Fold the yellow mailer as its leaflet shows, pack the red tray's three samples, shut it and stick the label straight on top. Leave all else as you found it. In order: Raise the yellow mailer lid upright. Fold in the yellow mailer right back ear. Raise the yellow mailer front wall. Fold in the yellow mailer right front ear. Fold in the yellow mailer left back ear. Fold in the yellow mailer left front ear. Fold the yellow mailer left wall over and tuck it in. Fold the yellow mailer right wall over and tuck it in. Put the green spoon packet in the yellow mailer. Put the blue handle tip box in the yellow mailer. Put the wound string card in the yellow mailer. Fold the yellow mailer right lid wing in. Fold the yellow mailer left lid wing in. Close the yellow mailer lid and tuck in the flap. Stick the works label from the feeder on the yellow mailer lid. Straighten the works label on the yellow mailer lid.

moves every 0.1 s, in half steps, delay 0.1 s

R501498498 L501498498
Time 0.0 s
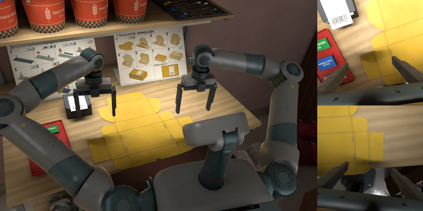C538 R550689484500600500597500525128e634636481 L449694470500600500597500525128e400639401

R501494498 L501494498
R501484498e497488501 L501484498e502488505
R501470498e499474502 L503468499e502472505
R503452497e499458502 L503452497e502456505
R503438497e497448501 L503438497e503446503
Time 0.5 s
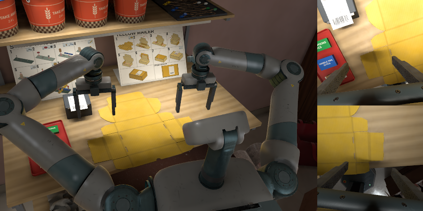C538 R550687484500600500597500525128e634634481 L449692470500600500597500525128e400637401

R503436497e497446501 L502436496e503444503
R501436498e497444501 L501434498e503444503
R501440498e497446501 L501440498e502446505
R501442498e497446501 L503442499e502446505
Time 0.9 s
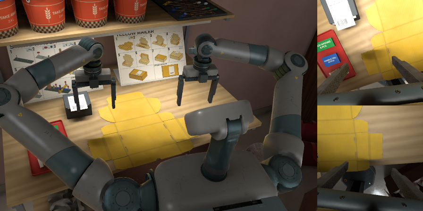C538 R550677484500600500597500525128e634625481 L449682470500600500597500525128e400628401

R503444499e499448502 L503444499e502446505
R503446499e499448502 L503444499e502446505
R503444499e499448502 L503442499e502446505
R502444496e499450502 L502444496e502446505
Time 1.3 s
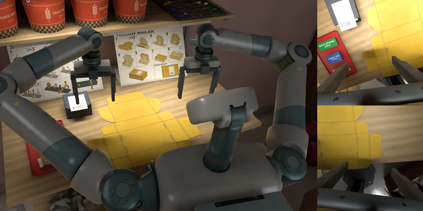C538 R550668484500600500597500525128e634615481 L449673470500600500597500525128e400619401

R502446496e498450504 L502446496e500448504
R502446496e498450504 L502446496e500446504
R503450499e498450504 L503450499e500448504
R503460499e498458504 L503460499e500456504
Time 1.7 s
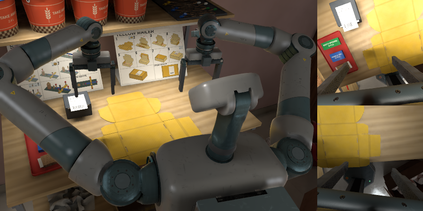C538 R550659484500600500597500525128e634606481 L449664470500600500597500525128e400610401

Re499472502 L501476498
L501488498
hold
hold
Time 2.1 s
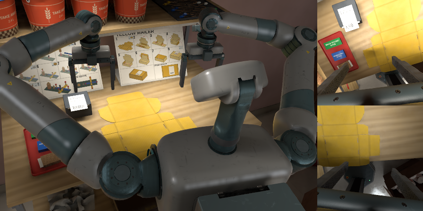C538 R550654484500600500597500525128e634601481 L449659470500600500597500525128e400604401

hold
hold
B497499502
B488495510
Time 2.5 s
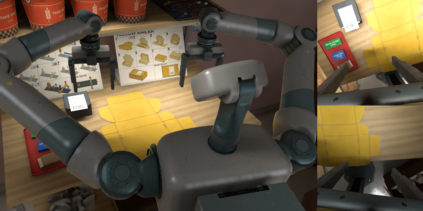C538 R550654484500600500597500525128e634600481 L449659470500600500597500525128e400604401

B475489521
B462483531
B453479538
B449477542
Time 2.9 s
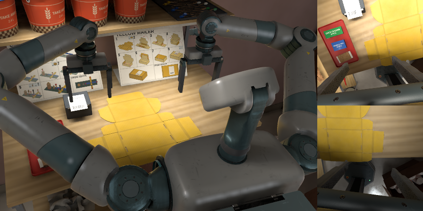C538 R549654473501600500595500532128e633600477 L448659452501600499595500532128e404604383

B449477541
B454479538
B464483531
B476488522
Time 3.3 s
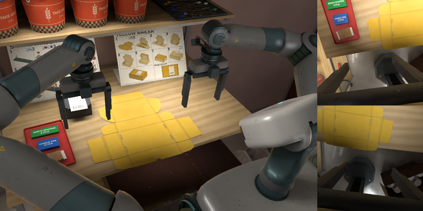C538 R550654453500600500590500543128e633600468 L454659419500600500590500543128e417604346

B489495510
hold
hold
hold
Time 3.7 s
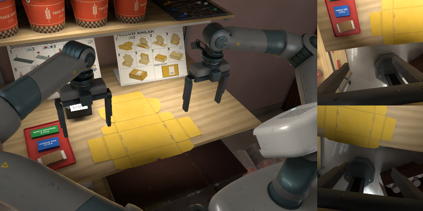C538 R550654450500600500589500545128e632601465 L454659414500600500589500546128e422604336

hold
hold
L506494495
hold
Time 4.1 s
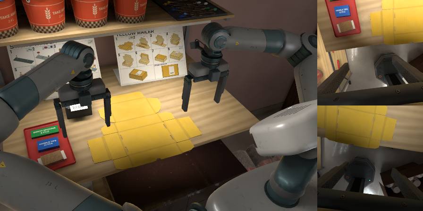C538 R550654449500600500589500545128e632600465 L454659413500600500589500546128e422604335

hold
hold
hold
hold
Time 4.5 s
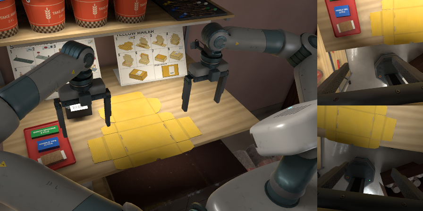C538 R550654450500600500589500545128e632600465 L454659413500600500589500546128e422604336

R498530533503526507482 L497532535507472497479
R492564573503550512463 L491566575514444495460
R490590606506570516500 L484596607519422494469
R489600618506578519482 L482606620522416494476e503540557
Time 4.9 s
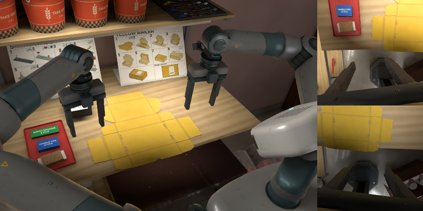C538 R549660456497600501595503530091e634603466 L453665420502600504579496561086e422606338

R491600619506580519500 L479606621522412494500
R490598616509580519482 L479606618522412494479
R490598616509580519500e513556512 L479604615524412495500
R489598618509580519482e509556511 L477606617524412495479
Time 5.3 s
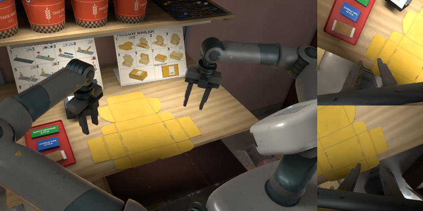C538 R547676476489599508598512486055e639613469 L450683440500599515541486590043e422612347

R491598619509580519500e502556511 L476606618525410493500
R492600620509580519481e492558511 L476606618525410493479
R492600620509580519500 L476606618525412493500
R492598620510580520482 L476600611524416495500
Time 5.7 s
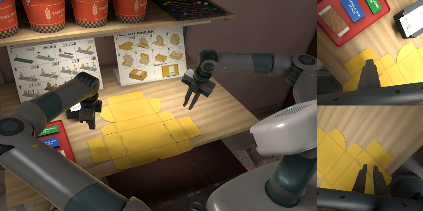C538 R545695498485597519577524441018e639624471 L445703462492596527486473595000e427623363

R491598619510580520500 L484570580518440498500
R492592613509576519500 L491536543513466499500
R495566578507556515500 L498510516507486500500
R500534542
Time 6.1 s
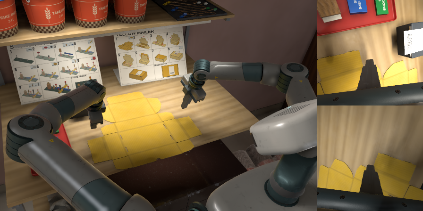C538 R544709515486595528547532418000e636632472 L443712472486594531462466586000e431628370

hold
hold
R500498500
hold
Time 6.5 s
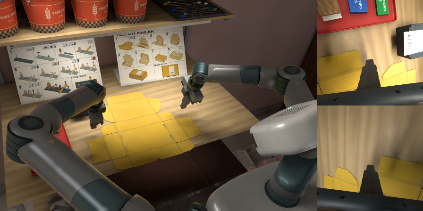C538 R544712518486594531539534415000e634635473 L443712472486594531461466585000e431628370

hold
hold
R501494496 L501496496
hold
L501496496
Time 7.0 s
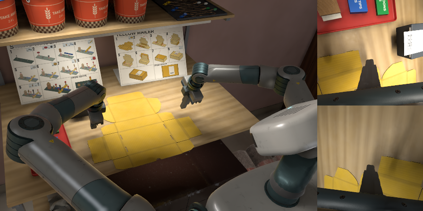C538 R544712518486594531539534415000e634635473 L443712472486594531461466585000e431628370

hold
hold
R499538502 L499538502
R496574505 L498574506e511540523
R498588503 L499588504
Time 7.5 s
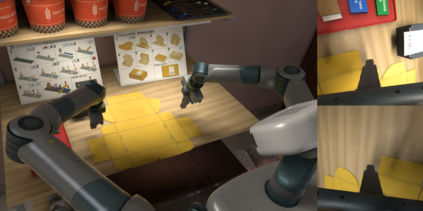C538 R543712518485594531539534415000e634636473 L443713472486594531461466585000e431629370

R501570498 L502570497
R512542477 L513540472
R521516454500498500500 L526516447500498500500
R528502441500496500500 L532502432
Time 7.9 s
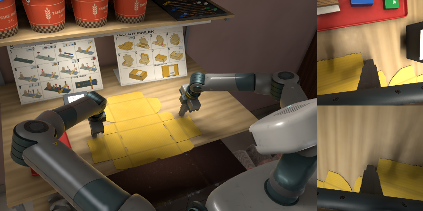C538 R543725518486594531539534415000e633642473 L443726472486594531461466585000e431635372

R528498437500496500500 L535498424500496500500
R527500438500496500500e531494498 L534500426500496500500e485500477
R528500441500496500500 L534500426500496500500e482492467
R524500446 L532500432498496499500
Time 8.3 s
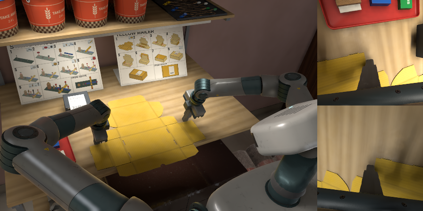C538 R548726509485594531541535415000e639642472 L448726461485594531459465584000e427633365

R521500454498496499500 L528500441
R513500468 L519498460498498499500
R507494483 L510496480
R500474500 L502474497
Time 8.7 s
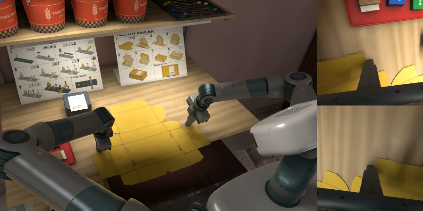C538 R551726501484594531543535416000e644641472 L453726451484594531457465584000e425632360

R493456513498500503500 L505456504501500496500
R479460522484498523500 L544458487510500475500
R467480528468496541500 L591476462518498451500
R459496532456494557500 L625492442525498432500e455546398
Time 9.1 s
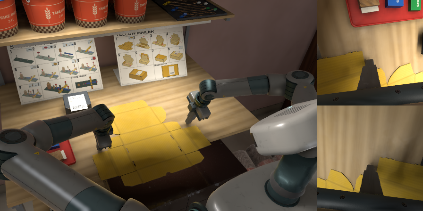C538 R550721503482594528542533416000e645639471 L455721451488594532456466583000e424630358

R455500539450494565500 L642496437528498424500
R454500543450496570500 L646494435530500421500
R454498546450496570500 L650494433530500418500
R456496544450496570500 L648490432531500416500
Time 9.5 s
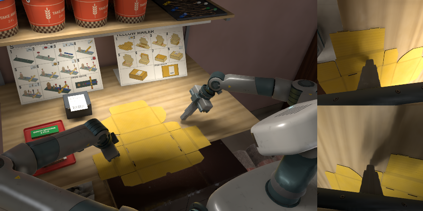C538 R543721508451587502536522409000e652650470 L476721441523586545443474578000e417639341

R457492543451496568500 L642488433530498418500e488584410
R464492536458498561500 L622486440526498430500
R472492529465498551500 L601488449522500442500
R477494525471498543500 L587488454519500450500
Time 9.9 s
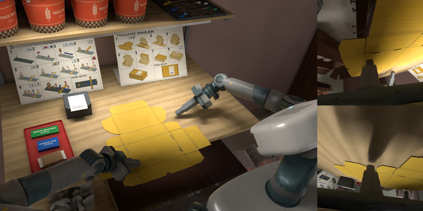C538 R536721515424561479532508406000e646668468 L498719431556560557435489575000e414653326

R482494519474498536500 L572490461516500457500
R487496511482498524500 L548492475510498473500
hold
hold
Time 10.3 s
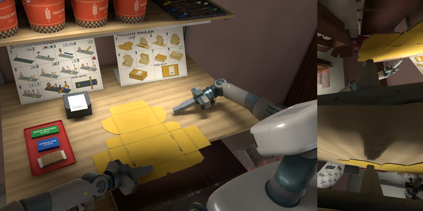C538 R533721519413539470533500406000e633676467 L510718425568540562433499574000e415662320

L510498497501500498500
L507498497
hold
hold
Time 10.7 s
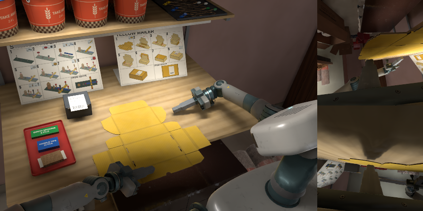C538 R532720519412537469533500406000e631677466 L511718424569538562433500574000e415663319

hold
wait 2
R504496498 L506498499
hold
hold
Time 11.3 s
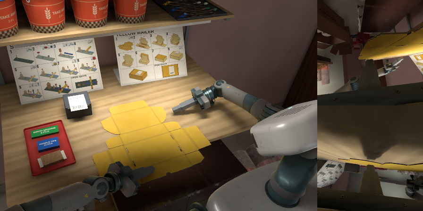C538 R532720519412537469533500406000e631677466 L511718424569538562433500574000e415663319

hold
R499508494 L507518497
R496518492 L507538497
R496518492 L506552499
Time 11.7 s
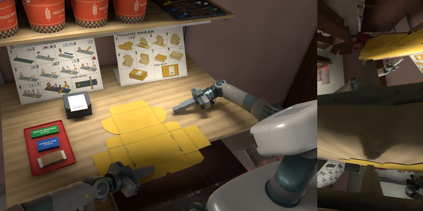C538 R532720520412537469533500406000e632677466 L511718424569538562433500574000e415663320

L500552503
R501502496 L499550504
R496498492 L498544506
R462500478 L499532504
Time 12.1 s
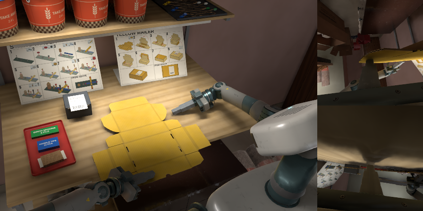C538 R532723519412537469533500406000e631678466 L511728425569538562433500574000e418675318

R423500457
R390500440
R382498435 L500498497
R410496450 L502480494
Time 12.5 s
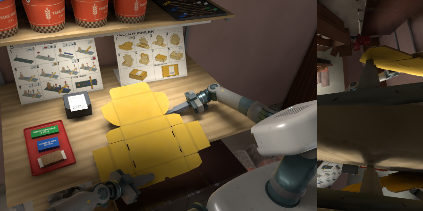C538 R522724514413537469533500406000e628680465 L511731426569537562433500574000e419678317

L504458491
L504438495e481438516
L501432506e483440517
L492446519500506500500e497486510
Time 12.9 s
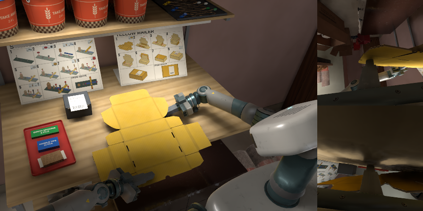C538 R510723508413538469533500406000e625681465 L511726425569537562433500574000e417672318

L481468530500510500500e509528504
L473484537500514500500e517552507
L470488542500516500500
L468490544501516498500
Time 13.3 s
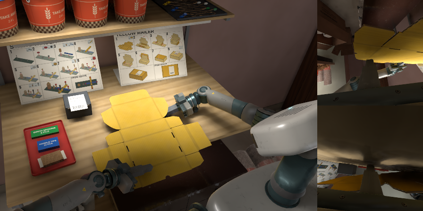C538 R510723508412537469533500406000e625681465 L508720429571538559436500577000e417672319

L464492550501518498500
L449490571500524500500
L432490591500530500500
R501498498 L442506577500526500500
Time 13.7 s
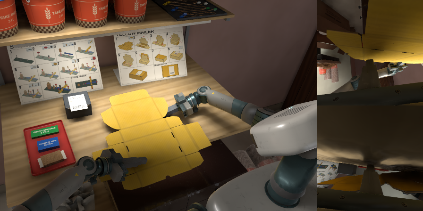C538 R510723508412537469533500406000e625681465 L502719438577538551445500583000e420678325

L466528544
L488548513
L498556499
L501546496
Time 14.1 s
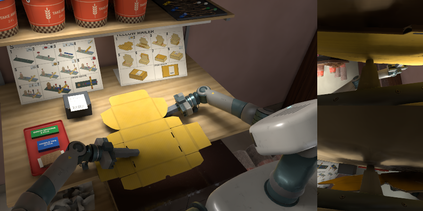C538 R510724508412537469533500406000e625681465 L494722448583537542455500589000e424683336

L504542495
hold
hold
hold
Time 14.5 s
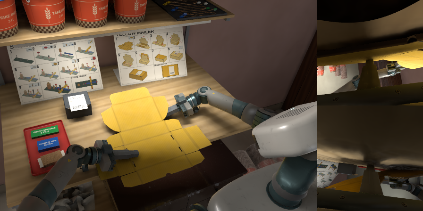C538 R511723508412537470533500406000e624682465 L494723448584534543455499589000e426686336

hold
R506464485501490498500
R515434472501478498500
R523410455500464500500
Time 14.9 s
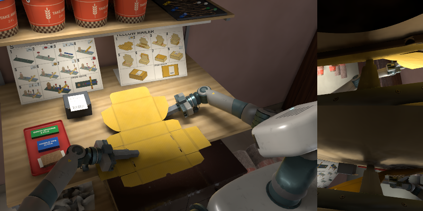C538 R511723507413537469534500406000e624681465 L494723448584534543455499589000e426686336

R528404444500454500500
R533412430501454496500e483438520
R540424418504458491500
R547444411507474487500
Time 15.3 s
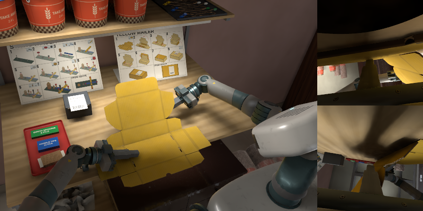C538 R515708499422538451554501416000e623673468 L494723448584534543455499589000e426687336

R549460407511488485500
R549482407511506485500
R548498409512520484500
R546516410510530483500
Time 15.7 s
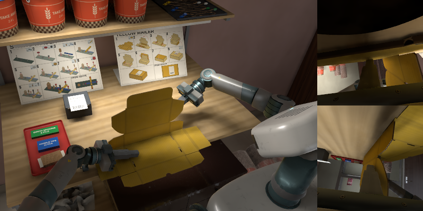C538 R522701485430546446561501421000e637666469 L494723448584534543455499589000e426687336

R547536408510534483500
R542544414507532483500
R529534439505522489500
R509512477501508496500
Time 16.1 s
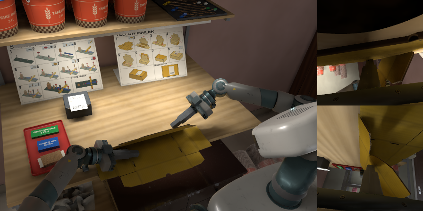C538 R530705470427557462546501411000e658663466 L494723448584534543455499589000e426687336

R487482525496490502500
R468462561493476510500
R459462581489468515500e391518525
R454470585487464518500
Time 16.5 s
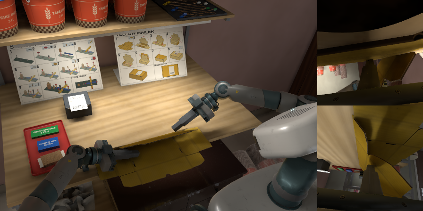C538 R529704471427557462547500412000e657663466 L494723448584534543455499589000e426687336

R452484587488470516500
R451500593491480516500
R461526592496492509500
R499564583505502496500
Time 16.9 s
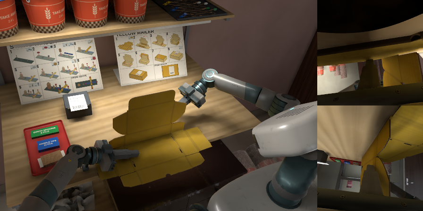C538 R522701486431547445562499421000e635666470 L494723448584534543455499589000e426686336

R542596568516512482500
R581612541523522468500
R595604519527526463500
R571570504521520471500
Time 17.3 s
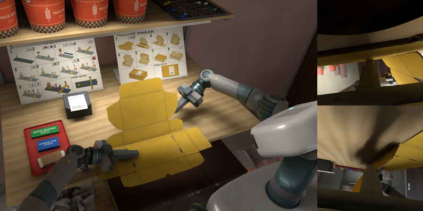C538 R525714497432554451559500419000e630667469 L494723448584534543455499589000e426686336

R538536498512512484500
hold
hold
hold
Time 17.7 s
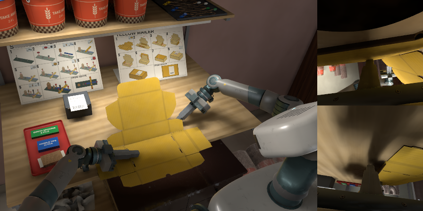C538 R534722498436567462551501414000e642666469 L494723448584534543455499589000e426686336

hold
R516488482500510500500
R528476461500520500500e581480490
R532468442500520500500e597470486
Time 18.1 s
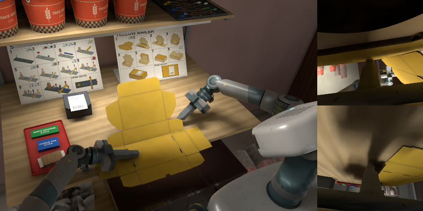C538 R535722497435567463550500413000e643666469 L494723448584534543455499589000e426686336

R522464432500516500500e579474486
R500468428499516502500e558478488
R480474429499518502500
R460484432497520500500
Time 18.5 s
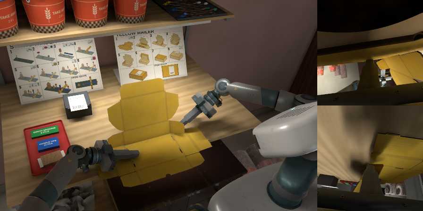C538 R539717488432567471540501408000e658661466 L494723448584534543455499589000e426686336

R447494440497520500500
R438502456499520502500
R434508472500518500500
R434514489500512500500
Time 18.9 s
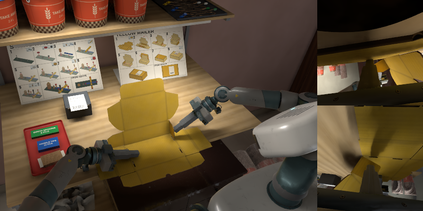C538 R531716478429567479529500404000e659659466 L494723448584534543455499589000e426686336

R440518501
R451518509
R465518511500502500500
R479512509
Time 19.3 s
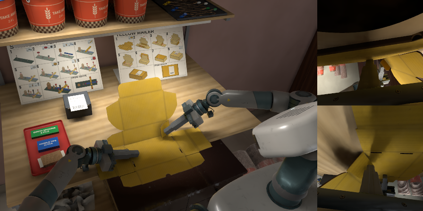C538 R522718477428567483524500403000e652660468 L494723448584534543455499589000e426686336

R496502499
R534480460
R572460421e586464483
R598462395499502504500e614462471
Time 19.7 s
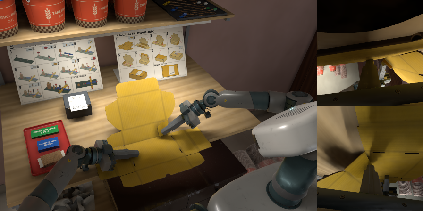C538 R520719477428567483523500403000e651660468 L494723448584534543455499589000e426686336

R607476390497506510500
R607492390496508512500
R601500390495508514500
R591510388496510516500
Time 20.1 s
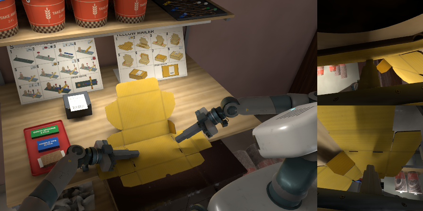C538 R537714460425564486520501402000e671655462 L494723448584534543455499589000e426687336

R575518386495512521500
R550522396495512521500
R530522411496512519500
R516524423497512518500e538564451
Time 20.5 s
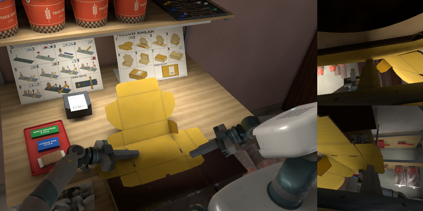C538 R550717442418556490513501401000e688661451 L494723448584534543455499589000e426687336

R511522434498510516500
R504514454499508512500
R503508475
hold
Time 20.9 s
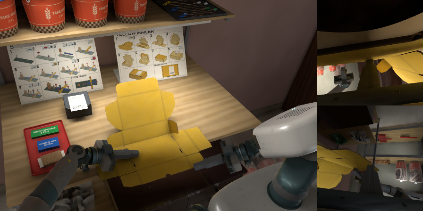C538 R553720431412548494507500400000e694671443 L494723448584534543455499589000e426687336

hold
hold
hold
R486532495499504504500e490536493
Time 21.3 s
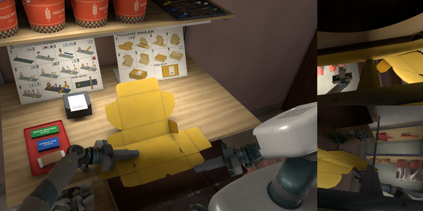C538 R553721430412547495506500400000e695672442 L494723448584534543455499589000e426687337

R473566490499506512500
R461586489499510514500
R447566509499514512500
R440532528501516506500e456594476
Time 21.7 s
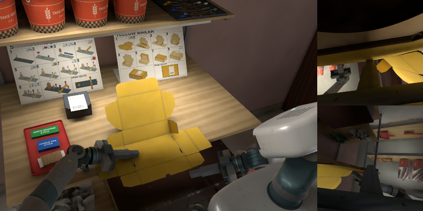C538 R549730429409542498502500400000e693682439 L494723448584534543455499589000e426687337

R448482534501512498500e459556495
R464444526500506493500e466520513
R469422515500498493500
R459418512501490496500
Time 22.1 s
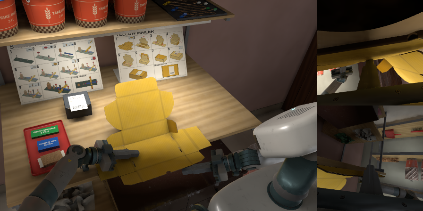C538 R542728433410543504496500400000e687693437 L495723448584534543455499589000e426686337

R439424516500484500500
R425434522500480500500
R417448529500478500500
R415460535500476500500
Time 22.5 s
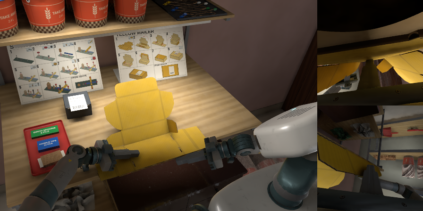C538 R533717436410544496504500400000e679688446 L495723448584534543455499589000e426687337

R425478542502476501500e421420576
R439492550502476501500e431410569
R455506552502478501500e443422552
R467516555500480500500e455460532
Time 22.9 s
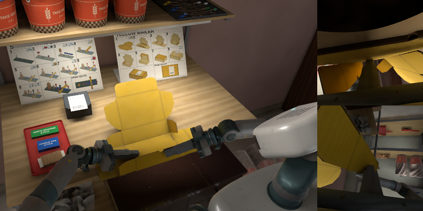C538 R522714442412544483518500402000e666676459 L494723448584534543455499589000e426687337

R474516546502484501500e467492515
R484510533e481504506
R499500514503500500500
R518492498503508492500e514468505
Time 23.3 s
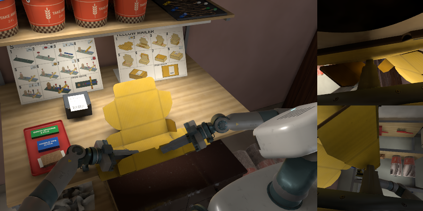C538 R519716448414544475527499404000e660672462 L494723448584534543455499589000e426687336

R539482486504516488500e535470496
R572482478504520488500e572486475
R602488475503522492500e602500455
R627508481504516488500e615480450
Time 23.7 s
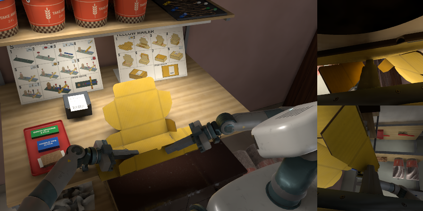C538 R525714445415549483520500402000e665668462 L494723448584534543455499589000e426687336

R641530489504504478500e607454454
R625540504504488474500
R602538519506474475500
R581530528505466479500
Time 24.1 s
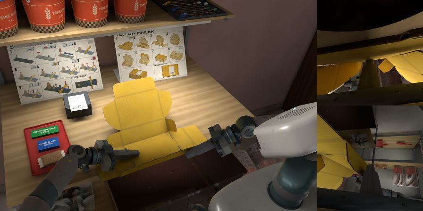C538 R547718444420559486518501402000e683663454 L495723448584534543455499589000e426687336

R570524533504464481500e516490492
R550516523502472487500
R529508511
hold
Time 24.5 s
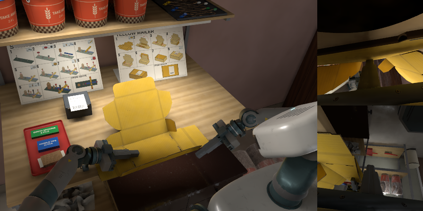C538 R558722449430566474535500406000e687660453 L494723448584534543455499589000e426686336

hold
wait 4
R497502500
R494502501
hold
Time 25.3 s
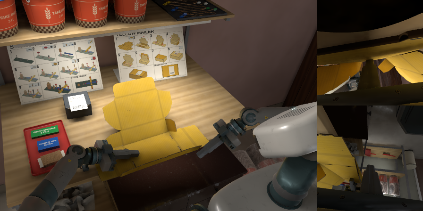C538 R559722449431567473537500407000e687660452 L494723448584534543455499589000e426686336

hold
hold
R498498506500498500500
R489490536500488500500
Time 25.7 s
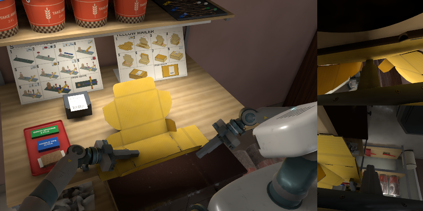C538 R558723449431567473537500407000e686660453 L494723448584534543455499589000e426686336

R476478567500476500500
R461470575500476500500
R449470564500480500500
R437474546500482500500
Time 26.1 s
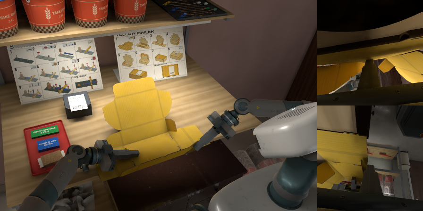C538 R554720458434567465547500412000e680661456 L494723448584534543455499589000e426686336

R429480530500482500500
R424490509500480500500
R423498491500478500500
R430504474502480501500
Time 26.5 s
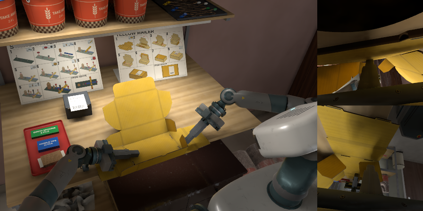C538 R543717463439567458556500417000e666663463 L494723448584534543455499589000e426686336

R439508461502482501500e429510520
R453512452502488501500e451504514
R467514449e471508506
R481516454500498500500e486508502
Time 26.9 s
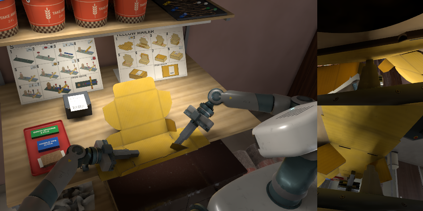C538 R534718457443567452564500423000e654664467 L494723448584534543455499589000e426686336

R490514463
R495510476
R497502493
R497480532500508500500
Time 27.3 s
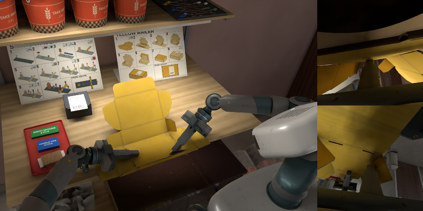C538 R532720451443567452564500424000e653665467 L494723448584534543455499589000e426687336

R499452570502516497500
R516414583509528484500
R533390573519534470536
R532406555525530462500
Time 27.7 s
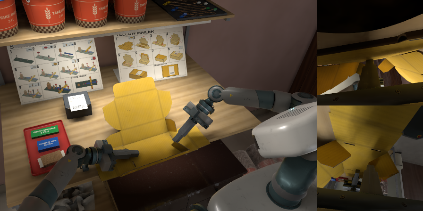C538 R533712461442571459557499418000e654661468 L494723448584534543455499589000e426687336

R520442541528518458540
R503476537528510458538
R494492535528504458540
R493498534526502457537e408430515
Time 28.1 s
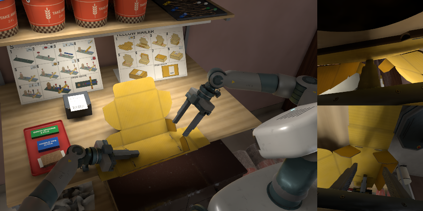C538 R536702469459589479547501412089e648641471 L494723448584534543455499589000e426687336

R494498533524500460500
R495498524518500471500
hold
hold
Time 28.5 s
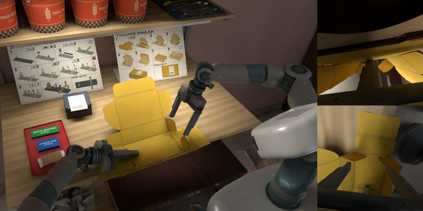C538 R535702473475596489547502412112e638634472 L494723448584534543455499589000e426687336

hold
R502500501
hold
hold
R506516499498502499500
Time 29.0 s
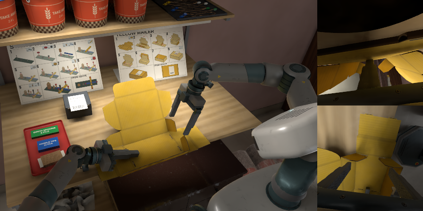C538 R535702473476597490547502412112e636632472 L494723448584534543455499589000e426687336

R510532497498504499500
R510540497
R506536499
R501526498
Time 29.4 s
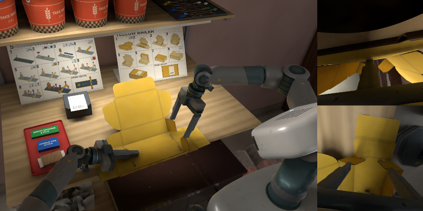C538 R537706473476597490546502411112e637634472 L494723448584534543455499589000e426687336

R500520497500500500486
R499524494500500500500
R496524495500500500475
R496532492
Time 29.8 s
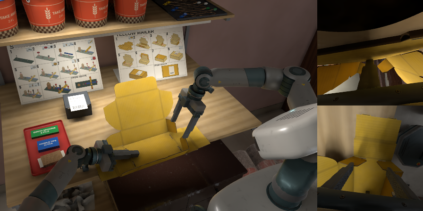C538 R537708473476597490546503411083e637636472 L494723448584534543455499589000e426687336

R496530492498498499476
R497536490
R495528494495496496486 L502530494
R496528495 L500498493494498508500
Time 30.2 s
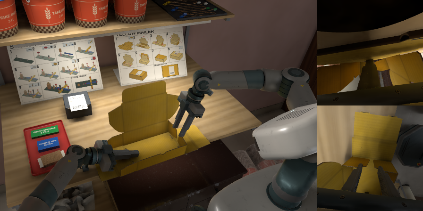C538 R536711472476596490546503411032e637637472 L494723448584534543455499589000e426687336

L493464490493496510500
L455442477490496517500
L413428464487498525500
L375444462482498532500
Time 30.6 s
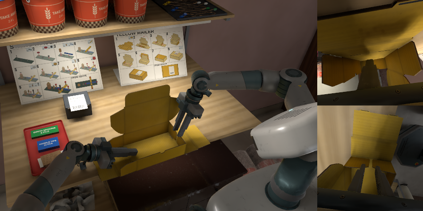C538 R535712471476596488547501412029e636638473 L491718446581540543453500588000e423682335

R501516498 L359460477481500533500
L351482508482500532500
L355500541483500530500e503448564
L390518584487500525500
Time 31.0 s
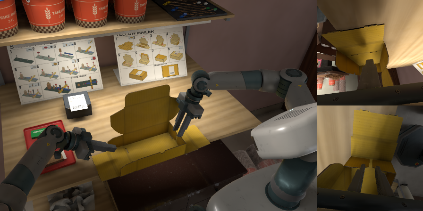C538 R535712471476596488547501412030e636638473 L468712443572558539453500588000e418668332

L436526612490500517500
L474526595493500513500
hold
hold
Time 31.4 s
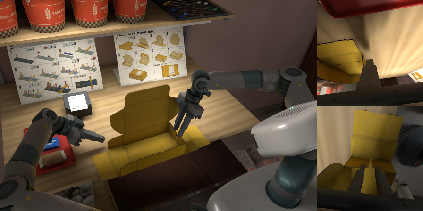C538 R535712471476596488547501412029e636638473 L456716458567566535453501588000e422665349

L503502507
hold
hold
hold
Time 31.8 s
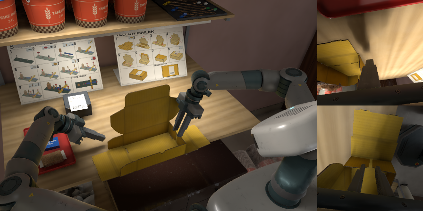C538 R535712471476596488547501412030e636638473 L456716460565567535453500588000e423664352

L502500501
L500502503
hold
L500502503
hold
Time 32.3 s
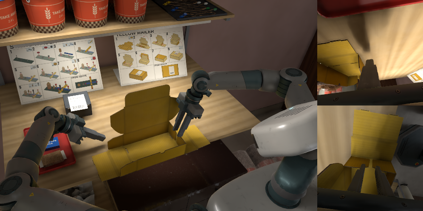C538 R535712471476596488547501412030e636638473 L456716460565567535453500588000e424665352

L500500500
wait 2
L537512507
L569522508
L575520485
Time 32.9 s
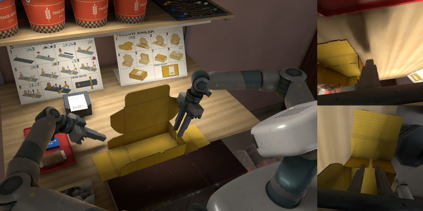C538 R535712471476596488547501412030e636638473 L459717461565567535453500588000e424665353

L559508456
L547500438500496500500
L552496439501494498500
L562498451501488498500e480492449
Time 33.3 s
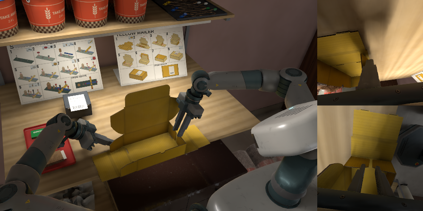C538 R535712471476596488548501412030e636638473 L468719455565567536452500588000e422666347

L572502468501484498500
L580506489498480499500
L580508509498480499500
L572508527500480500500
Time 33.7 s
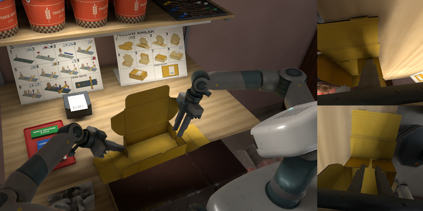C538 R535712471476596488548501412030e636638473 L480720450561567542443500582000e419665339

L562508540501482498500
L548506550501488498500
L534504552
L519502548500496500500
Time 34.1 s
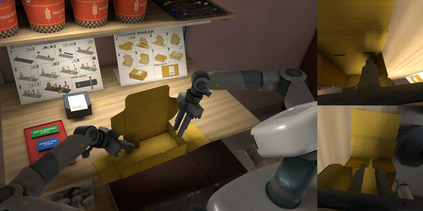C538 R535712471476596488548501412030e636638473 L489721456557567547436500577000e421665344

L509502539
L504500525
L501496508
L497476470
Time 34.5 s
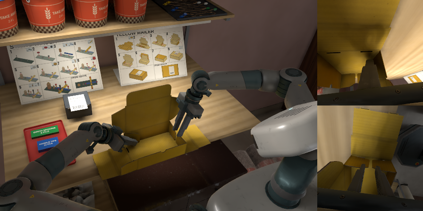C538 R535712471476596488547501412030e636638473 L490722462557567548435500576000e423666350

L494454434499502502500
L486436411499512502500
L482430406500524500500
L481428407500532500500
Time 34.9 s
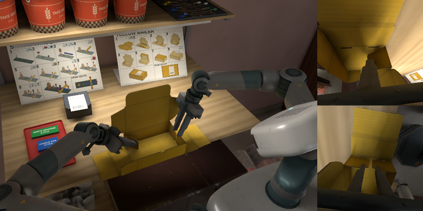C538 R535712471476596488547501412030e636638473 L489714452558567546437500578000e420663343

L483432407500536500500
L494450395500528500500e480472432
L505472380
L512490368
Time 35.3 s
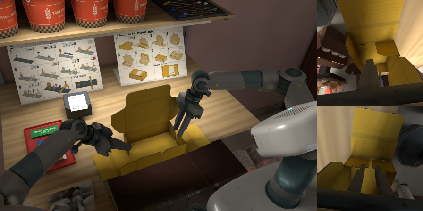C538 R535712471476596488547501412030e636638473 L486705436564567537451499587000e416658333

L516508371
L516558410
L511604461
L492600511
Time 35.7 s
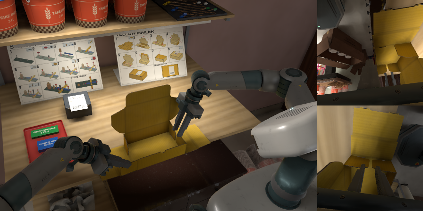C538 R535712471476596488547501412030e636638473 L488709418565567536453499588000e414656316

L473562545e508528540
L469524564500502500500
L477508572500506500500
L497506576499512502500
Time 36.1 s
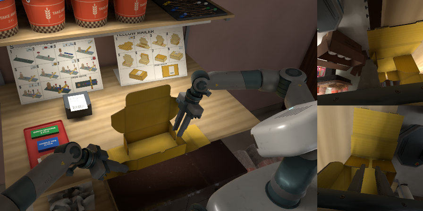C538 R535712471476596488547501412030e636638473 L485719424566567535454500589000e415662319

L514506577499516502500
L536508570499520502500
L550510561502520501500
L563510543502520501500
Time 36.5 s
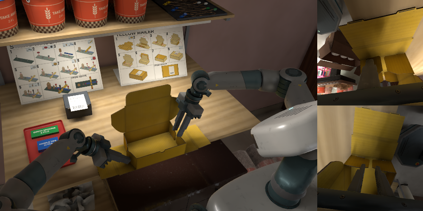C538 R535712471476596488547501412030e636638473 L487721436569567528463501593000e418665334

L567508526502518501500
L567504509500512500500
L562502496
L553500489500502500500
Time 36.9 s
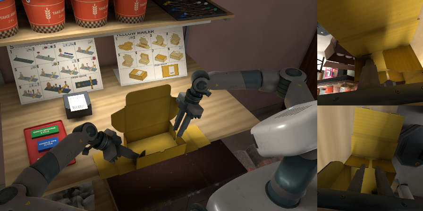C538 R535712471476596488547501412030e636638473 L497722440571567521471500596000e422668345

L539500484
L525498489
L508494496e499494502
L481472513500494500500e494480501
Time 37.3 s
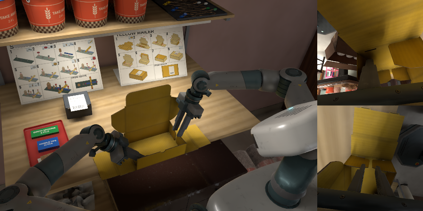C538 R535712471476596488548501412030e636638473 L503722438571567521472500596000e422668346

L450444528500484500500
L426416518498476506500
L416402494497474510500
L418414470506484516500
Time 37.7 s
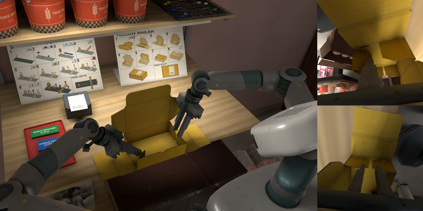C538 R535712471476596488548501412030e636638473 L495713441568568527463500593000e420663345

L422440458518500523500
L429478449533520529500
L434508445544538534500
L439526441550550536500
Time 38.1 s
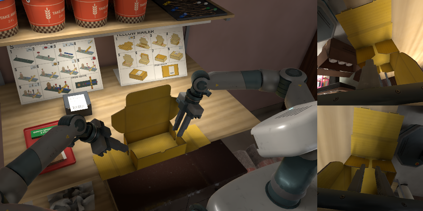C538 R535712471476596488547501412030e636638473 L482704434559573535466484593000e416655332

L440534440554554539500e492508415
L440536440555556540500e494504412
L440536440555556540500
L442536441555556540500
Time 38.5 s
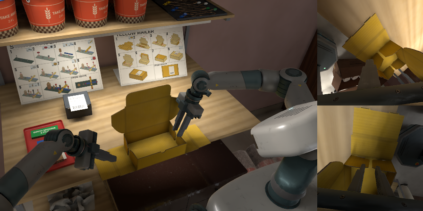C538 R535712471476596488547501412030e636638473 L472710425554574540500452588000e414656317

L442534441555556540500
L442534441555556540500
L445530443552554537500
L462522458536540529500
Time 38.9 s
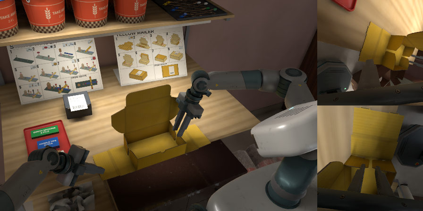C538 R535712471476596488547501412030e636638473 L462715415552572546537432563000e414657302

L479512478
hold
hold
hold
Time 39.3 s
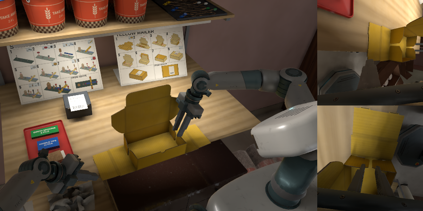C538 R535712471476596488547501412030e636638473 L458718411552571548551429549000e415656295

hold
L503548507
L507592515
L522594524
L539554528500502500500
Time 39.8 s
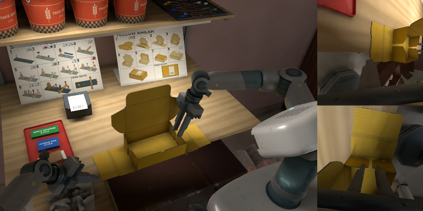C538 R535712471476596488547501412030e636638473 L458724412552571548552429549000e415659297

L539488531503506500500e498508538
L532438531504512498500e494490535
L535398540504518498500
L548380550501524498520
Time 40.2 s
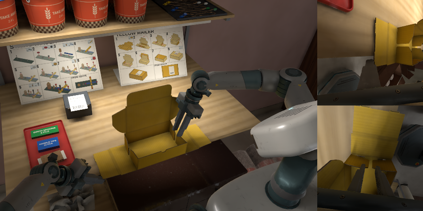C538 R535712471476596488547501412030e636638473 L462727416553570547552429547000e415662302

L560384553500524500500
L570400553500524500540
L579430552502524497530
L581456551505522494519
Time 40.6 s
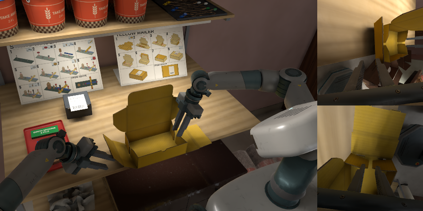C538 R535712471476596488547501412030e636638473 L471709424559570540558428539049e414659314

L580484550505516494500e512514583
L577504548501508498500
R507516497500500497500 L578518546494502508500
L577526543488500523500
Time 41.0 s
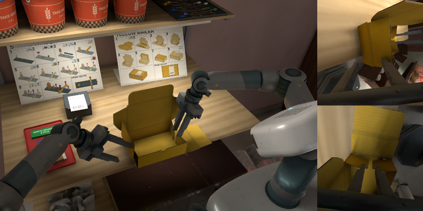C538 R535712471476596488547501412030e636638473 L483705432565567535559426532068e416661327

L570538536473500547500
L555546527461500571497
R507514497 L533548516456500584500
L511550508456500589493e583420686
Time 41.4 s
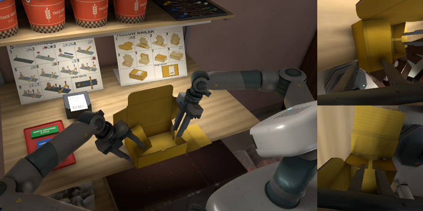C538 R535712471476596488547501412030e636638473 L495711438550583525573444539065e420657347

L491548499463498579500e582434653
L479542492469498564487
L472536487476500547500
L472528485484500533485
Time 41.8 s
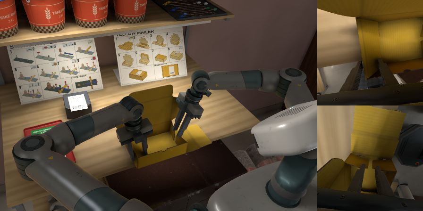C538 R535712472476596488547501412029e636638473 L496719439509600504588490547045e432646373

L478518486490500520500
L481512489495500511485
L484512491500500500500
L484512491501498496490
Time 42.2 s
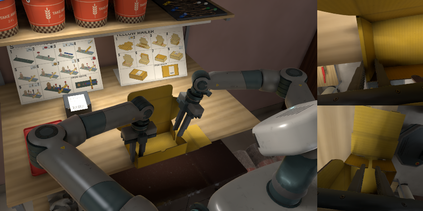C538 R535712472476596488547501412029e636638473 L493721438496600499589504546024e436644379

L489512492502498494490
L490512493501498496491
L492512494500498497492
L495512496497498500495
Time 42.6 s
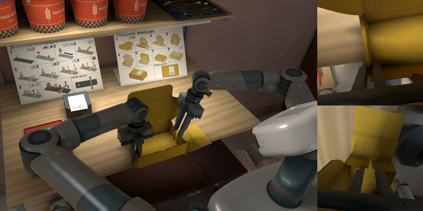C538 R535712472476596488547501412030e636638473 L492721437501600502589498546011e433645375

L495512496497498500495
L495512496498498499495
hold
hold
R502500497
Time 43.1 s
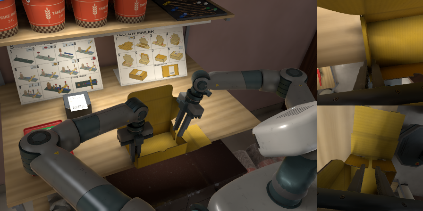C538 R535712472476596488547501412030e636638473 L492721437501600501589499546009e433645375

R502484497
R501462496
R493444490499502502480
R453442466491512523500 L497512493
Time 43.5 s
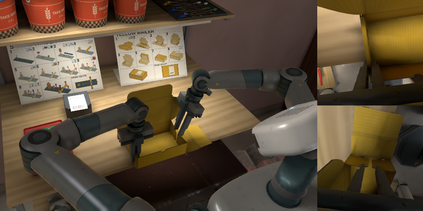C538 R536710471477597488547500412031e636637473 L492721437501600501589499546009e433645375

R412454437480522545477 L497512490498500499500
R380474421472524563500e518566498 L497512488
R365486417467520573500e515592496 L498512486
R360500421467510577500 L498512486498502499500
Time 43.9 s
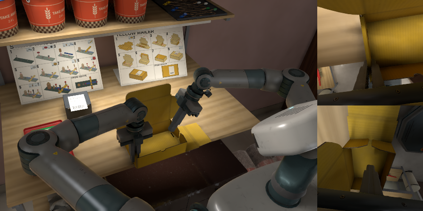C538 R525703464458589483539501408000e638639472 L492721437501600502589498546009e433645374

R361510427468504578500
R363522431478502558500
R369526435487502535500 L500514490
R394526446 L500522490
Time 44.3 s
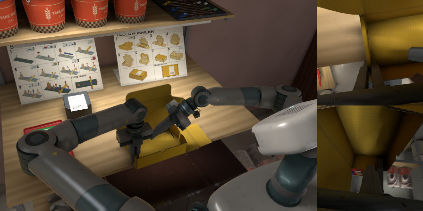C538 R502704452426562472535500406000e637659471 L492721437501600502589498546009e433645374

R423526459e431526497 L500532490
R456532476e454520496 L500534490
R477538488
R485544494 L499534492496500499500
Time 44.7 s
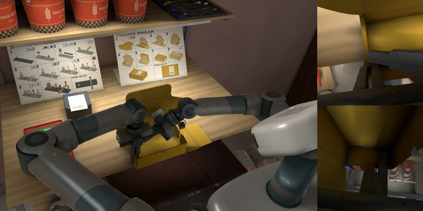C538 R488708445422556471534500406000e625665470 L492721437501600503589498546009e433645374

R486556492
R486556492
L501528491
hold
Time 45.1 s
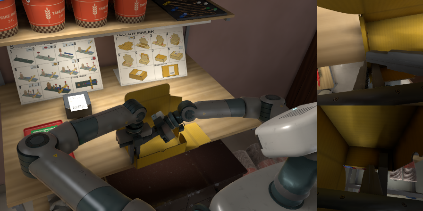C538 R487709445420553471534501406000e625668469 L491722437502600502588497547009e432646373

hold
R495534496 L501516491
R504516501 L501506491
R512498504 L501504491
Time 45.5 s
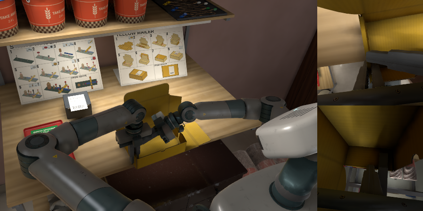C538 R487709445420552471534500406000e625669469 L491722436502600502588497547009e432646373

R525478510
R563460526506504492500
R606444542507508490500e596440507
R641456550505510489500e629442499
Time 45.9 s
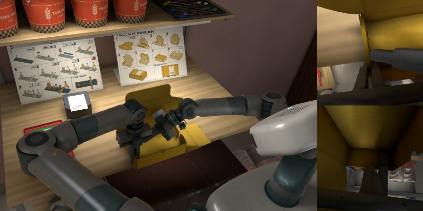C538 R491708447422556471534499406000e628665470 L491722436501600501589498546009e433646374

R657470549504512488500
R661480547503510490500
R663484544503510490500
R665484545503510490500
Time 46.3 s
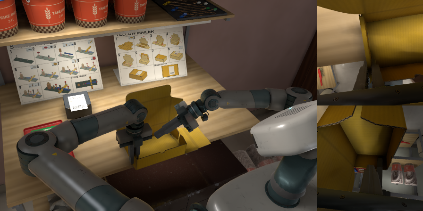C538 R515701455424561478528500404000e651656469 L491722436500600501589499546009e433645374

R662486543505508489500e638468449
R645496538517494493500
R624510533531476498500
R601524528546458504500
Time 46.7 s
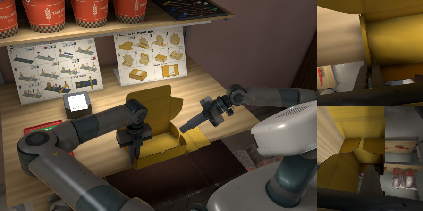C538 R543699463427566484525505403000e679651459 L491722436500600501589499546009e433646374

R584534524559444508500
R575538522566436511500
R571540521568434512500
R571542521571432511500
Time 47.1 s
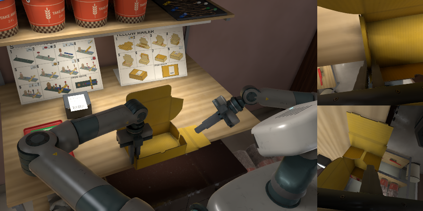C538 R556704467428568484548531418000e686653454 L491722436500600501589499546009e433646374

R569540520571432511500
R569540520571432511500
R571540521571434511500e533504472
R570542523571434511500
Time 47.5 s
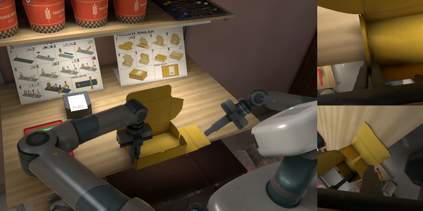C538 R568711471430569484569560459000e693655448 L491722436500600501589499546009e433646374

R566538521566436511500
R547526514549454508500
R525514506526474504500
hold
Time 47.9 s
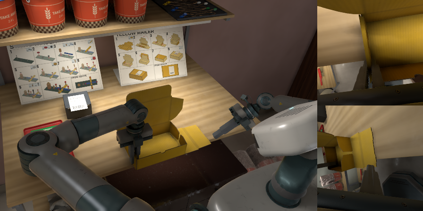C538 R579717475430570485570571508000e699656444 L491722436500600501589499546009e433646374

hold
hold
hold
R500548500
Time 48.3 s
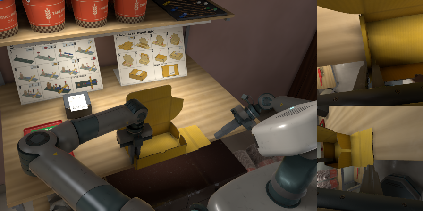C538 R580718475431570485569571514000e699656443 L491722436500600501589499546009e433646374

R497592500
R480592490
R461552482
R456488483502494501500
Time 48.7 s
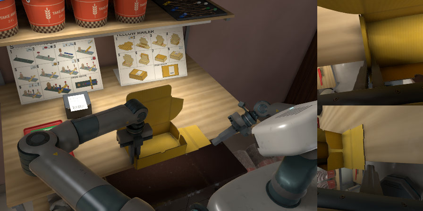C538 R578730475431570485569571514000e697660444 L491722436500600501589500546009e433646374

R458438490500488503500e471490526
R446398496500480503500
R429380496500476503520
R419384489499476502500
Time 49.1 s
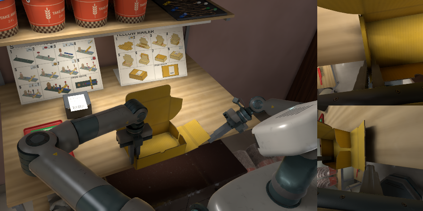C538 R571721474431570480567572519000e693660448 L491722436500600501588499547009e433646374

R416400476499476502540
R413428467498476503530
R412456461498478506519e424506544
R414484462498484506500e426512538
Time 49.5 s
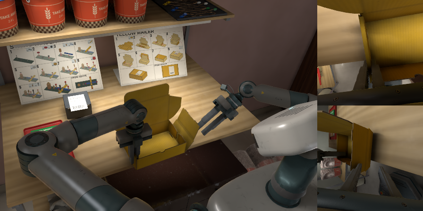C538 R557706470434569470563573528064e682658456 L491722436501600501588499547009e432646373

R418504463e429512533
R421518463505498494500
R423528459512500477500
R434538462525500452500
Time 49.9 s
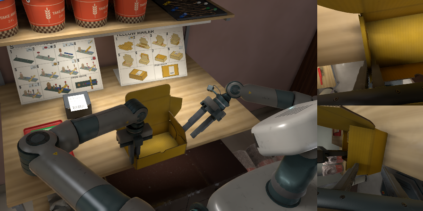C538 R544706465436569467561572532067e671659462 L491722436500600501589500546009e433645374

R448544470537500428497
R468548482545500414500
R488550496548500414494
R507548507542502424500
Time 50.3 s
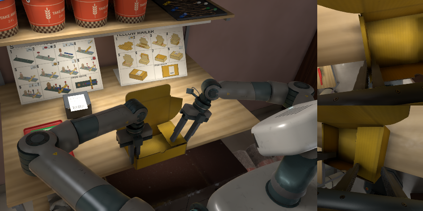C538 R536715460473595485584531544058e639647472 L491722436500600501589499546009e433645374

R519544514534502439487
R527536514526502454500
R527530514519500467484e437482499
R523518509
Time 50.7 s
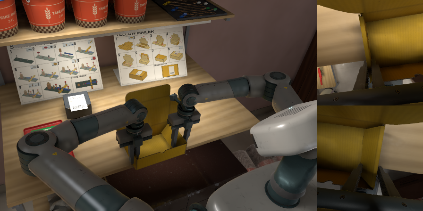C538 R538721461500600499589500545032e623643473 L491722436500600501589499546009e433645374

R517508507506500492486
R515506506500500500500
R514508505498500503490
R509506504496500505490
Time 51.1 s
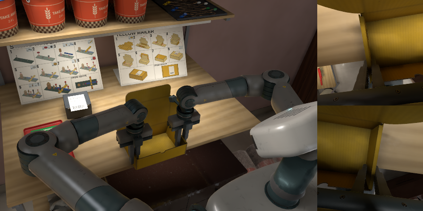C538 R540722462501600501589498546018e621641473 L491722436500600501589499546009e433646374

R506506502496500505491
R504508501498500503493
R501506498500500500495
R501506498500500500495
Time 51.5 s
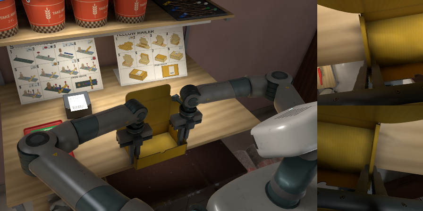C538 R540722463499600500589501546009e625642473 L491722436500600501589499546009e433646374

hold
hold
L502496497500502497519
L502484497
L503452500501500498500
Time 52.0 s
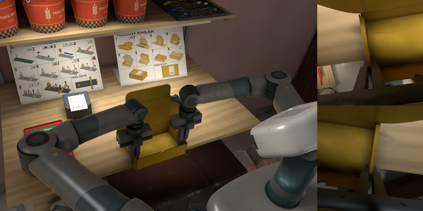C538 R541722463500600500589500546008e624642473 L491722436500600500589499546020e433646374

L502420501500500500500
L502400501e504442505
R499506502 L503400502497494500496e505442506
R489506519 L504426518497472490500e507460507
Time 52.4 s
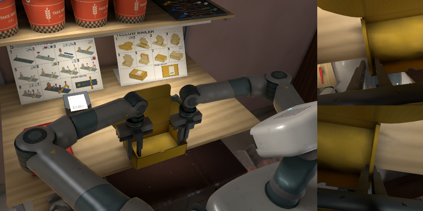C538 R540722463499600500589501546008e624642473 L491710436501600500589499546028e433637374

R476506540 L508458533494446481496
R467506560 L511482550492426470500
R462506566 L511492557492416467496
R464506567 L512496558493414465500
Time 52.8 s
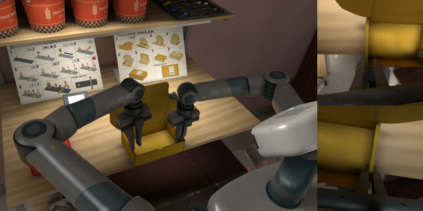C538 R538722468499600500589501546008e622642473 L493702440509600499575494566020e433636375

R467506563 L514494559493414465496
R477506545 L513494561493414465500
R487506525 L512494563493412465497
L510494564493412465500
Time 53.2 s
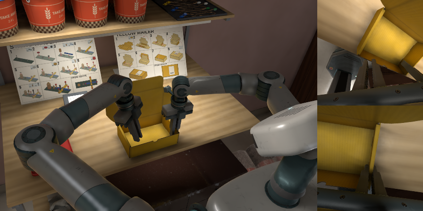C538 R532722478499600500589501546008e617643473 L495702450528596503533487593012e433641374

L510492564493412465500e494524491
L509492566493414465500e494518491
L509494566493416465493
L521498570496424460500
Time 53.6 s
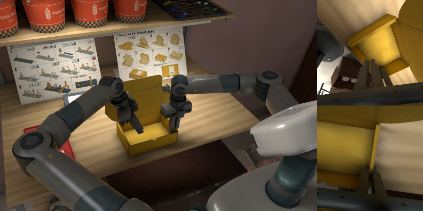C538 R531722479499600500589501546008e616643473 L496701461542589517482490598007e432644372

L539504572505436452500
L573512580520460441500
L605520583532482435500
L627528584532494449500
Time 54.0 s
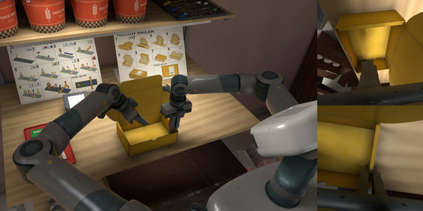C538 R531722479499600500589501546008e616643473 L502701473554577535446499584000e431652371

R502508501 L631530578523498468500
R502518501 L610528560
R502526501 L580526540
R502528501 L546530521
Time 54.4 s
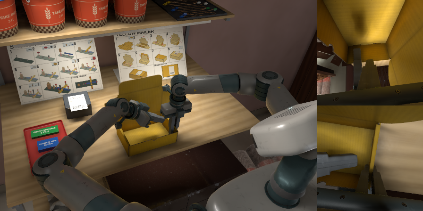C538 R531722480499600500589501546008e616643472 L521706485568557546444501583000e440669377

L523538512
L514544508
R500528500 L513554507
L513556507
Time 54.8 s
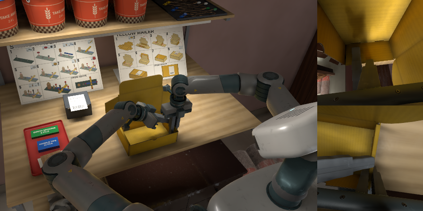C538 R531722480499600500589501546008e616643472 L527709488569555547444499583000e443672380

L513554507
hold
R498522499500500500500 L513552507
hold
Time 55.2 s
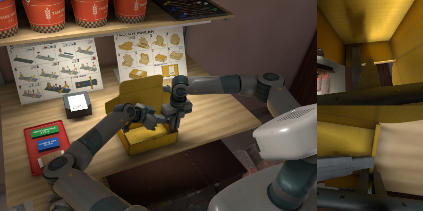C538 R531722480498600500589502546009e616644472 L527709488570552548444499583000e444674379

hold
L505534504
L497514498
L489496495
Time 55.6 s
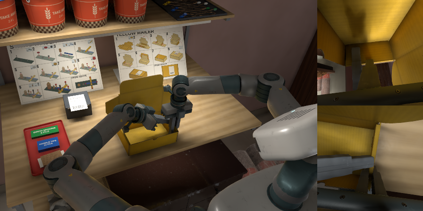C538 R531722480498600499589502546009e616644473 L527709488570552548444500583000e444675379

R501522498500500500519 L478476486e477458494
R503516500 L448454463492494511500e454436472
R501490498 L416434435490490517500e431410448
R502438494 L395424407479486529500
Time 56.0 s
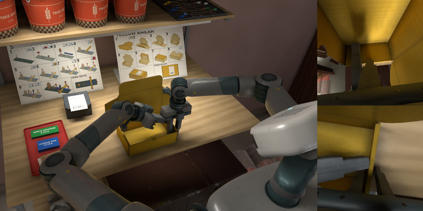C538 R531726481499600500589501546028e616645472 L523708487568556547443501582000e440670378

R501404491500500500500 L387428397471486541500
R501384496501500498500 L393438406469496547500
R506378505500500497506 L404454421475512548500
R530378527499500502500 L426472439486538547500
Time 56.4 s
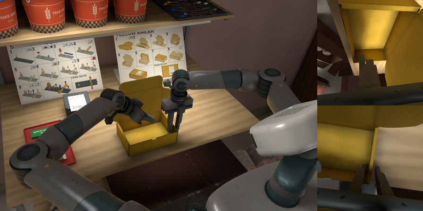C538 R531713479499600500589501546028e617638473 L505696472553573543438499578000e429649368

R557376548495500506506 L443484452495562541500
R579376562495500511500 L458492460502580538500
R584382565493500513500 L464496464503588537500
R562416547496500509500 L464498464504590535500
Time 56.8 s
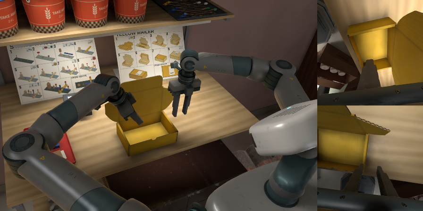C538 R538693486496600498589504546040e625629472 L494693463542587527463490592000e429640369

R536454526496500505500 L462498468504590535500
L457498467504588535500
L456498468504588535500e522472528
Re493496500 L456496468504588535500e518470523
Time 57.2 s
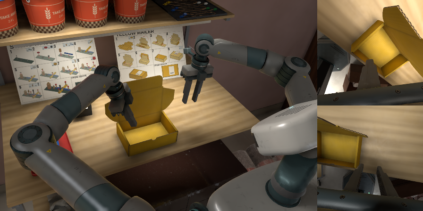C538 R546683492492600496589509546040e633625472 L488692458533594510514485598000e432637373

L457496471507588535500e516470519
L455496473507588535500
L453496476507586535500
L439498486507576532500
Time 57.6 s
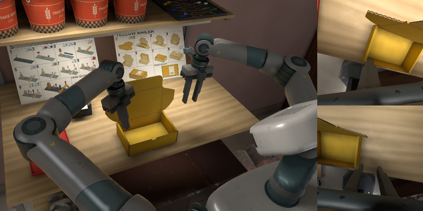C538 R546683492492600496589509545040e633625472 L481692453517599501562489578000e434632375

L421502497508564530500
L391508515512542524500
L366512532517522517500
L348516540521508515500
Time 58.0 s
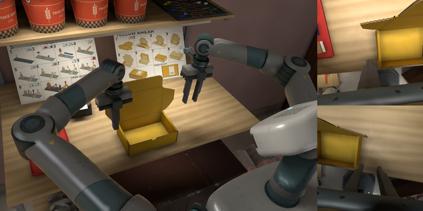C538 R546683492492600496589509545040e633625472 L469692453500600503588499548000e433630374

L341518546522502514500
L338518546523500512500
L339516549523500512500
L337516548523500512500
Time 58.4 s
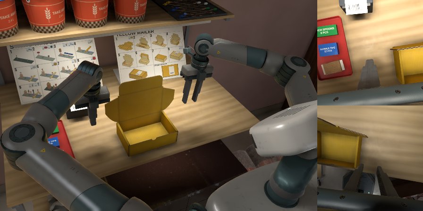C538 R546683492492600496589509545040e633625472 L443695460494599514589500545000e429633368

L339516549523500512500
L339516549523500512500
L343516547523500512522
L365518533525500513500
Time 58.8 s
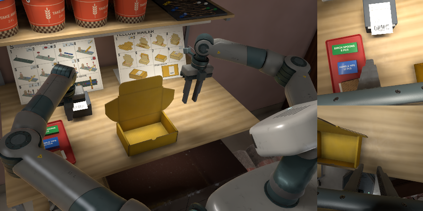C538 R546683492492600496589509545040e633625472 L417698469488596526590499544000e427637366

L395522516524500515540
L427526495524500515535
L454530482523500512540
L471532472523500512536
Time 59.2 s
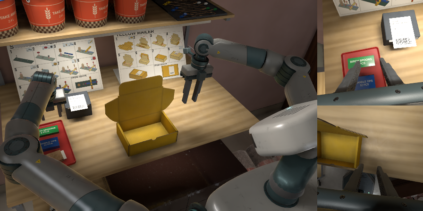C538 R546683492492600496589509545040e633625472 L397702473482591538590500544057e426641363

L476532468523500512540e469526426
L479532468523500512535
L481530469522502511500
L489522477515502506500
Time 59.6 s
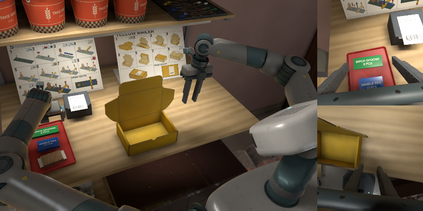C538 R546682492492600496589509545040e633624472 L392708468476584549590501544128e420646350

hold
hold
hold
hold
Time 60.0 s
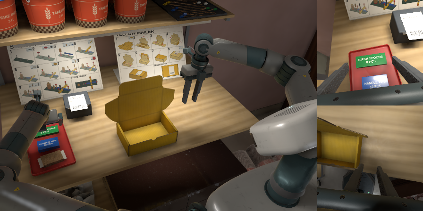C538 R546683492492600496589509545040e633624472 L391711466474580555590500543128e418648344

hold
L502496497
R505496496 L502494494
hold
L502494497
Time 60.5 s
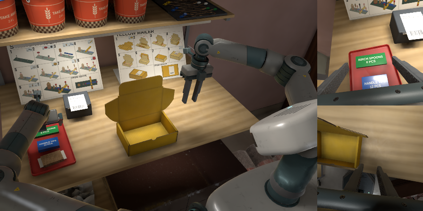C538 R546683492492600496589509545040e633624472 L391711465474580555590500543128e418648344

hold
hold
hold
L496530516
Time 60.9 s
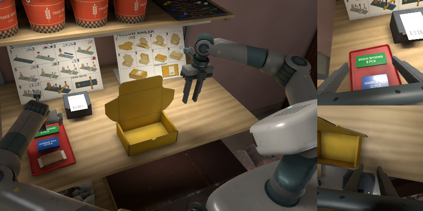C538 R546682492492600496589509545040e633624472 L391710465474580555590500543128e418648343

L488562533
L488576538
L489568529
L495540514
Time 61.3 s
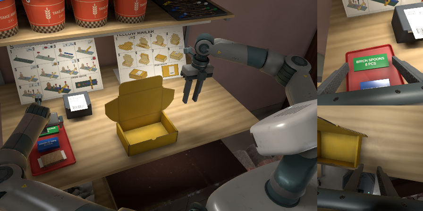C538 R546682492492600496589509545040e633624472 L389719470474580555590500543128e420652349

L499518504
hold
L504500498500500500497
hold
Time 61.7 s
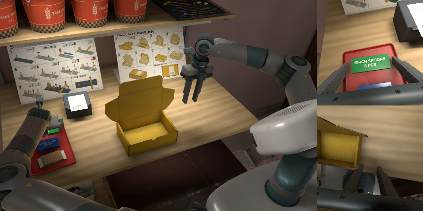C538 R546682492492600496589509545040e633624472 L388723471474580555590500543128e421655351

L501498498500500500497
hold
L501496498502500501497
hold
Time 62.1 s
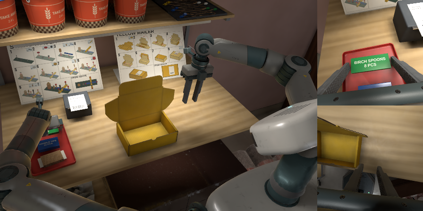C538 R546682492492600496589509545040e633624472 L388724471474580555590500543119e421655351

L504498498500500500497
L504498498
L504498498500500500497
hold
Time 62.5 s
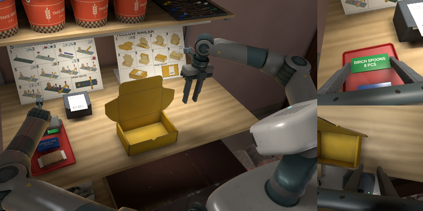C538 R546682492492600496589509545040e633624472 L388724471474580555590500543115e421655351

L501492498
L502474497500500500497
L504452495
L505436494
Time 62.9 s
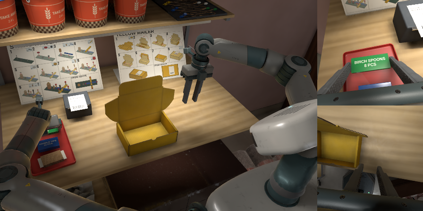C538 R546682492492600496589509545040e633624472 L388722471474579555590500543113e421654351

L506434495
L505450494
hold
hold
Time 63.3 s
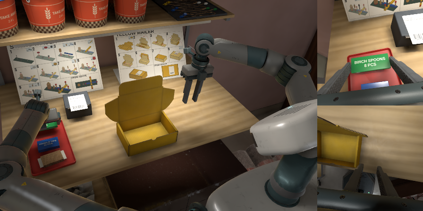C538 R546682492492600496589509545040e633624472 L389713471474579555590500543113e420650349

hold
hold
L527456517
L557420531500498500500
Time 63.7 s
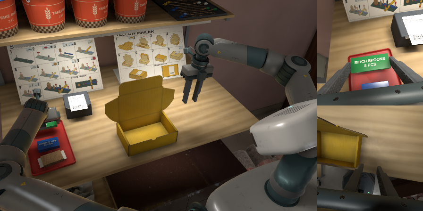C538 R546682492492600496589509545040e633624472 L388712470474580555590500543113e420649349

L592412527
L617434505
L634464481
L645484464500498500500
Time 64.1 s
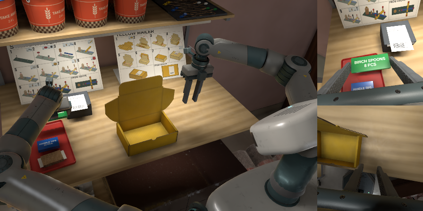C538 R546682492492600496589509545040e633624472 L403700474473580555590500544113e420644351

L650494456
L654498453
L656500452
L657502450e508496520
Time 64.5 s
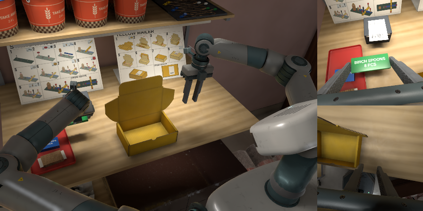C538 R546682492492600496589509545040e633624472 L427699467473579554589500545113e419643349

L657502450500498500500
L655502456
L651502488
L647502525
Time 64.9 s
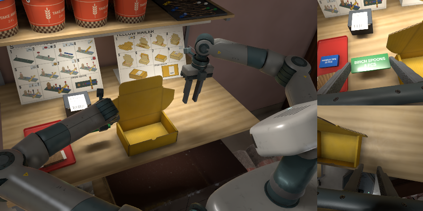C538 R546682492492600496589509545040e633625472 L452700460472579555589500546113e421643353

L644500557
L642500573
L641498577
L639502578
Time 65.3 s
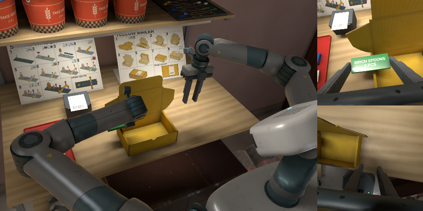C538 R546682492492600496589509545040e633625472 L475700469472579554589500546113e431643371

L629528571
L610562562
L572602544
L535622527501502498500
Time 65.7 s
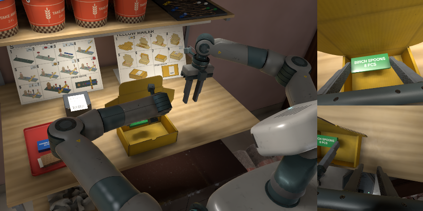C538 R546682492492600496589509545040e633625472 L495706481472580554589501546113e447646390

L509606511
L498574503501502498510
L497538500
hold
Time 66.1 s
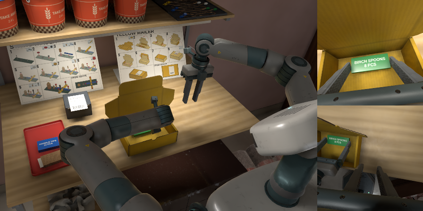C538 R546682492492600496589509545040e633625472 L498722484473580554589500545123e452656393

hold
hold
hold
L501490496
L504446488
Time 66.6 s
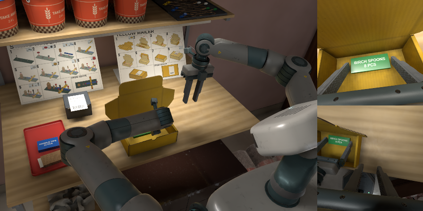C538 R546682492492600496589509545040e633625472 L498724484473580554589500545123e452658393

L505398479
L492372453
L471376427
L431414418
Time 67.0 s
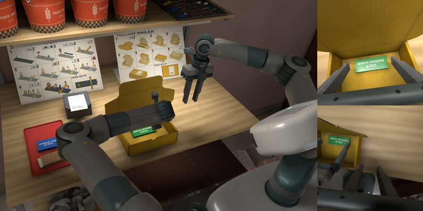C538 R546682492492600496589509545040e633625472 L498712481473580554589500545123e450650392

L393452420
L365484424500498500500
L354498429
L351502430
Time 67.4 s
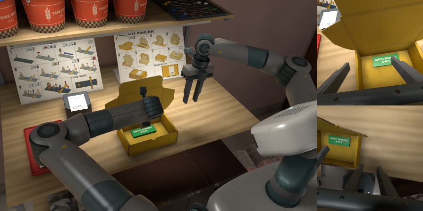C538 R546682492492600496589509545040e633625472 L484701468473579554589500545123e436644378

L350502434
L347500449496500499500
L345496469492500497500
L341494484488502496500
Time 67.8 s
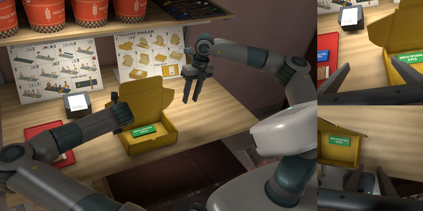C538 R546682492492600496589509545040e633625472 L459702458473580554589500545123e423643357

L340492493487502493500
L340492496487502493500
L340490496487500493497
L343494493486500495500
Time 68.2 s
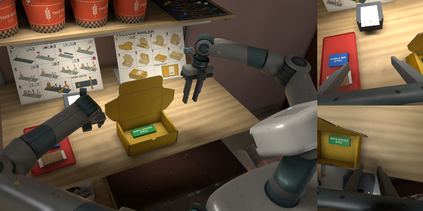C538 R546682492492600496589509545040e633625472 L433701457476584548590500544123e418642344

L350504486486500495497
L373538465486502495500
L401570449489502495497
L438566453
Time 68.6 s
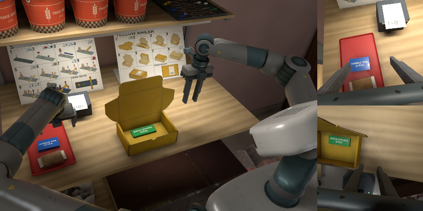C538 R546682492492600496589509545040e633625472 L408702455480589542590500544117e417641341

L468538469496500499497
L491512489
L501500496499500502497
hold
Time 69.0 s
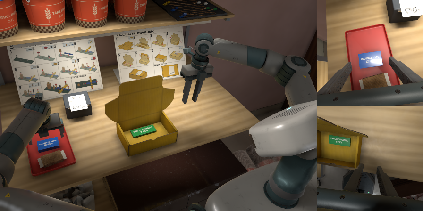C538 R546682492492600496589509545040e633625472 L400711449482590539590500543111e416644337

L503498500500500500497
L501498498
L501498498500500500497
L500514503
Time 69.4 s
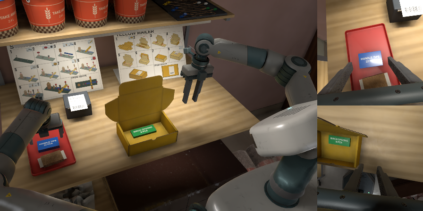C538 R546682492492600496589509545040e633625472 L400711449482590539590500543105e416645337

L496542512
L494564518
L493572520e512532531
L494558515e511524530
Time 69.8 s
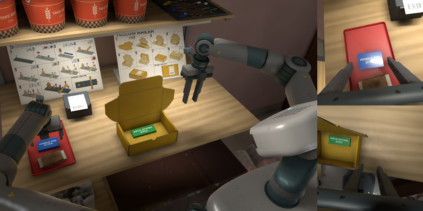C538 R546682492492600496589509545040e633625472 L399716451482590538590500543102e416647339

hold
L502512501
hold
L503498500500500500497
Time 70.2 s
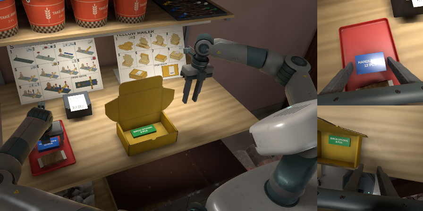C538 R546682492492600496589509545040e633624472 L398724453482590539590500543102e417650342

L503498500500500500496
L503498500500500500497
hold
L502498497502500501497
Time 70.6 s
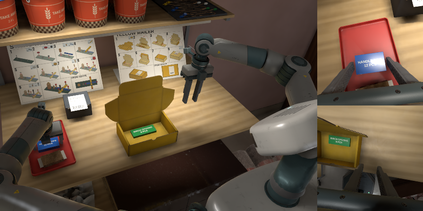C538 R546682492492600496589509545040e633624472 L398724453482590539590500543096e417650342

hold
L501498498500500500497
hold
L503496500500500500497
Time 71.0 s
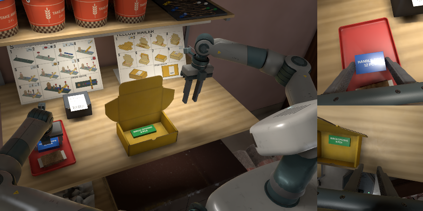C538 R546682492492600496589509545040e633624472 L398724452481590539590500543090e417650342

hold
L503496500500500500497
L501496498
L501496498500500500497
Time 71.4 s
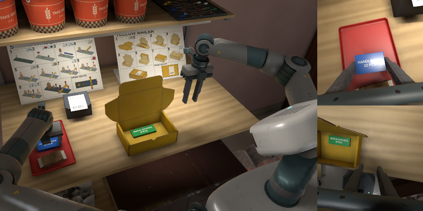C538 R546682492492600496589509545040e633624472 L398724453482590539590500543085e417650342

hold
L504486498
L505464496
L505444494
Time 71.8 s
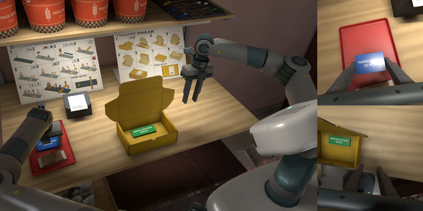C538 R546682492492600496589509545040e633624472 L398724453482590539590500543084e417650342

L505432494
L505440494
hold
L502482497
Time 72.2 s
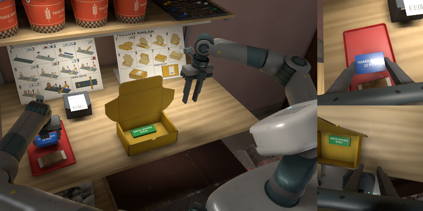C538 R546682492492600496589509545040e633624472 L399715452482590539590500543084e417646340

L501492498
hold
hold
L529456511
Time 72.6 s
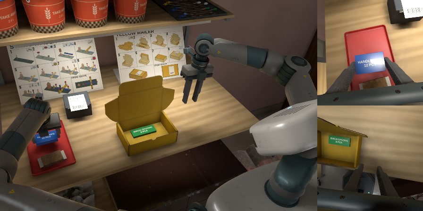C538 R546682492492600496589509545040e633624472 L398713452482590539590500543084e417645340

L560420523500498500500
L598414529
L624436523
L643466514500498500500
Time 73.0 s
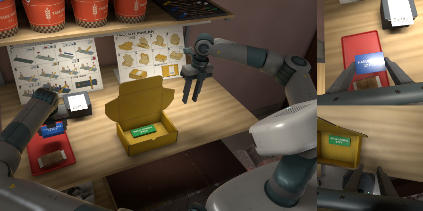C538 R546682492492600496589509545040e633624472 L408703455482590539590500544084e417641343

L652484508e516486546
L659496506500498500500
L660498504
L661498505
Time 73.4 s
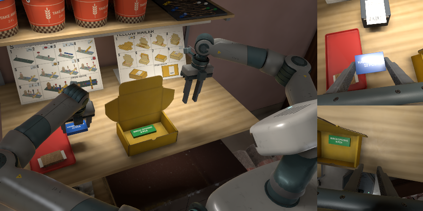C538 R546682492492600496589509545040e633624472 L433700457480590539589500545084e419638349

L659498509500498500500
L653500527
L648500548
L642500566
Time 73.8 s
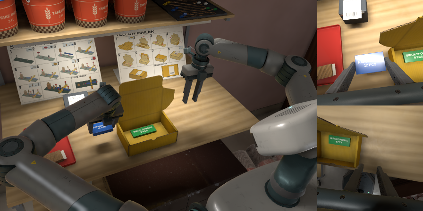C538 R546682492492600496589509545040e633624472 L458700460480590538589500546084e424638360

L641498575
L639496578
L639502578
L628528572
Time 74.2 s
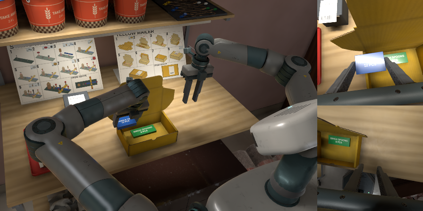C538 R546682492492600496589509545040e633624472 L481701472480590538589501546084e437638380

L609560564
L570588546
L535602527
L509588511
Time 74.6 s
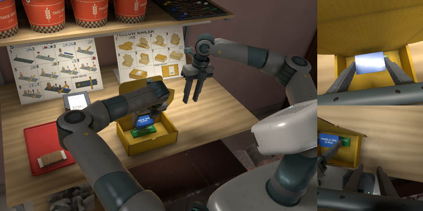C538 R547682492492600496589509545040e633624472 L497711482480590537589501546084e452642394

L499564502501502498510
L497534498
hold
hold
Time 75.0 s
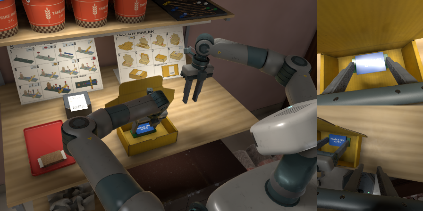C538 R546682492492600496589509545040e633624472 L498721484480590538589500545094e454650396

hold
hold
L501490496
L502448484
L501402468
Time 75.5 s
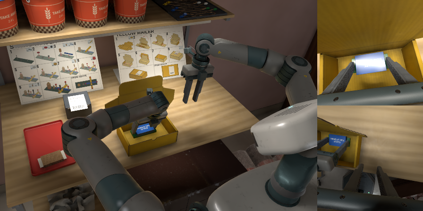C538 R546682492492600496589509545040e633624472 L498721484481590538589500545094e454650395

L479382443
L452394419
L410432413
L376466418
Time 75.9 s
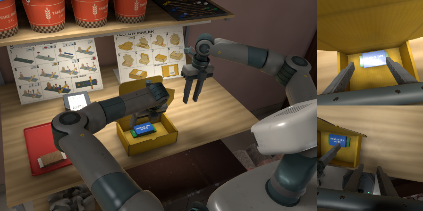C538 R547682492492600496589509545040e633624472 L495706476481590538589500545094e448641391

L355492425
L348500427
L345502428500498500500
L348500427498496499500e431500381
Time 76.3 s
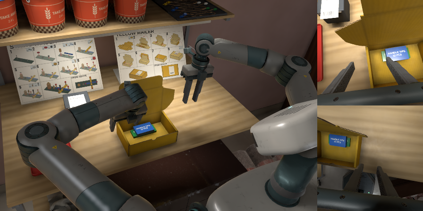C538 R546682492492600496589509545040e633624472 L474702464481590538589500545094e432639373

L347496424496494499500e439498382
L350494424494494498500e451494391
L349492423494492498500e458494394
L350492424494492498500
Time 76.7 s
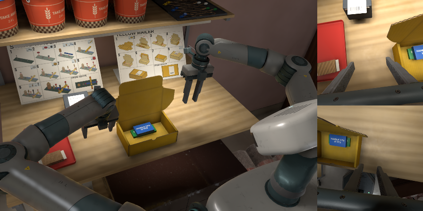C538 R546682492492600496589509545040e633624472 L449702452481591537588500547094e421638353

L349490423492490497500
L353496424492492497527
L372534428494490495500
L398572434495492496500
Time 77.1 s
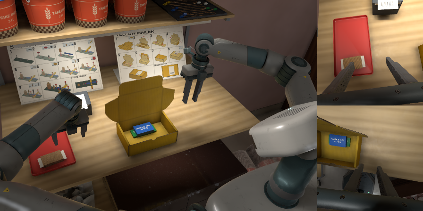C538 R546682492492600496589509545040e633625472 L424701440481593532586500551099e415638336

L435570453496494499500
L467542474
hold
L500502497
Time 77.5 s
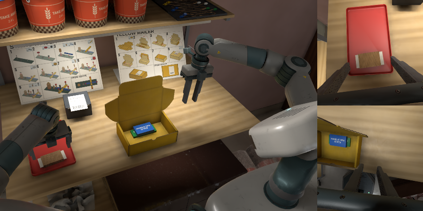C538 R546682492492600496589509545040e633625472 L410711432482594529584500554121e414642327

L503498500
hold
hold
hold
hold
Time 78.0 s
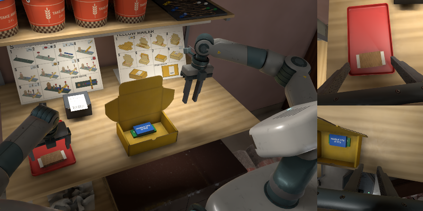C538 R546682492492600496589509545040e633625472 L410711432481594529584500554121e414642327

hold
L504496501
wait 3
L499530504
L496560509500502500500
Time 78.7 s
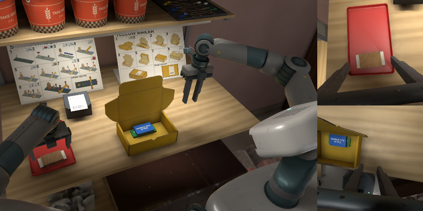C538 R546682492492600496589509545040e633625472 L410711432481594529584500554121e414642327

L493576513e505528524
L492568514
L496544509
hold
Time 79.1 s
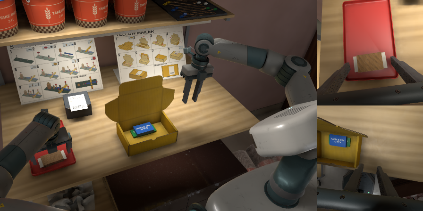C538 R546682492492600496589509545040e633625472 L409721434482594529584500554121e414646330

hold
L501498498500500500497
L501498498500500500496
hold
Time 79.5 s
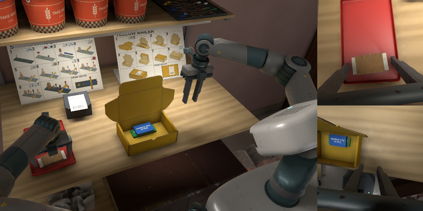C538 R546682492492600496589509545040e633624472 L408724434482594529584500554119e414647331

L503498500500500500497
L503496500
L503496500500500500497
hold
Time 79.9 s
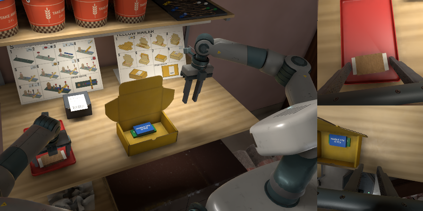C538 R546682492492600496589509545040e633624472 L408725435482594529584500554114e414647331

L501496498500500500497
hold
L501498498500500500497
hold
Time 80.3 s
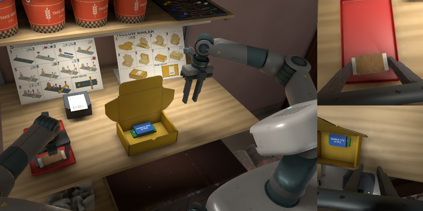C538 R546682492492600496589509545040e633624472 L408724435482594529584500554108e414647331

L503498500500500500497
hold
hold
L501494498
L502476497
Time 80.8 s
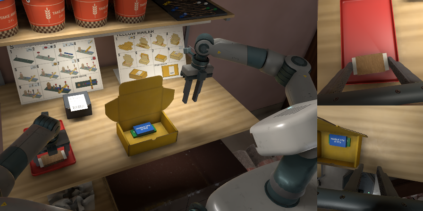C538 R546682492492600496589509545040e633624472 L408724435482594529584500554104e414647331

L504454495
L506438495
L507434493
L506450495
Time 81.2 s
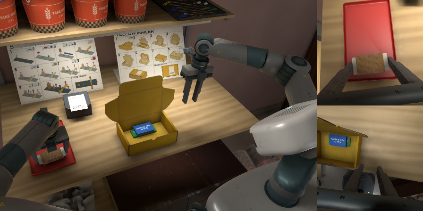C538 R546682492492600496589509545040e633624472 L408718434482594529584500554104e414645330

hold
L503488500
hold
hold
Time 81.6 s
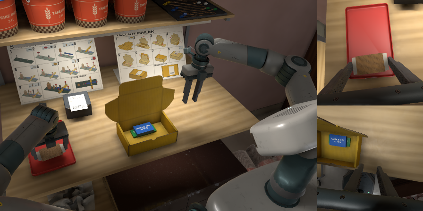C538 R546682492492600496589509545040e633624472 L409713434482594529584500554104e414643329

hold
L531452508502502501500
L562414520502504501500
L600410543500506500500
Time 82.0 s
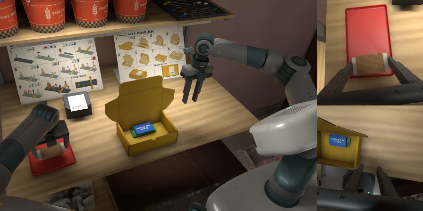C538 R546682492492600496589509545040e633624472 L411710435482594529585500553104e414642330

L624440557499508502500e519470580
L642472570499508502500e528478604
L650490576500508500500
L654498577500508500500
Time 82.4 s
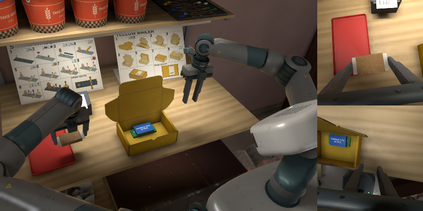C538 R546682492492600496589509545040e633624472 L430701444483594530587500550104e416637340

L654498577501508498500
L653498578
L652500580
L652500583500502500500
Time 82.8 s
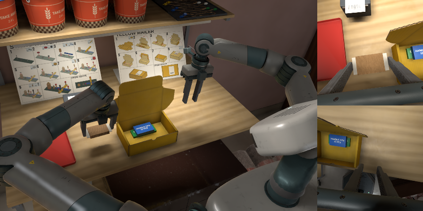C538 R546682492492600496589509545040e633625472 L455701457484594530589500546104e424636359

L650498583500502500500
L648498585
L647502584
L636528578
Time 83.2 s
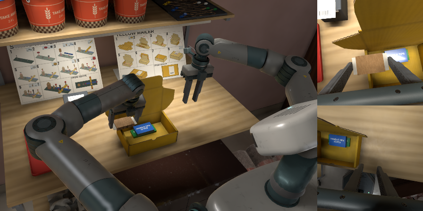C538 R546682492492600496589509545040e633625472 L479701471484594530589500546104e437636380

L618556568
L578574549
L538574530
L511560513
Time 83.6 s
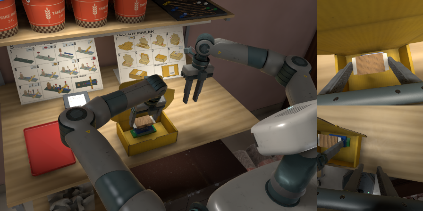C538 R547682492492600496589509545040e633625472 L497710482484594530589501546104e453640395

L499546504501500498510
L498528499
hold
hold
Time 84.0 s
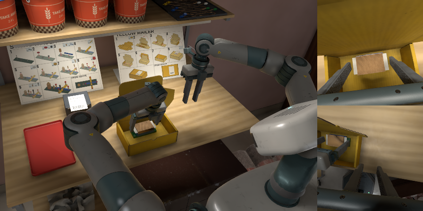C538 R546682492492600496589509545040e633625472 L498717484485594530589500546114e455646397

hold
hold
L499490494
L496450475
R495496496500504500500 L491408451500498500497
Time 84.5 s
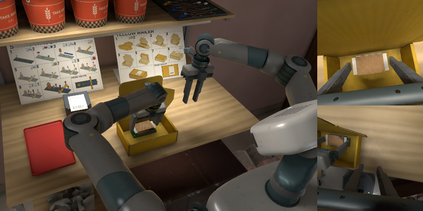C538 R546682492492600496589509545040e633625472 L498718484485594530589500546114e455646397

R477488491501530498500 L473384431500484497500
R455480484500558497500 L453386422497464493500
R435474480499578494500 L437396427493440485497
R430472481499588494500 L427404437492420480500
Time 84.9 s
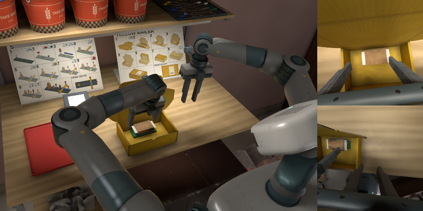C538 R544681491492600497594508533040e630623472 L494702475483594529585499552111e449637391

R431470490499590494500e418464490 L423406447492408477497
R440468501499592494500 L423408452492402477500
R452466522498592496500 L427408457492402477497e485452477
R464466543498592496500 L429412469492402477500
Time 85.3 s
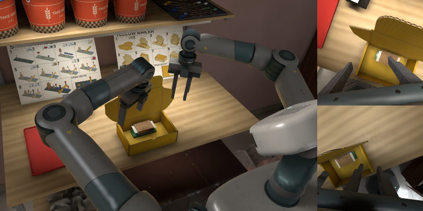C538 R532677490495600499599505484040e618618470 L482687466484597518551493586105e443629386

R472464559498592496500 L434422506492402477497
R478466565499590494500 L438434542492402477500
R479468564499586494500 L445446566491408479497
R481470560501582496500 L451452575492414480500
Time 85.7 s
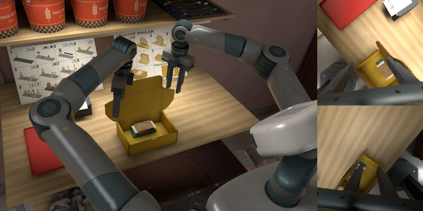C538 R527671498498600499577501436040e608614468 L471674465491599505496494600099e444623385

R487474545501564496500 L462464559495434486497
R494482525501538498500 L478476534497460493500
L492488511501482498497
hold
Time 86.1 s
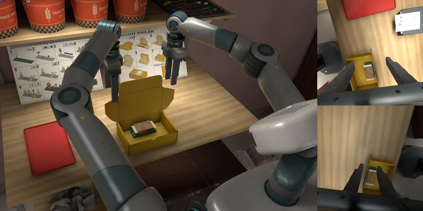C538 R524668507500600499547499412040e598612465 L464667476500600499457501590093e454619393

L501498498
hold
hold
hold
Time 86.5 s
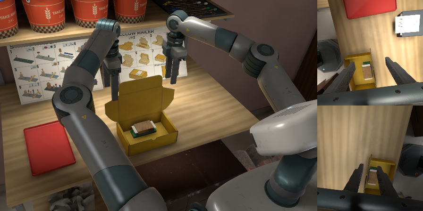C538 R524667507500600499546500411040e597612465 L463667476500600500454500589090e454619394

R500500497 L501500498
L500500497
hold
hold
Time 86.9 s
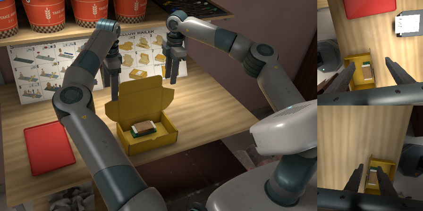C538 R523667507500600499546500411040e597612465 L463667477500600500455500589090e454619394

hold
R502502497 L502502497500500500472
R501520498 L501520498498500499500
R499544502498500499496 L500544500498500499461
R499560504 L499560504
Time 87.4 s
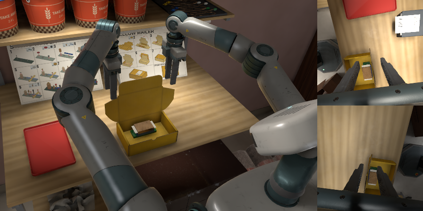C538 R523668507500600499546500411040e597612465 L463668477500600500455501589062e454620394

R498568506497500498492 L498568506498500499492
R499568502 L499568502
R501562498498500499492 L501564498498500499492
R504546495500500500500 L502546494
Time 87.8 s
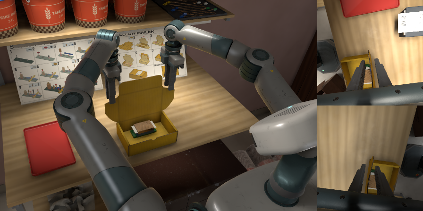C538 R523679509501600498546498411027e596618466 L463679478501600498455502589028e454626395

R504528495502504501492 L504528495500498500492
R504512491502516501500 L506510492502484501500
R507504487503532500488 L508502489503468502488
R507500483504550501500 L510500483503450502500
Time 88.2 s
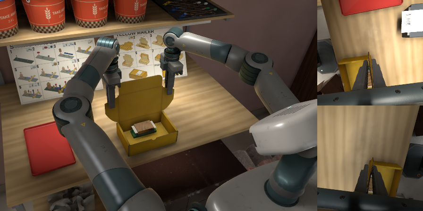C538 R523685508501600498543498410011e597622467 L463685477501600498453502588012e452629394

R508498479504562501500 L513498482503438502500
R506498477503570500500 L516498482502428501500
R505498476502576501500 L517498483502424501500
R500498476500578500500e501490498 L519498487500420500500
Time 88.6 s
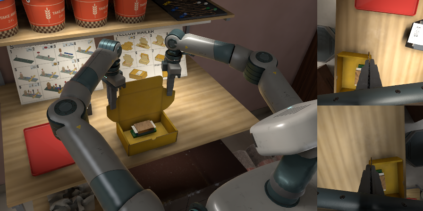C538 R524685505500600500513500401002e601621468 L465685475500600500428500569002e449629391

R498498476500580500500e498488496 L521498488500420500500
R496498478500580500500 L521498491500420500500
R494498478500580500500 L523498492500420500500
R492500477502580501500 L523500492502420501500
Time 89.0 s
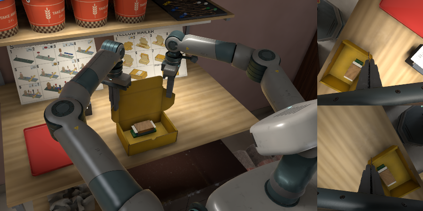C538 R524685502500600500470500405002e603618468 L468685473500600500405500531002e448629390

R490500476503580502500 L525500493504420501500
R493502473507580507500 L526502492510422503500
R494504471513576512500 L528504488516424504500
R497508466520570517500 L529508484525430506500
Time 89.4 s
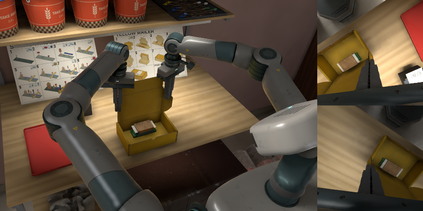C538 R522685498499600503431501428002e604616468 L471686472499600502401499486002e447629390

R500510466524560522500 L530510479531440508500
R506516465530542524500 L526516474536458511500
R513518465534526525500 L521518471541474515500
R516522465540512524500 L518522468543488519500
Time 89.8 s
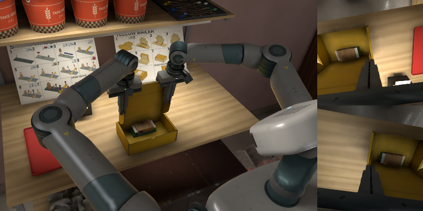C538 R522687494491598518410500456002e612613468 L476687470491598517412500453002e441630384

R517526466541506522500e540492502 L516526467542494520500
R518528468541502522500e530500502 L515528469542498520500
R517530470541502522500 L514530471542498520500
R514532473541502522500 L513532472544498522500
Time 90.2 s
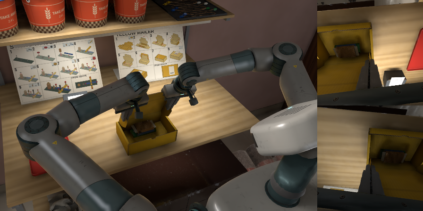C538 R524691488479589541409497460002e620611469 L478691465479589540414503449002e434634376

R513534475541502522500 L513534475542498523500
R512534479539500521500 L511534478541500522500
R511532481536500519500e485554511 L510532480538500520500e498550496
R508522486525500513500e487540508 L508522486525500513500
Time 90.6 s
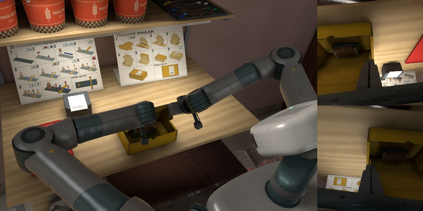C538 R526697484469573561409496459002e621617470 L480697461469574560413504450002e432641373

R504512491513500507530e488524503
R504502495504498501500e493508500
R506492492501496496500e501490498
R522472466497492488500e506464492
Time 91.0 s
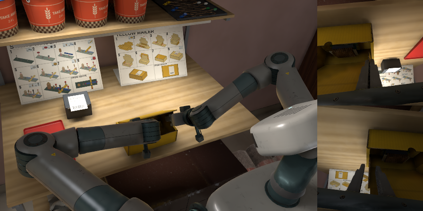C538 R527700483465564568409495458032e620621471 L481700460465565568413505451002e432645373

R544450446492486480500e529434487
R585450465485478467500e583420481
R613460505479470458516e629420475
R588448532480456459500e632420467
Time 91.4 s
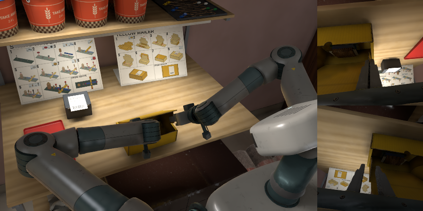C538 R533694477467570564413503452032e624613469 L481700460465565568413505451002e432645373

R538422537484442464500e595410457
R491400530488432469513e548398451 L501498498501500498500
R464396523491430471500e517408456
R454398519493430473505e493432468
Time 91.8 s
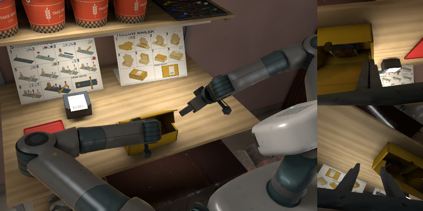C538 R543684483469582547432515428061e642598463 L482700460465565568413505451002e432645372

R426424501491424471500e451466489
R393456477491416469505e399494506
R363486458490408466500e352518517
R347498446490404463504
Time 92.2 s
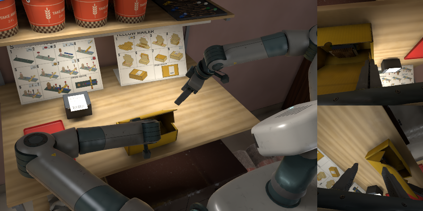C538 R532671484467590529470519406071e636589460 L481700460465565568413505451002e432645372

R343502444490404463500
R347504442489404465500
R384516439492426474500
R432532436493454485500
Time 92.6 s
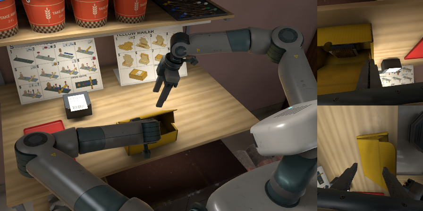C538 R507671477478597508526513404075e606595461 L481700460465565568413505451002e432645372

R476532451499480494500
R499520470
hold
hold
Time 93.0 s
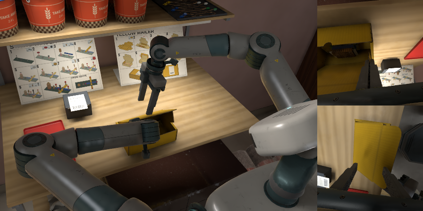C538 R498676468484599501545509411075e594600460 L481700459465565568413505451002e432645372

R501500498
hold
L501498498500500500530
R500498503 L501496498498502503500
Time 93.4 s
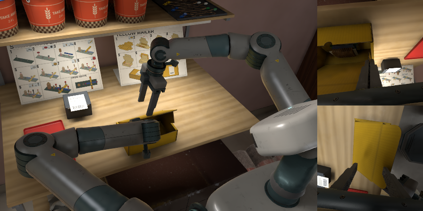C538 R498676468484599502545509411075e594600460 L481700459465565568413505451002e432645372

R501498506500498500500 L505486489494504505500
R501498506 L519464460486510505500
R500492507 L516448430475514504500
R493476517 L468452411462522505500
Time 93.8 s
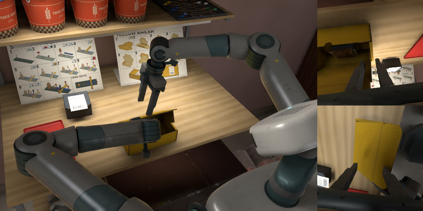C538 R498676469484599501546509412075e594600460 L482698458466566567412502453032e432643372

R487464525 L430470410459532505468e433442380
R488470521 L434496428483546500500e421484342
Re485504497 L475520460511558495500e431530342
Re491504499 L526548512531566491500e453572380
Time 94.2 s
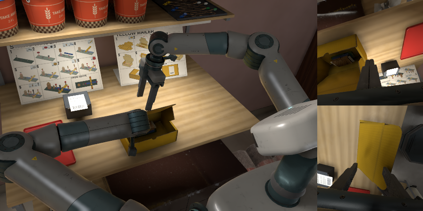C538 R497672472484599501546509412075e592600459 L475693445474577559405492468000e423634357

L555558547536562491500
L549544548526544494500
L531524529
R504498501
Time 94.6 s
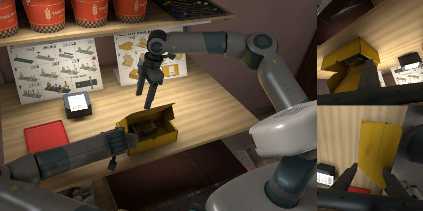C538 R496672472484599501546509412075e591600459 L479701448500567575400499500000e417645342

hold
hold
hold
hold
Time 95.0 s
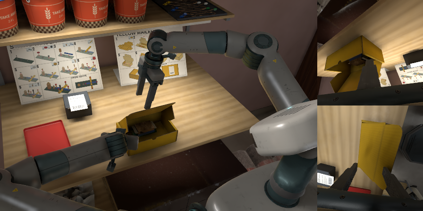C538 R496672473484599501546509412075e591600459 L481702450503565576400500504000e417647341

hold
R504498501 L504498501
hold
hold
R506498499
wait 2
R504496498 L510514517
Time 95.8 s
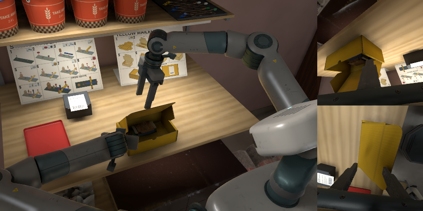C538 R496672473484599501546509412075e592600459 L481702450503565576400500504000e417647341

R505496496 L517532532
L517542532
R506500495 L512542518
R513518482 L505528506
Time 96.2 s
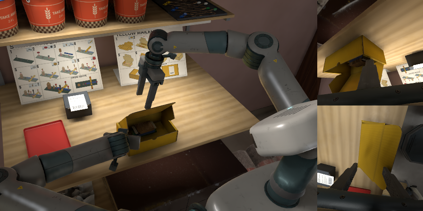C538 R496671473484599501546509412075e592600459 L482706454503565576400500504000e419650345

R520534465
R522546459
R519546467
R515546476e505512506
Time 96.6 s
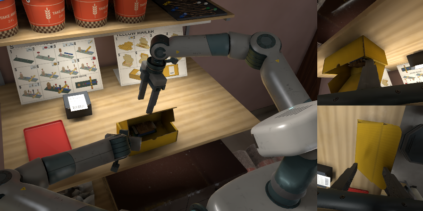C538 R499676468484599502546509412074e594600460 L483707455503563578400500505000e419653346

R511550481 Le501498506
R508554489492500497500
R504556495489500495500
R499554504
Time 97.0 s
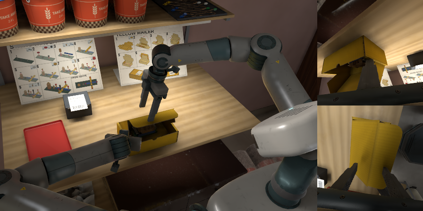C538 R500683465484599501546509412074e595602461 L483707455504563578400500505000e419652346

R496550509497500498497
R496540512508500503500
R496530512519500508488
R496522512527500514500
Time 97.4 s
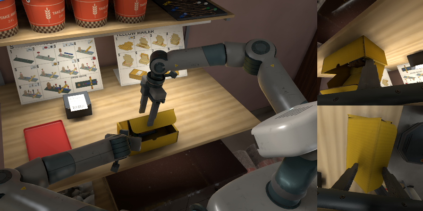C538 R500690466485599498546505411071e593607462 L483707455504563578400500505000e419652346

R495514514532500518489
R494510515533500519500
R496508512532498518500
R496504509523498512500
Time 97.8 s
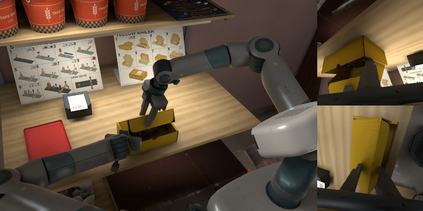C538 R499693468477596514545523413049e596604462 L483707455504563578400500505000e419652346

Re497484493
hold
R499500504502500501491
hold
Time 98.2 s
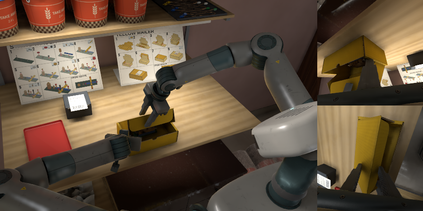C538 R499693469472593522544533417049e596600461 L483707455504563578400500505000e419652346

hold
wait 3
L498508496
L499496492
L498474472
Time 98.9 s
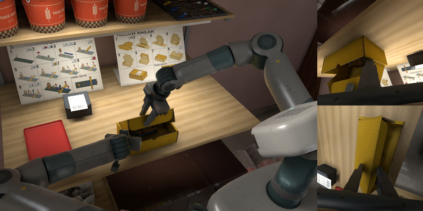C538 R498693469472593523544533417040e596600461 L483707455504563578400500505000e419652346

R502504501502502501500 L491454447499502504500
R507514493514502508500 L463442429512516521500e472466406
R514526483529502514500 L428450426524530539510e466470359
R516536477540502519500 L405464461533542553507e473486357
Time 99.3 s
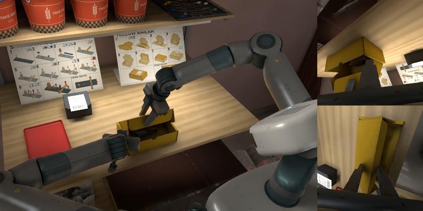C538 R498694469471593525543535417040e596599460 L481702448503563578400497507000e417648339

R515544476545500523500 L398478505537548561500e485516383
R511548481546500526500 L398494552539550565505e495540428
R509548484540500524506 L399504585539550565509e502554467
R509534484508500506500 L401508599539550565500e507560497
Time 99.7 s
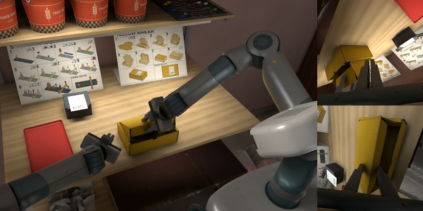C538 R501701466462580546537559429041e593600460 L465697446506548588411463527008e413649319

R511516481472500487512e518518513 L401508603539550565505e508554523
R512498477445500473500e544526524 L404508603542548565500
R514494473433500466500e549558535 L404508603542548565504
R511502478430500467500e531570532 L410508601540546561500
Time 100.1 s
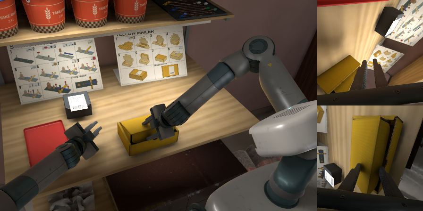C538 R502705463464583543538555426055e594605462 L448699463518532593441428536018e414657321

R506512485435498470500 L417510595535544557500
R504522491438498473500 L427522588529538548500e532508627
R503526492441498472500 L438538583523528536500e543514639
R503524492447500474500 L450544573517518524500e548520631
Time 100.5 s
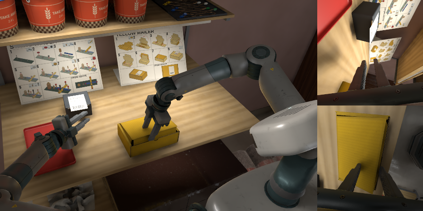C538 R503706461481598510545518412054e597615466 L434702480534521592477407530022e417658337

R502516494465500484500 L469530549511508515503
R505494504482500494491
R512456524495500504500
R525428555501500508470
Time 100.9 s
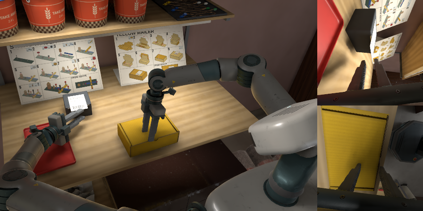C538 R503709461491599487545492411053e593623466 L427708489539518590489403524025e423661353

R539424597505500511500
R551436628506500512477
R555446646506500512500
R553456632505500511500
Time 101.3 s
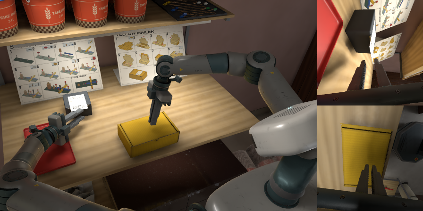C538 R508698473486598488546496411000e601620468 L427708489539518590490403523025e423661353

R536472587504500508500
hold
R509494511
hold
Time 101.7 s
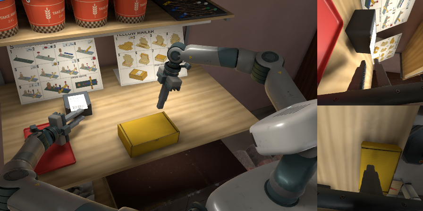C538 R514693490481598490546499411000e608621470 L427708489539518590490403524025e423661353

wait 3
R503498500 L504496498
hold
hold
L504496498
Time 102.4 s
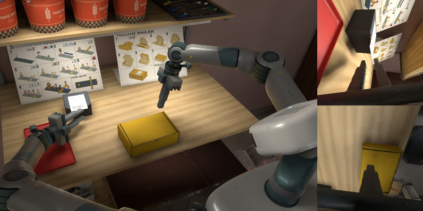C538 R514692491481598490546500411000e608621470 L427708489539518590490403523025e423661353

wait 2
L498496513
L491498530e526496556
L484498545e539494580
L482498549e544498589
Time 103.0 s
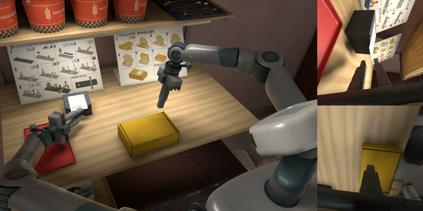C538 R514692491481598491546500411000e608621470 L426708491539518590489403523025e424661355

L487496535
L494494518
hold
L501494498500500500475
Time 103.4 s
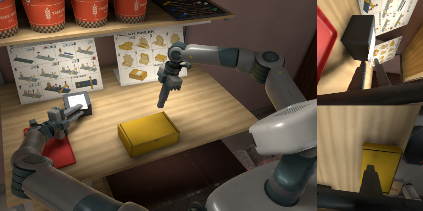C538 R514693491481598490546500411000e608621470 L423708498539518590490403524025e429660365

L501496498
hold
hold
hold
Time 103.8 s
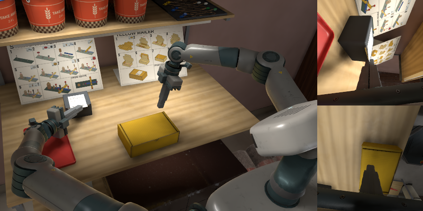C538 R515692491481598491546500411000e608621470 L423706498539517591490403523000e429659366

hold
L504506498
L503492500
L502472501e501472508
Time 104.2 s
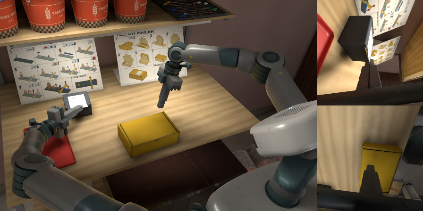C538 R514692491481598491546500411000e608621470 L423706498539517591490403522000e429659366

L502450504e499458509
L502428504
L504424501
L503424500
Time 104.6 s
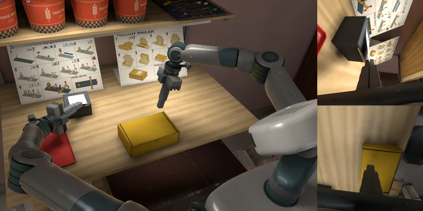C538 R514693491481598490546500411000e608621470 L423701499539518590489403523000e428653365

L503446500
hold
L501488498
hold
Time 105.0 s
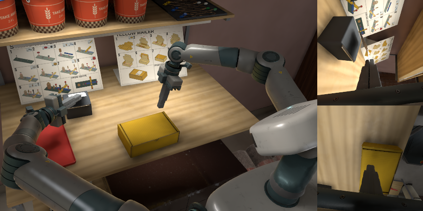C538 R514692491481598491546500411000e608621470 L423691499539518590490403524000e426647364

hold
hold
L504496498
L510496497
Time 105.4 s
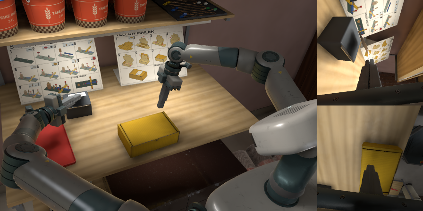C538 R514693491481598490546500411000e608621470 L423691499539518590489403524000e426646364

L537496483500498500500
L572496465e475482452
L603494449500496500500e465484428
L625492440500496500500e466500421
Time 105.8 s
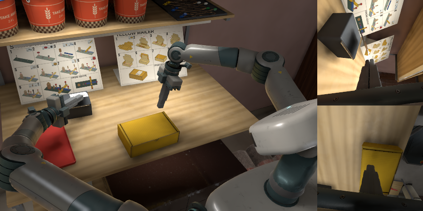C538 R514693491481598490546500411000e608621470 L427691497538518591489403524000e424645360

L637494433500496500500
L644496431
L637496433500498500500
L628496439
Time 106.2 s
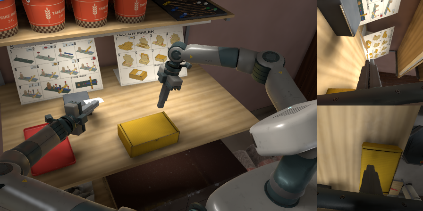C538 R514692491481598490546500411000e608621470 L448691487535518592488403523000e418648345

L617496444500498500500
L614492444
L613492443502498501500
L617490441502496501500
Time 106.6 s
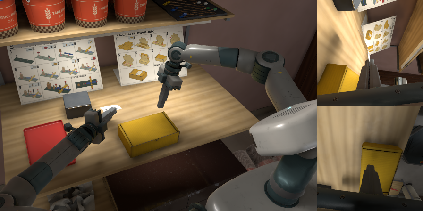C538 R514692491481598490546500411000e608621470 L468691478534519592488404524000e419668335

L623492438e556638484
L631492442503496500500e577652496
L636496452503496500500e601664514
L634502478e624662540
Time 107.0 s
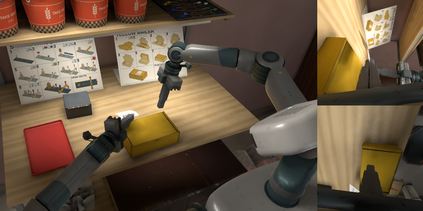C538 R514692491481598490546500411000e608621470 L488690468533519593488404524000e427690331

L633510514501496498500
L615522536
L575536532e594576543
R490506493 L538546515e573562505
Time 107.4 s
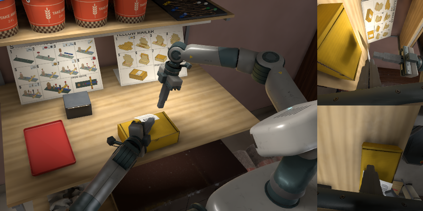C538 R514692491481598490546500411000e608621470 L509692468531518593487403523000e446714339

R462522480500498500500 L516548499e558556481
R436536469501496498500 L508546489e553550471
R420548464501494498500 L506544485e552548469
R427554467 L508540486e547540470
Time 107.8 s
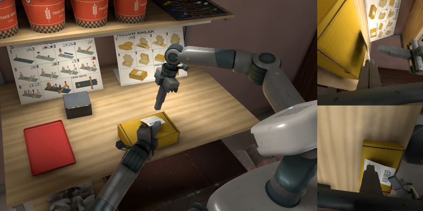C538 R510695489481598490546500411000e603622469 L514699469531518593487403523000e457723338

R452558478 L507530487e532528479
R479556488 L506516492e517514490
R496548495 Le507504497
R501534498 L504500498499500502510
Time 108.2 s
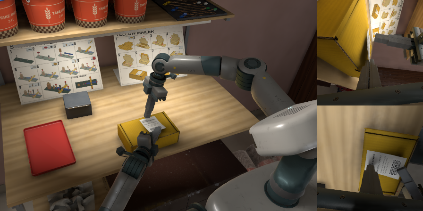C538 R500705485482598490548500412000e594628467 L515705468531518593487403523000e463729334

L501494498499500502509
L505492489
L519492470e516514484
L530496452e539530469
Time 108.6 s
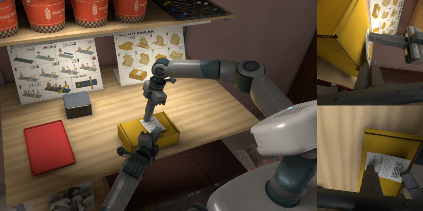C538 R500709485482598490548500412000e593630467 L515705467531518593488403523009e463729334

L538498441e558542461
R507504487 L532512449501500498492e569546456
R518504468 L517538473e568542458
R529504449 L504552495e549528466
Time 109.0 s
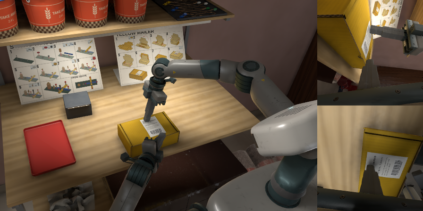C538 R500709485482598491548500412000e594630467 L520705459531518593488403523000e471735328

R537506438 L498540503
R539506432
R539506432e541484508
R536504433e535484506
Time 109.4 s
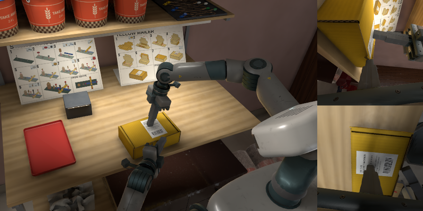C538 R505709476482598491548501412000e600628469 L521709458531515594487403520000e477738323

R538504431e534484505
R533504440e525486503
R522504459e518496503
R511488478e507492500 L488510486492498501510
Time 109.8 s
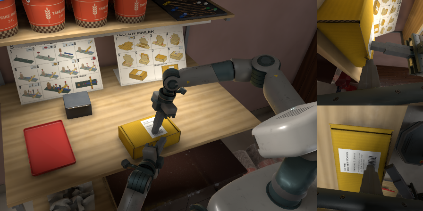C538 R511709466481598491548501412000e606624470 L521709458531514594487403519000e477738323

R503454492e507478497 L468480452492498501507
R516426512497500500520e524464498 L433464425489498502515
R545414540 L398432416
R578414566500500500537 L375422424497500500526
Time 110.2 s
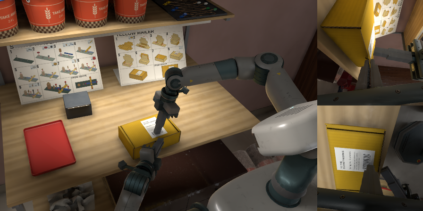C538 R513705464482598490548500412002e608621470 L516707453531517594487403522016e473737319

R600422584 L364426436
R607426594500500500521 L358428444500502500519
R609430596 L354430446
R594440582 L372438452502500501500
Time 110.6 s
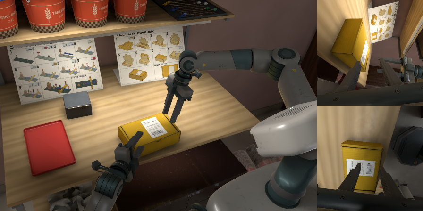C538 R526692476481598490548500412060e623616470 L494695442531518593487404523061e450722307

R561458552e542488496 L417456468
hold
L489492495
hold
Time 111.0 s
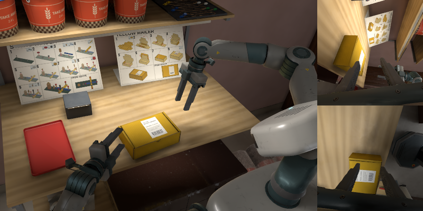C538 R538684487481598490548500412060e632614470 L478687436531518593488403523061e436706296

hold
hold
hold
hold
L501500498
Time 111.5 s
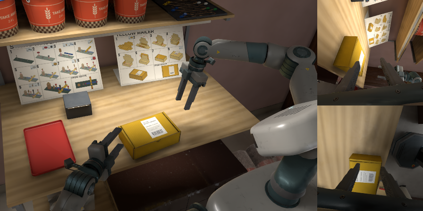C538 R538684487482598490548500412060e632614470 L478687436531518593488403522061e436706296

hold
hold
R502498497
hold
hold
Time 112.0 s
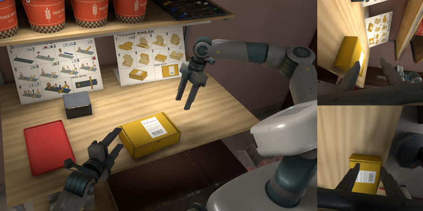C538 R538684487482598490548500412060e632614470 L478688436531518593488403522061e436706296

hold
hold
hold
hold
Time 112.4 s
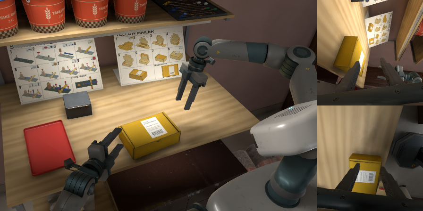C538 R538684487482598490548500412060e632614470 L477688436531518593488403522061e436706296

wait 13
L502498497
done
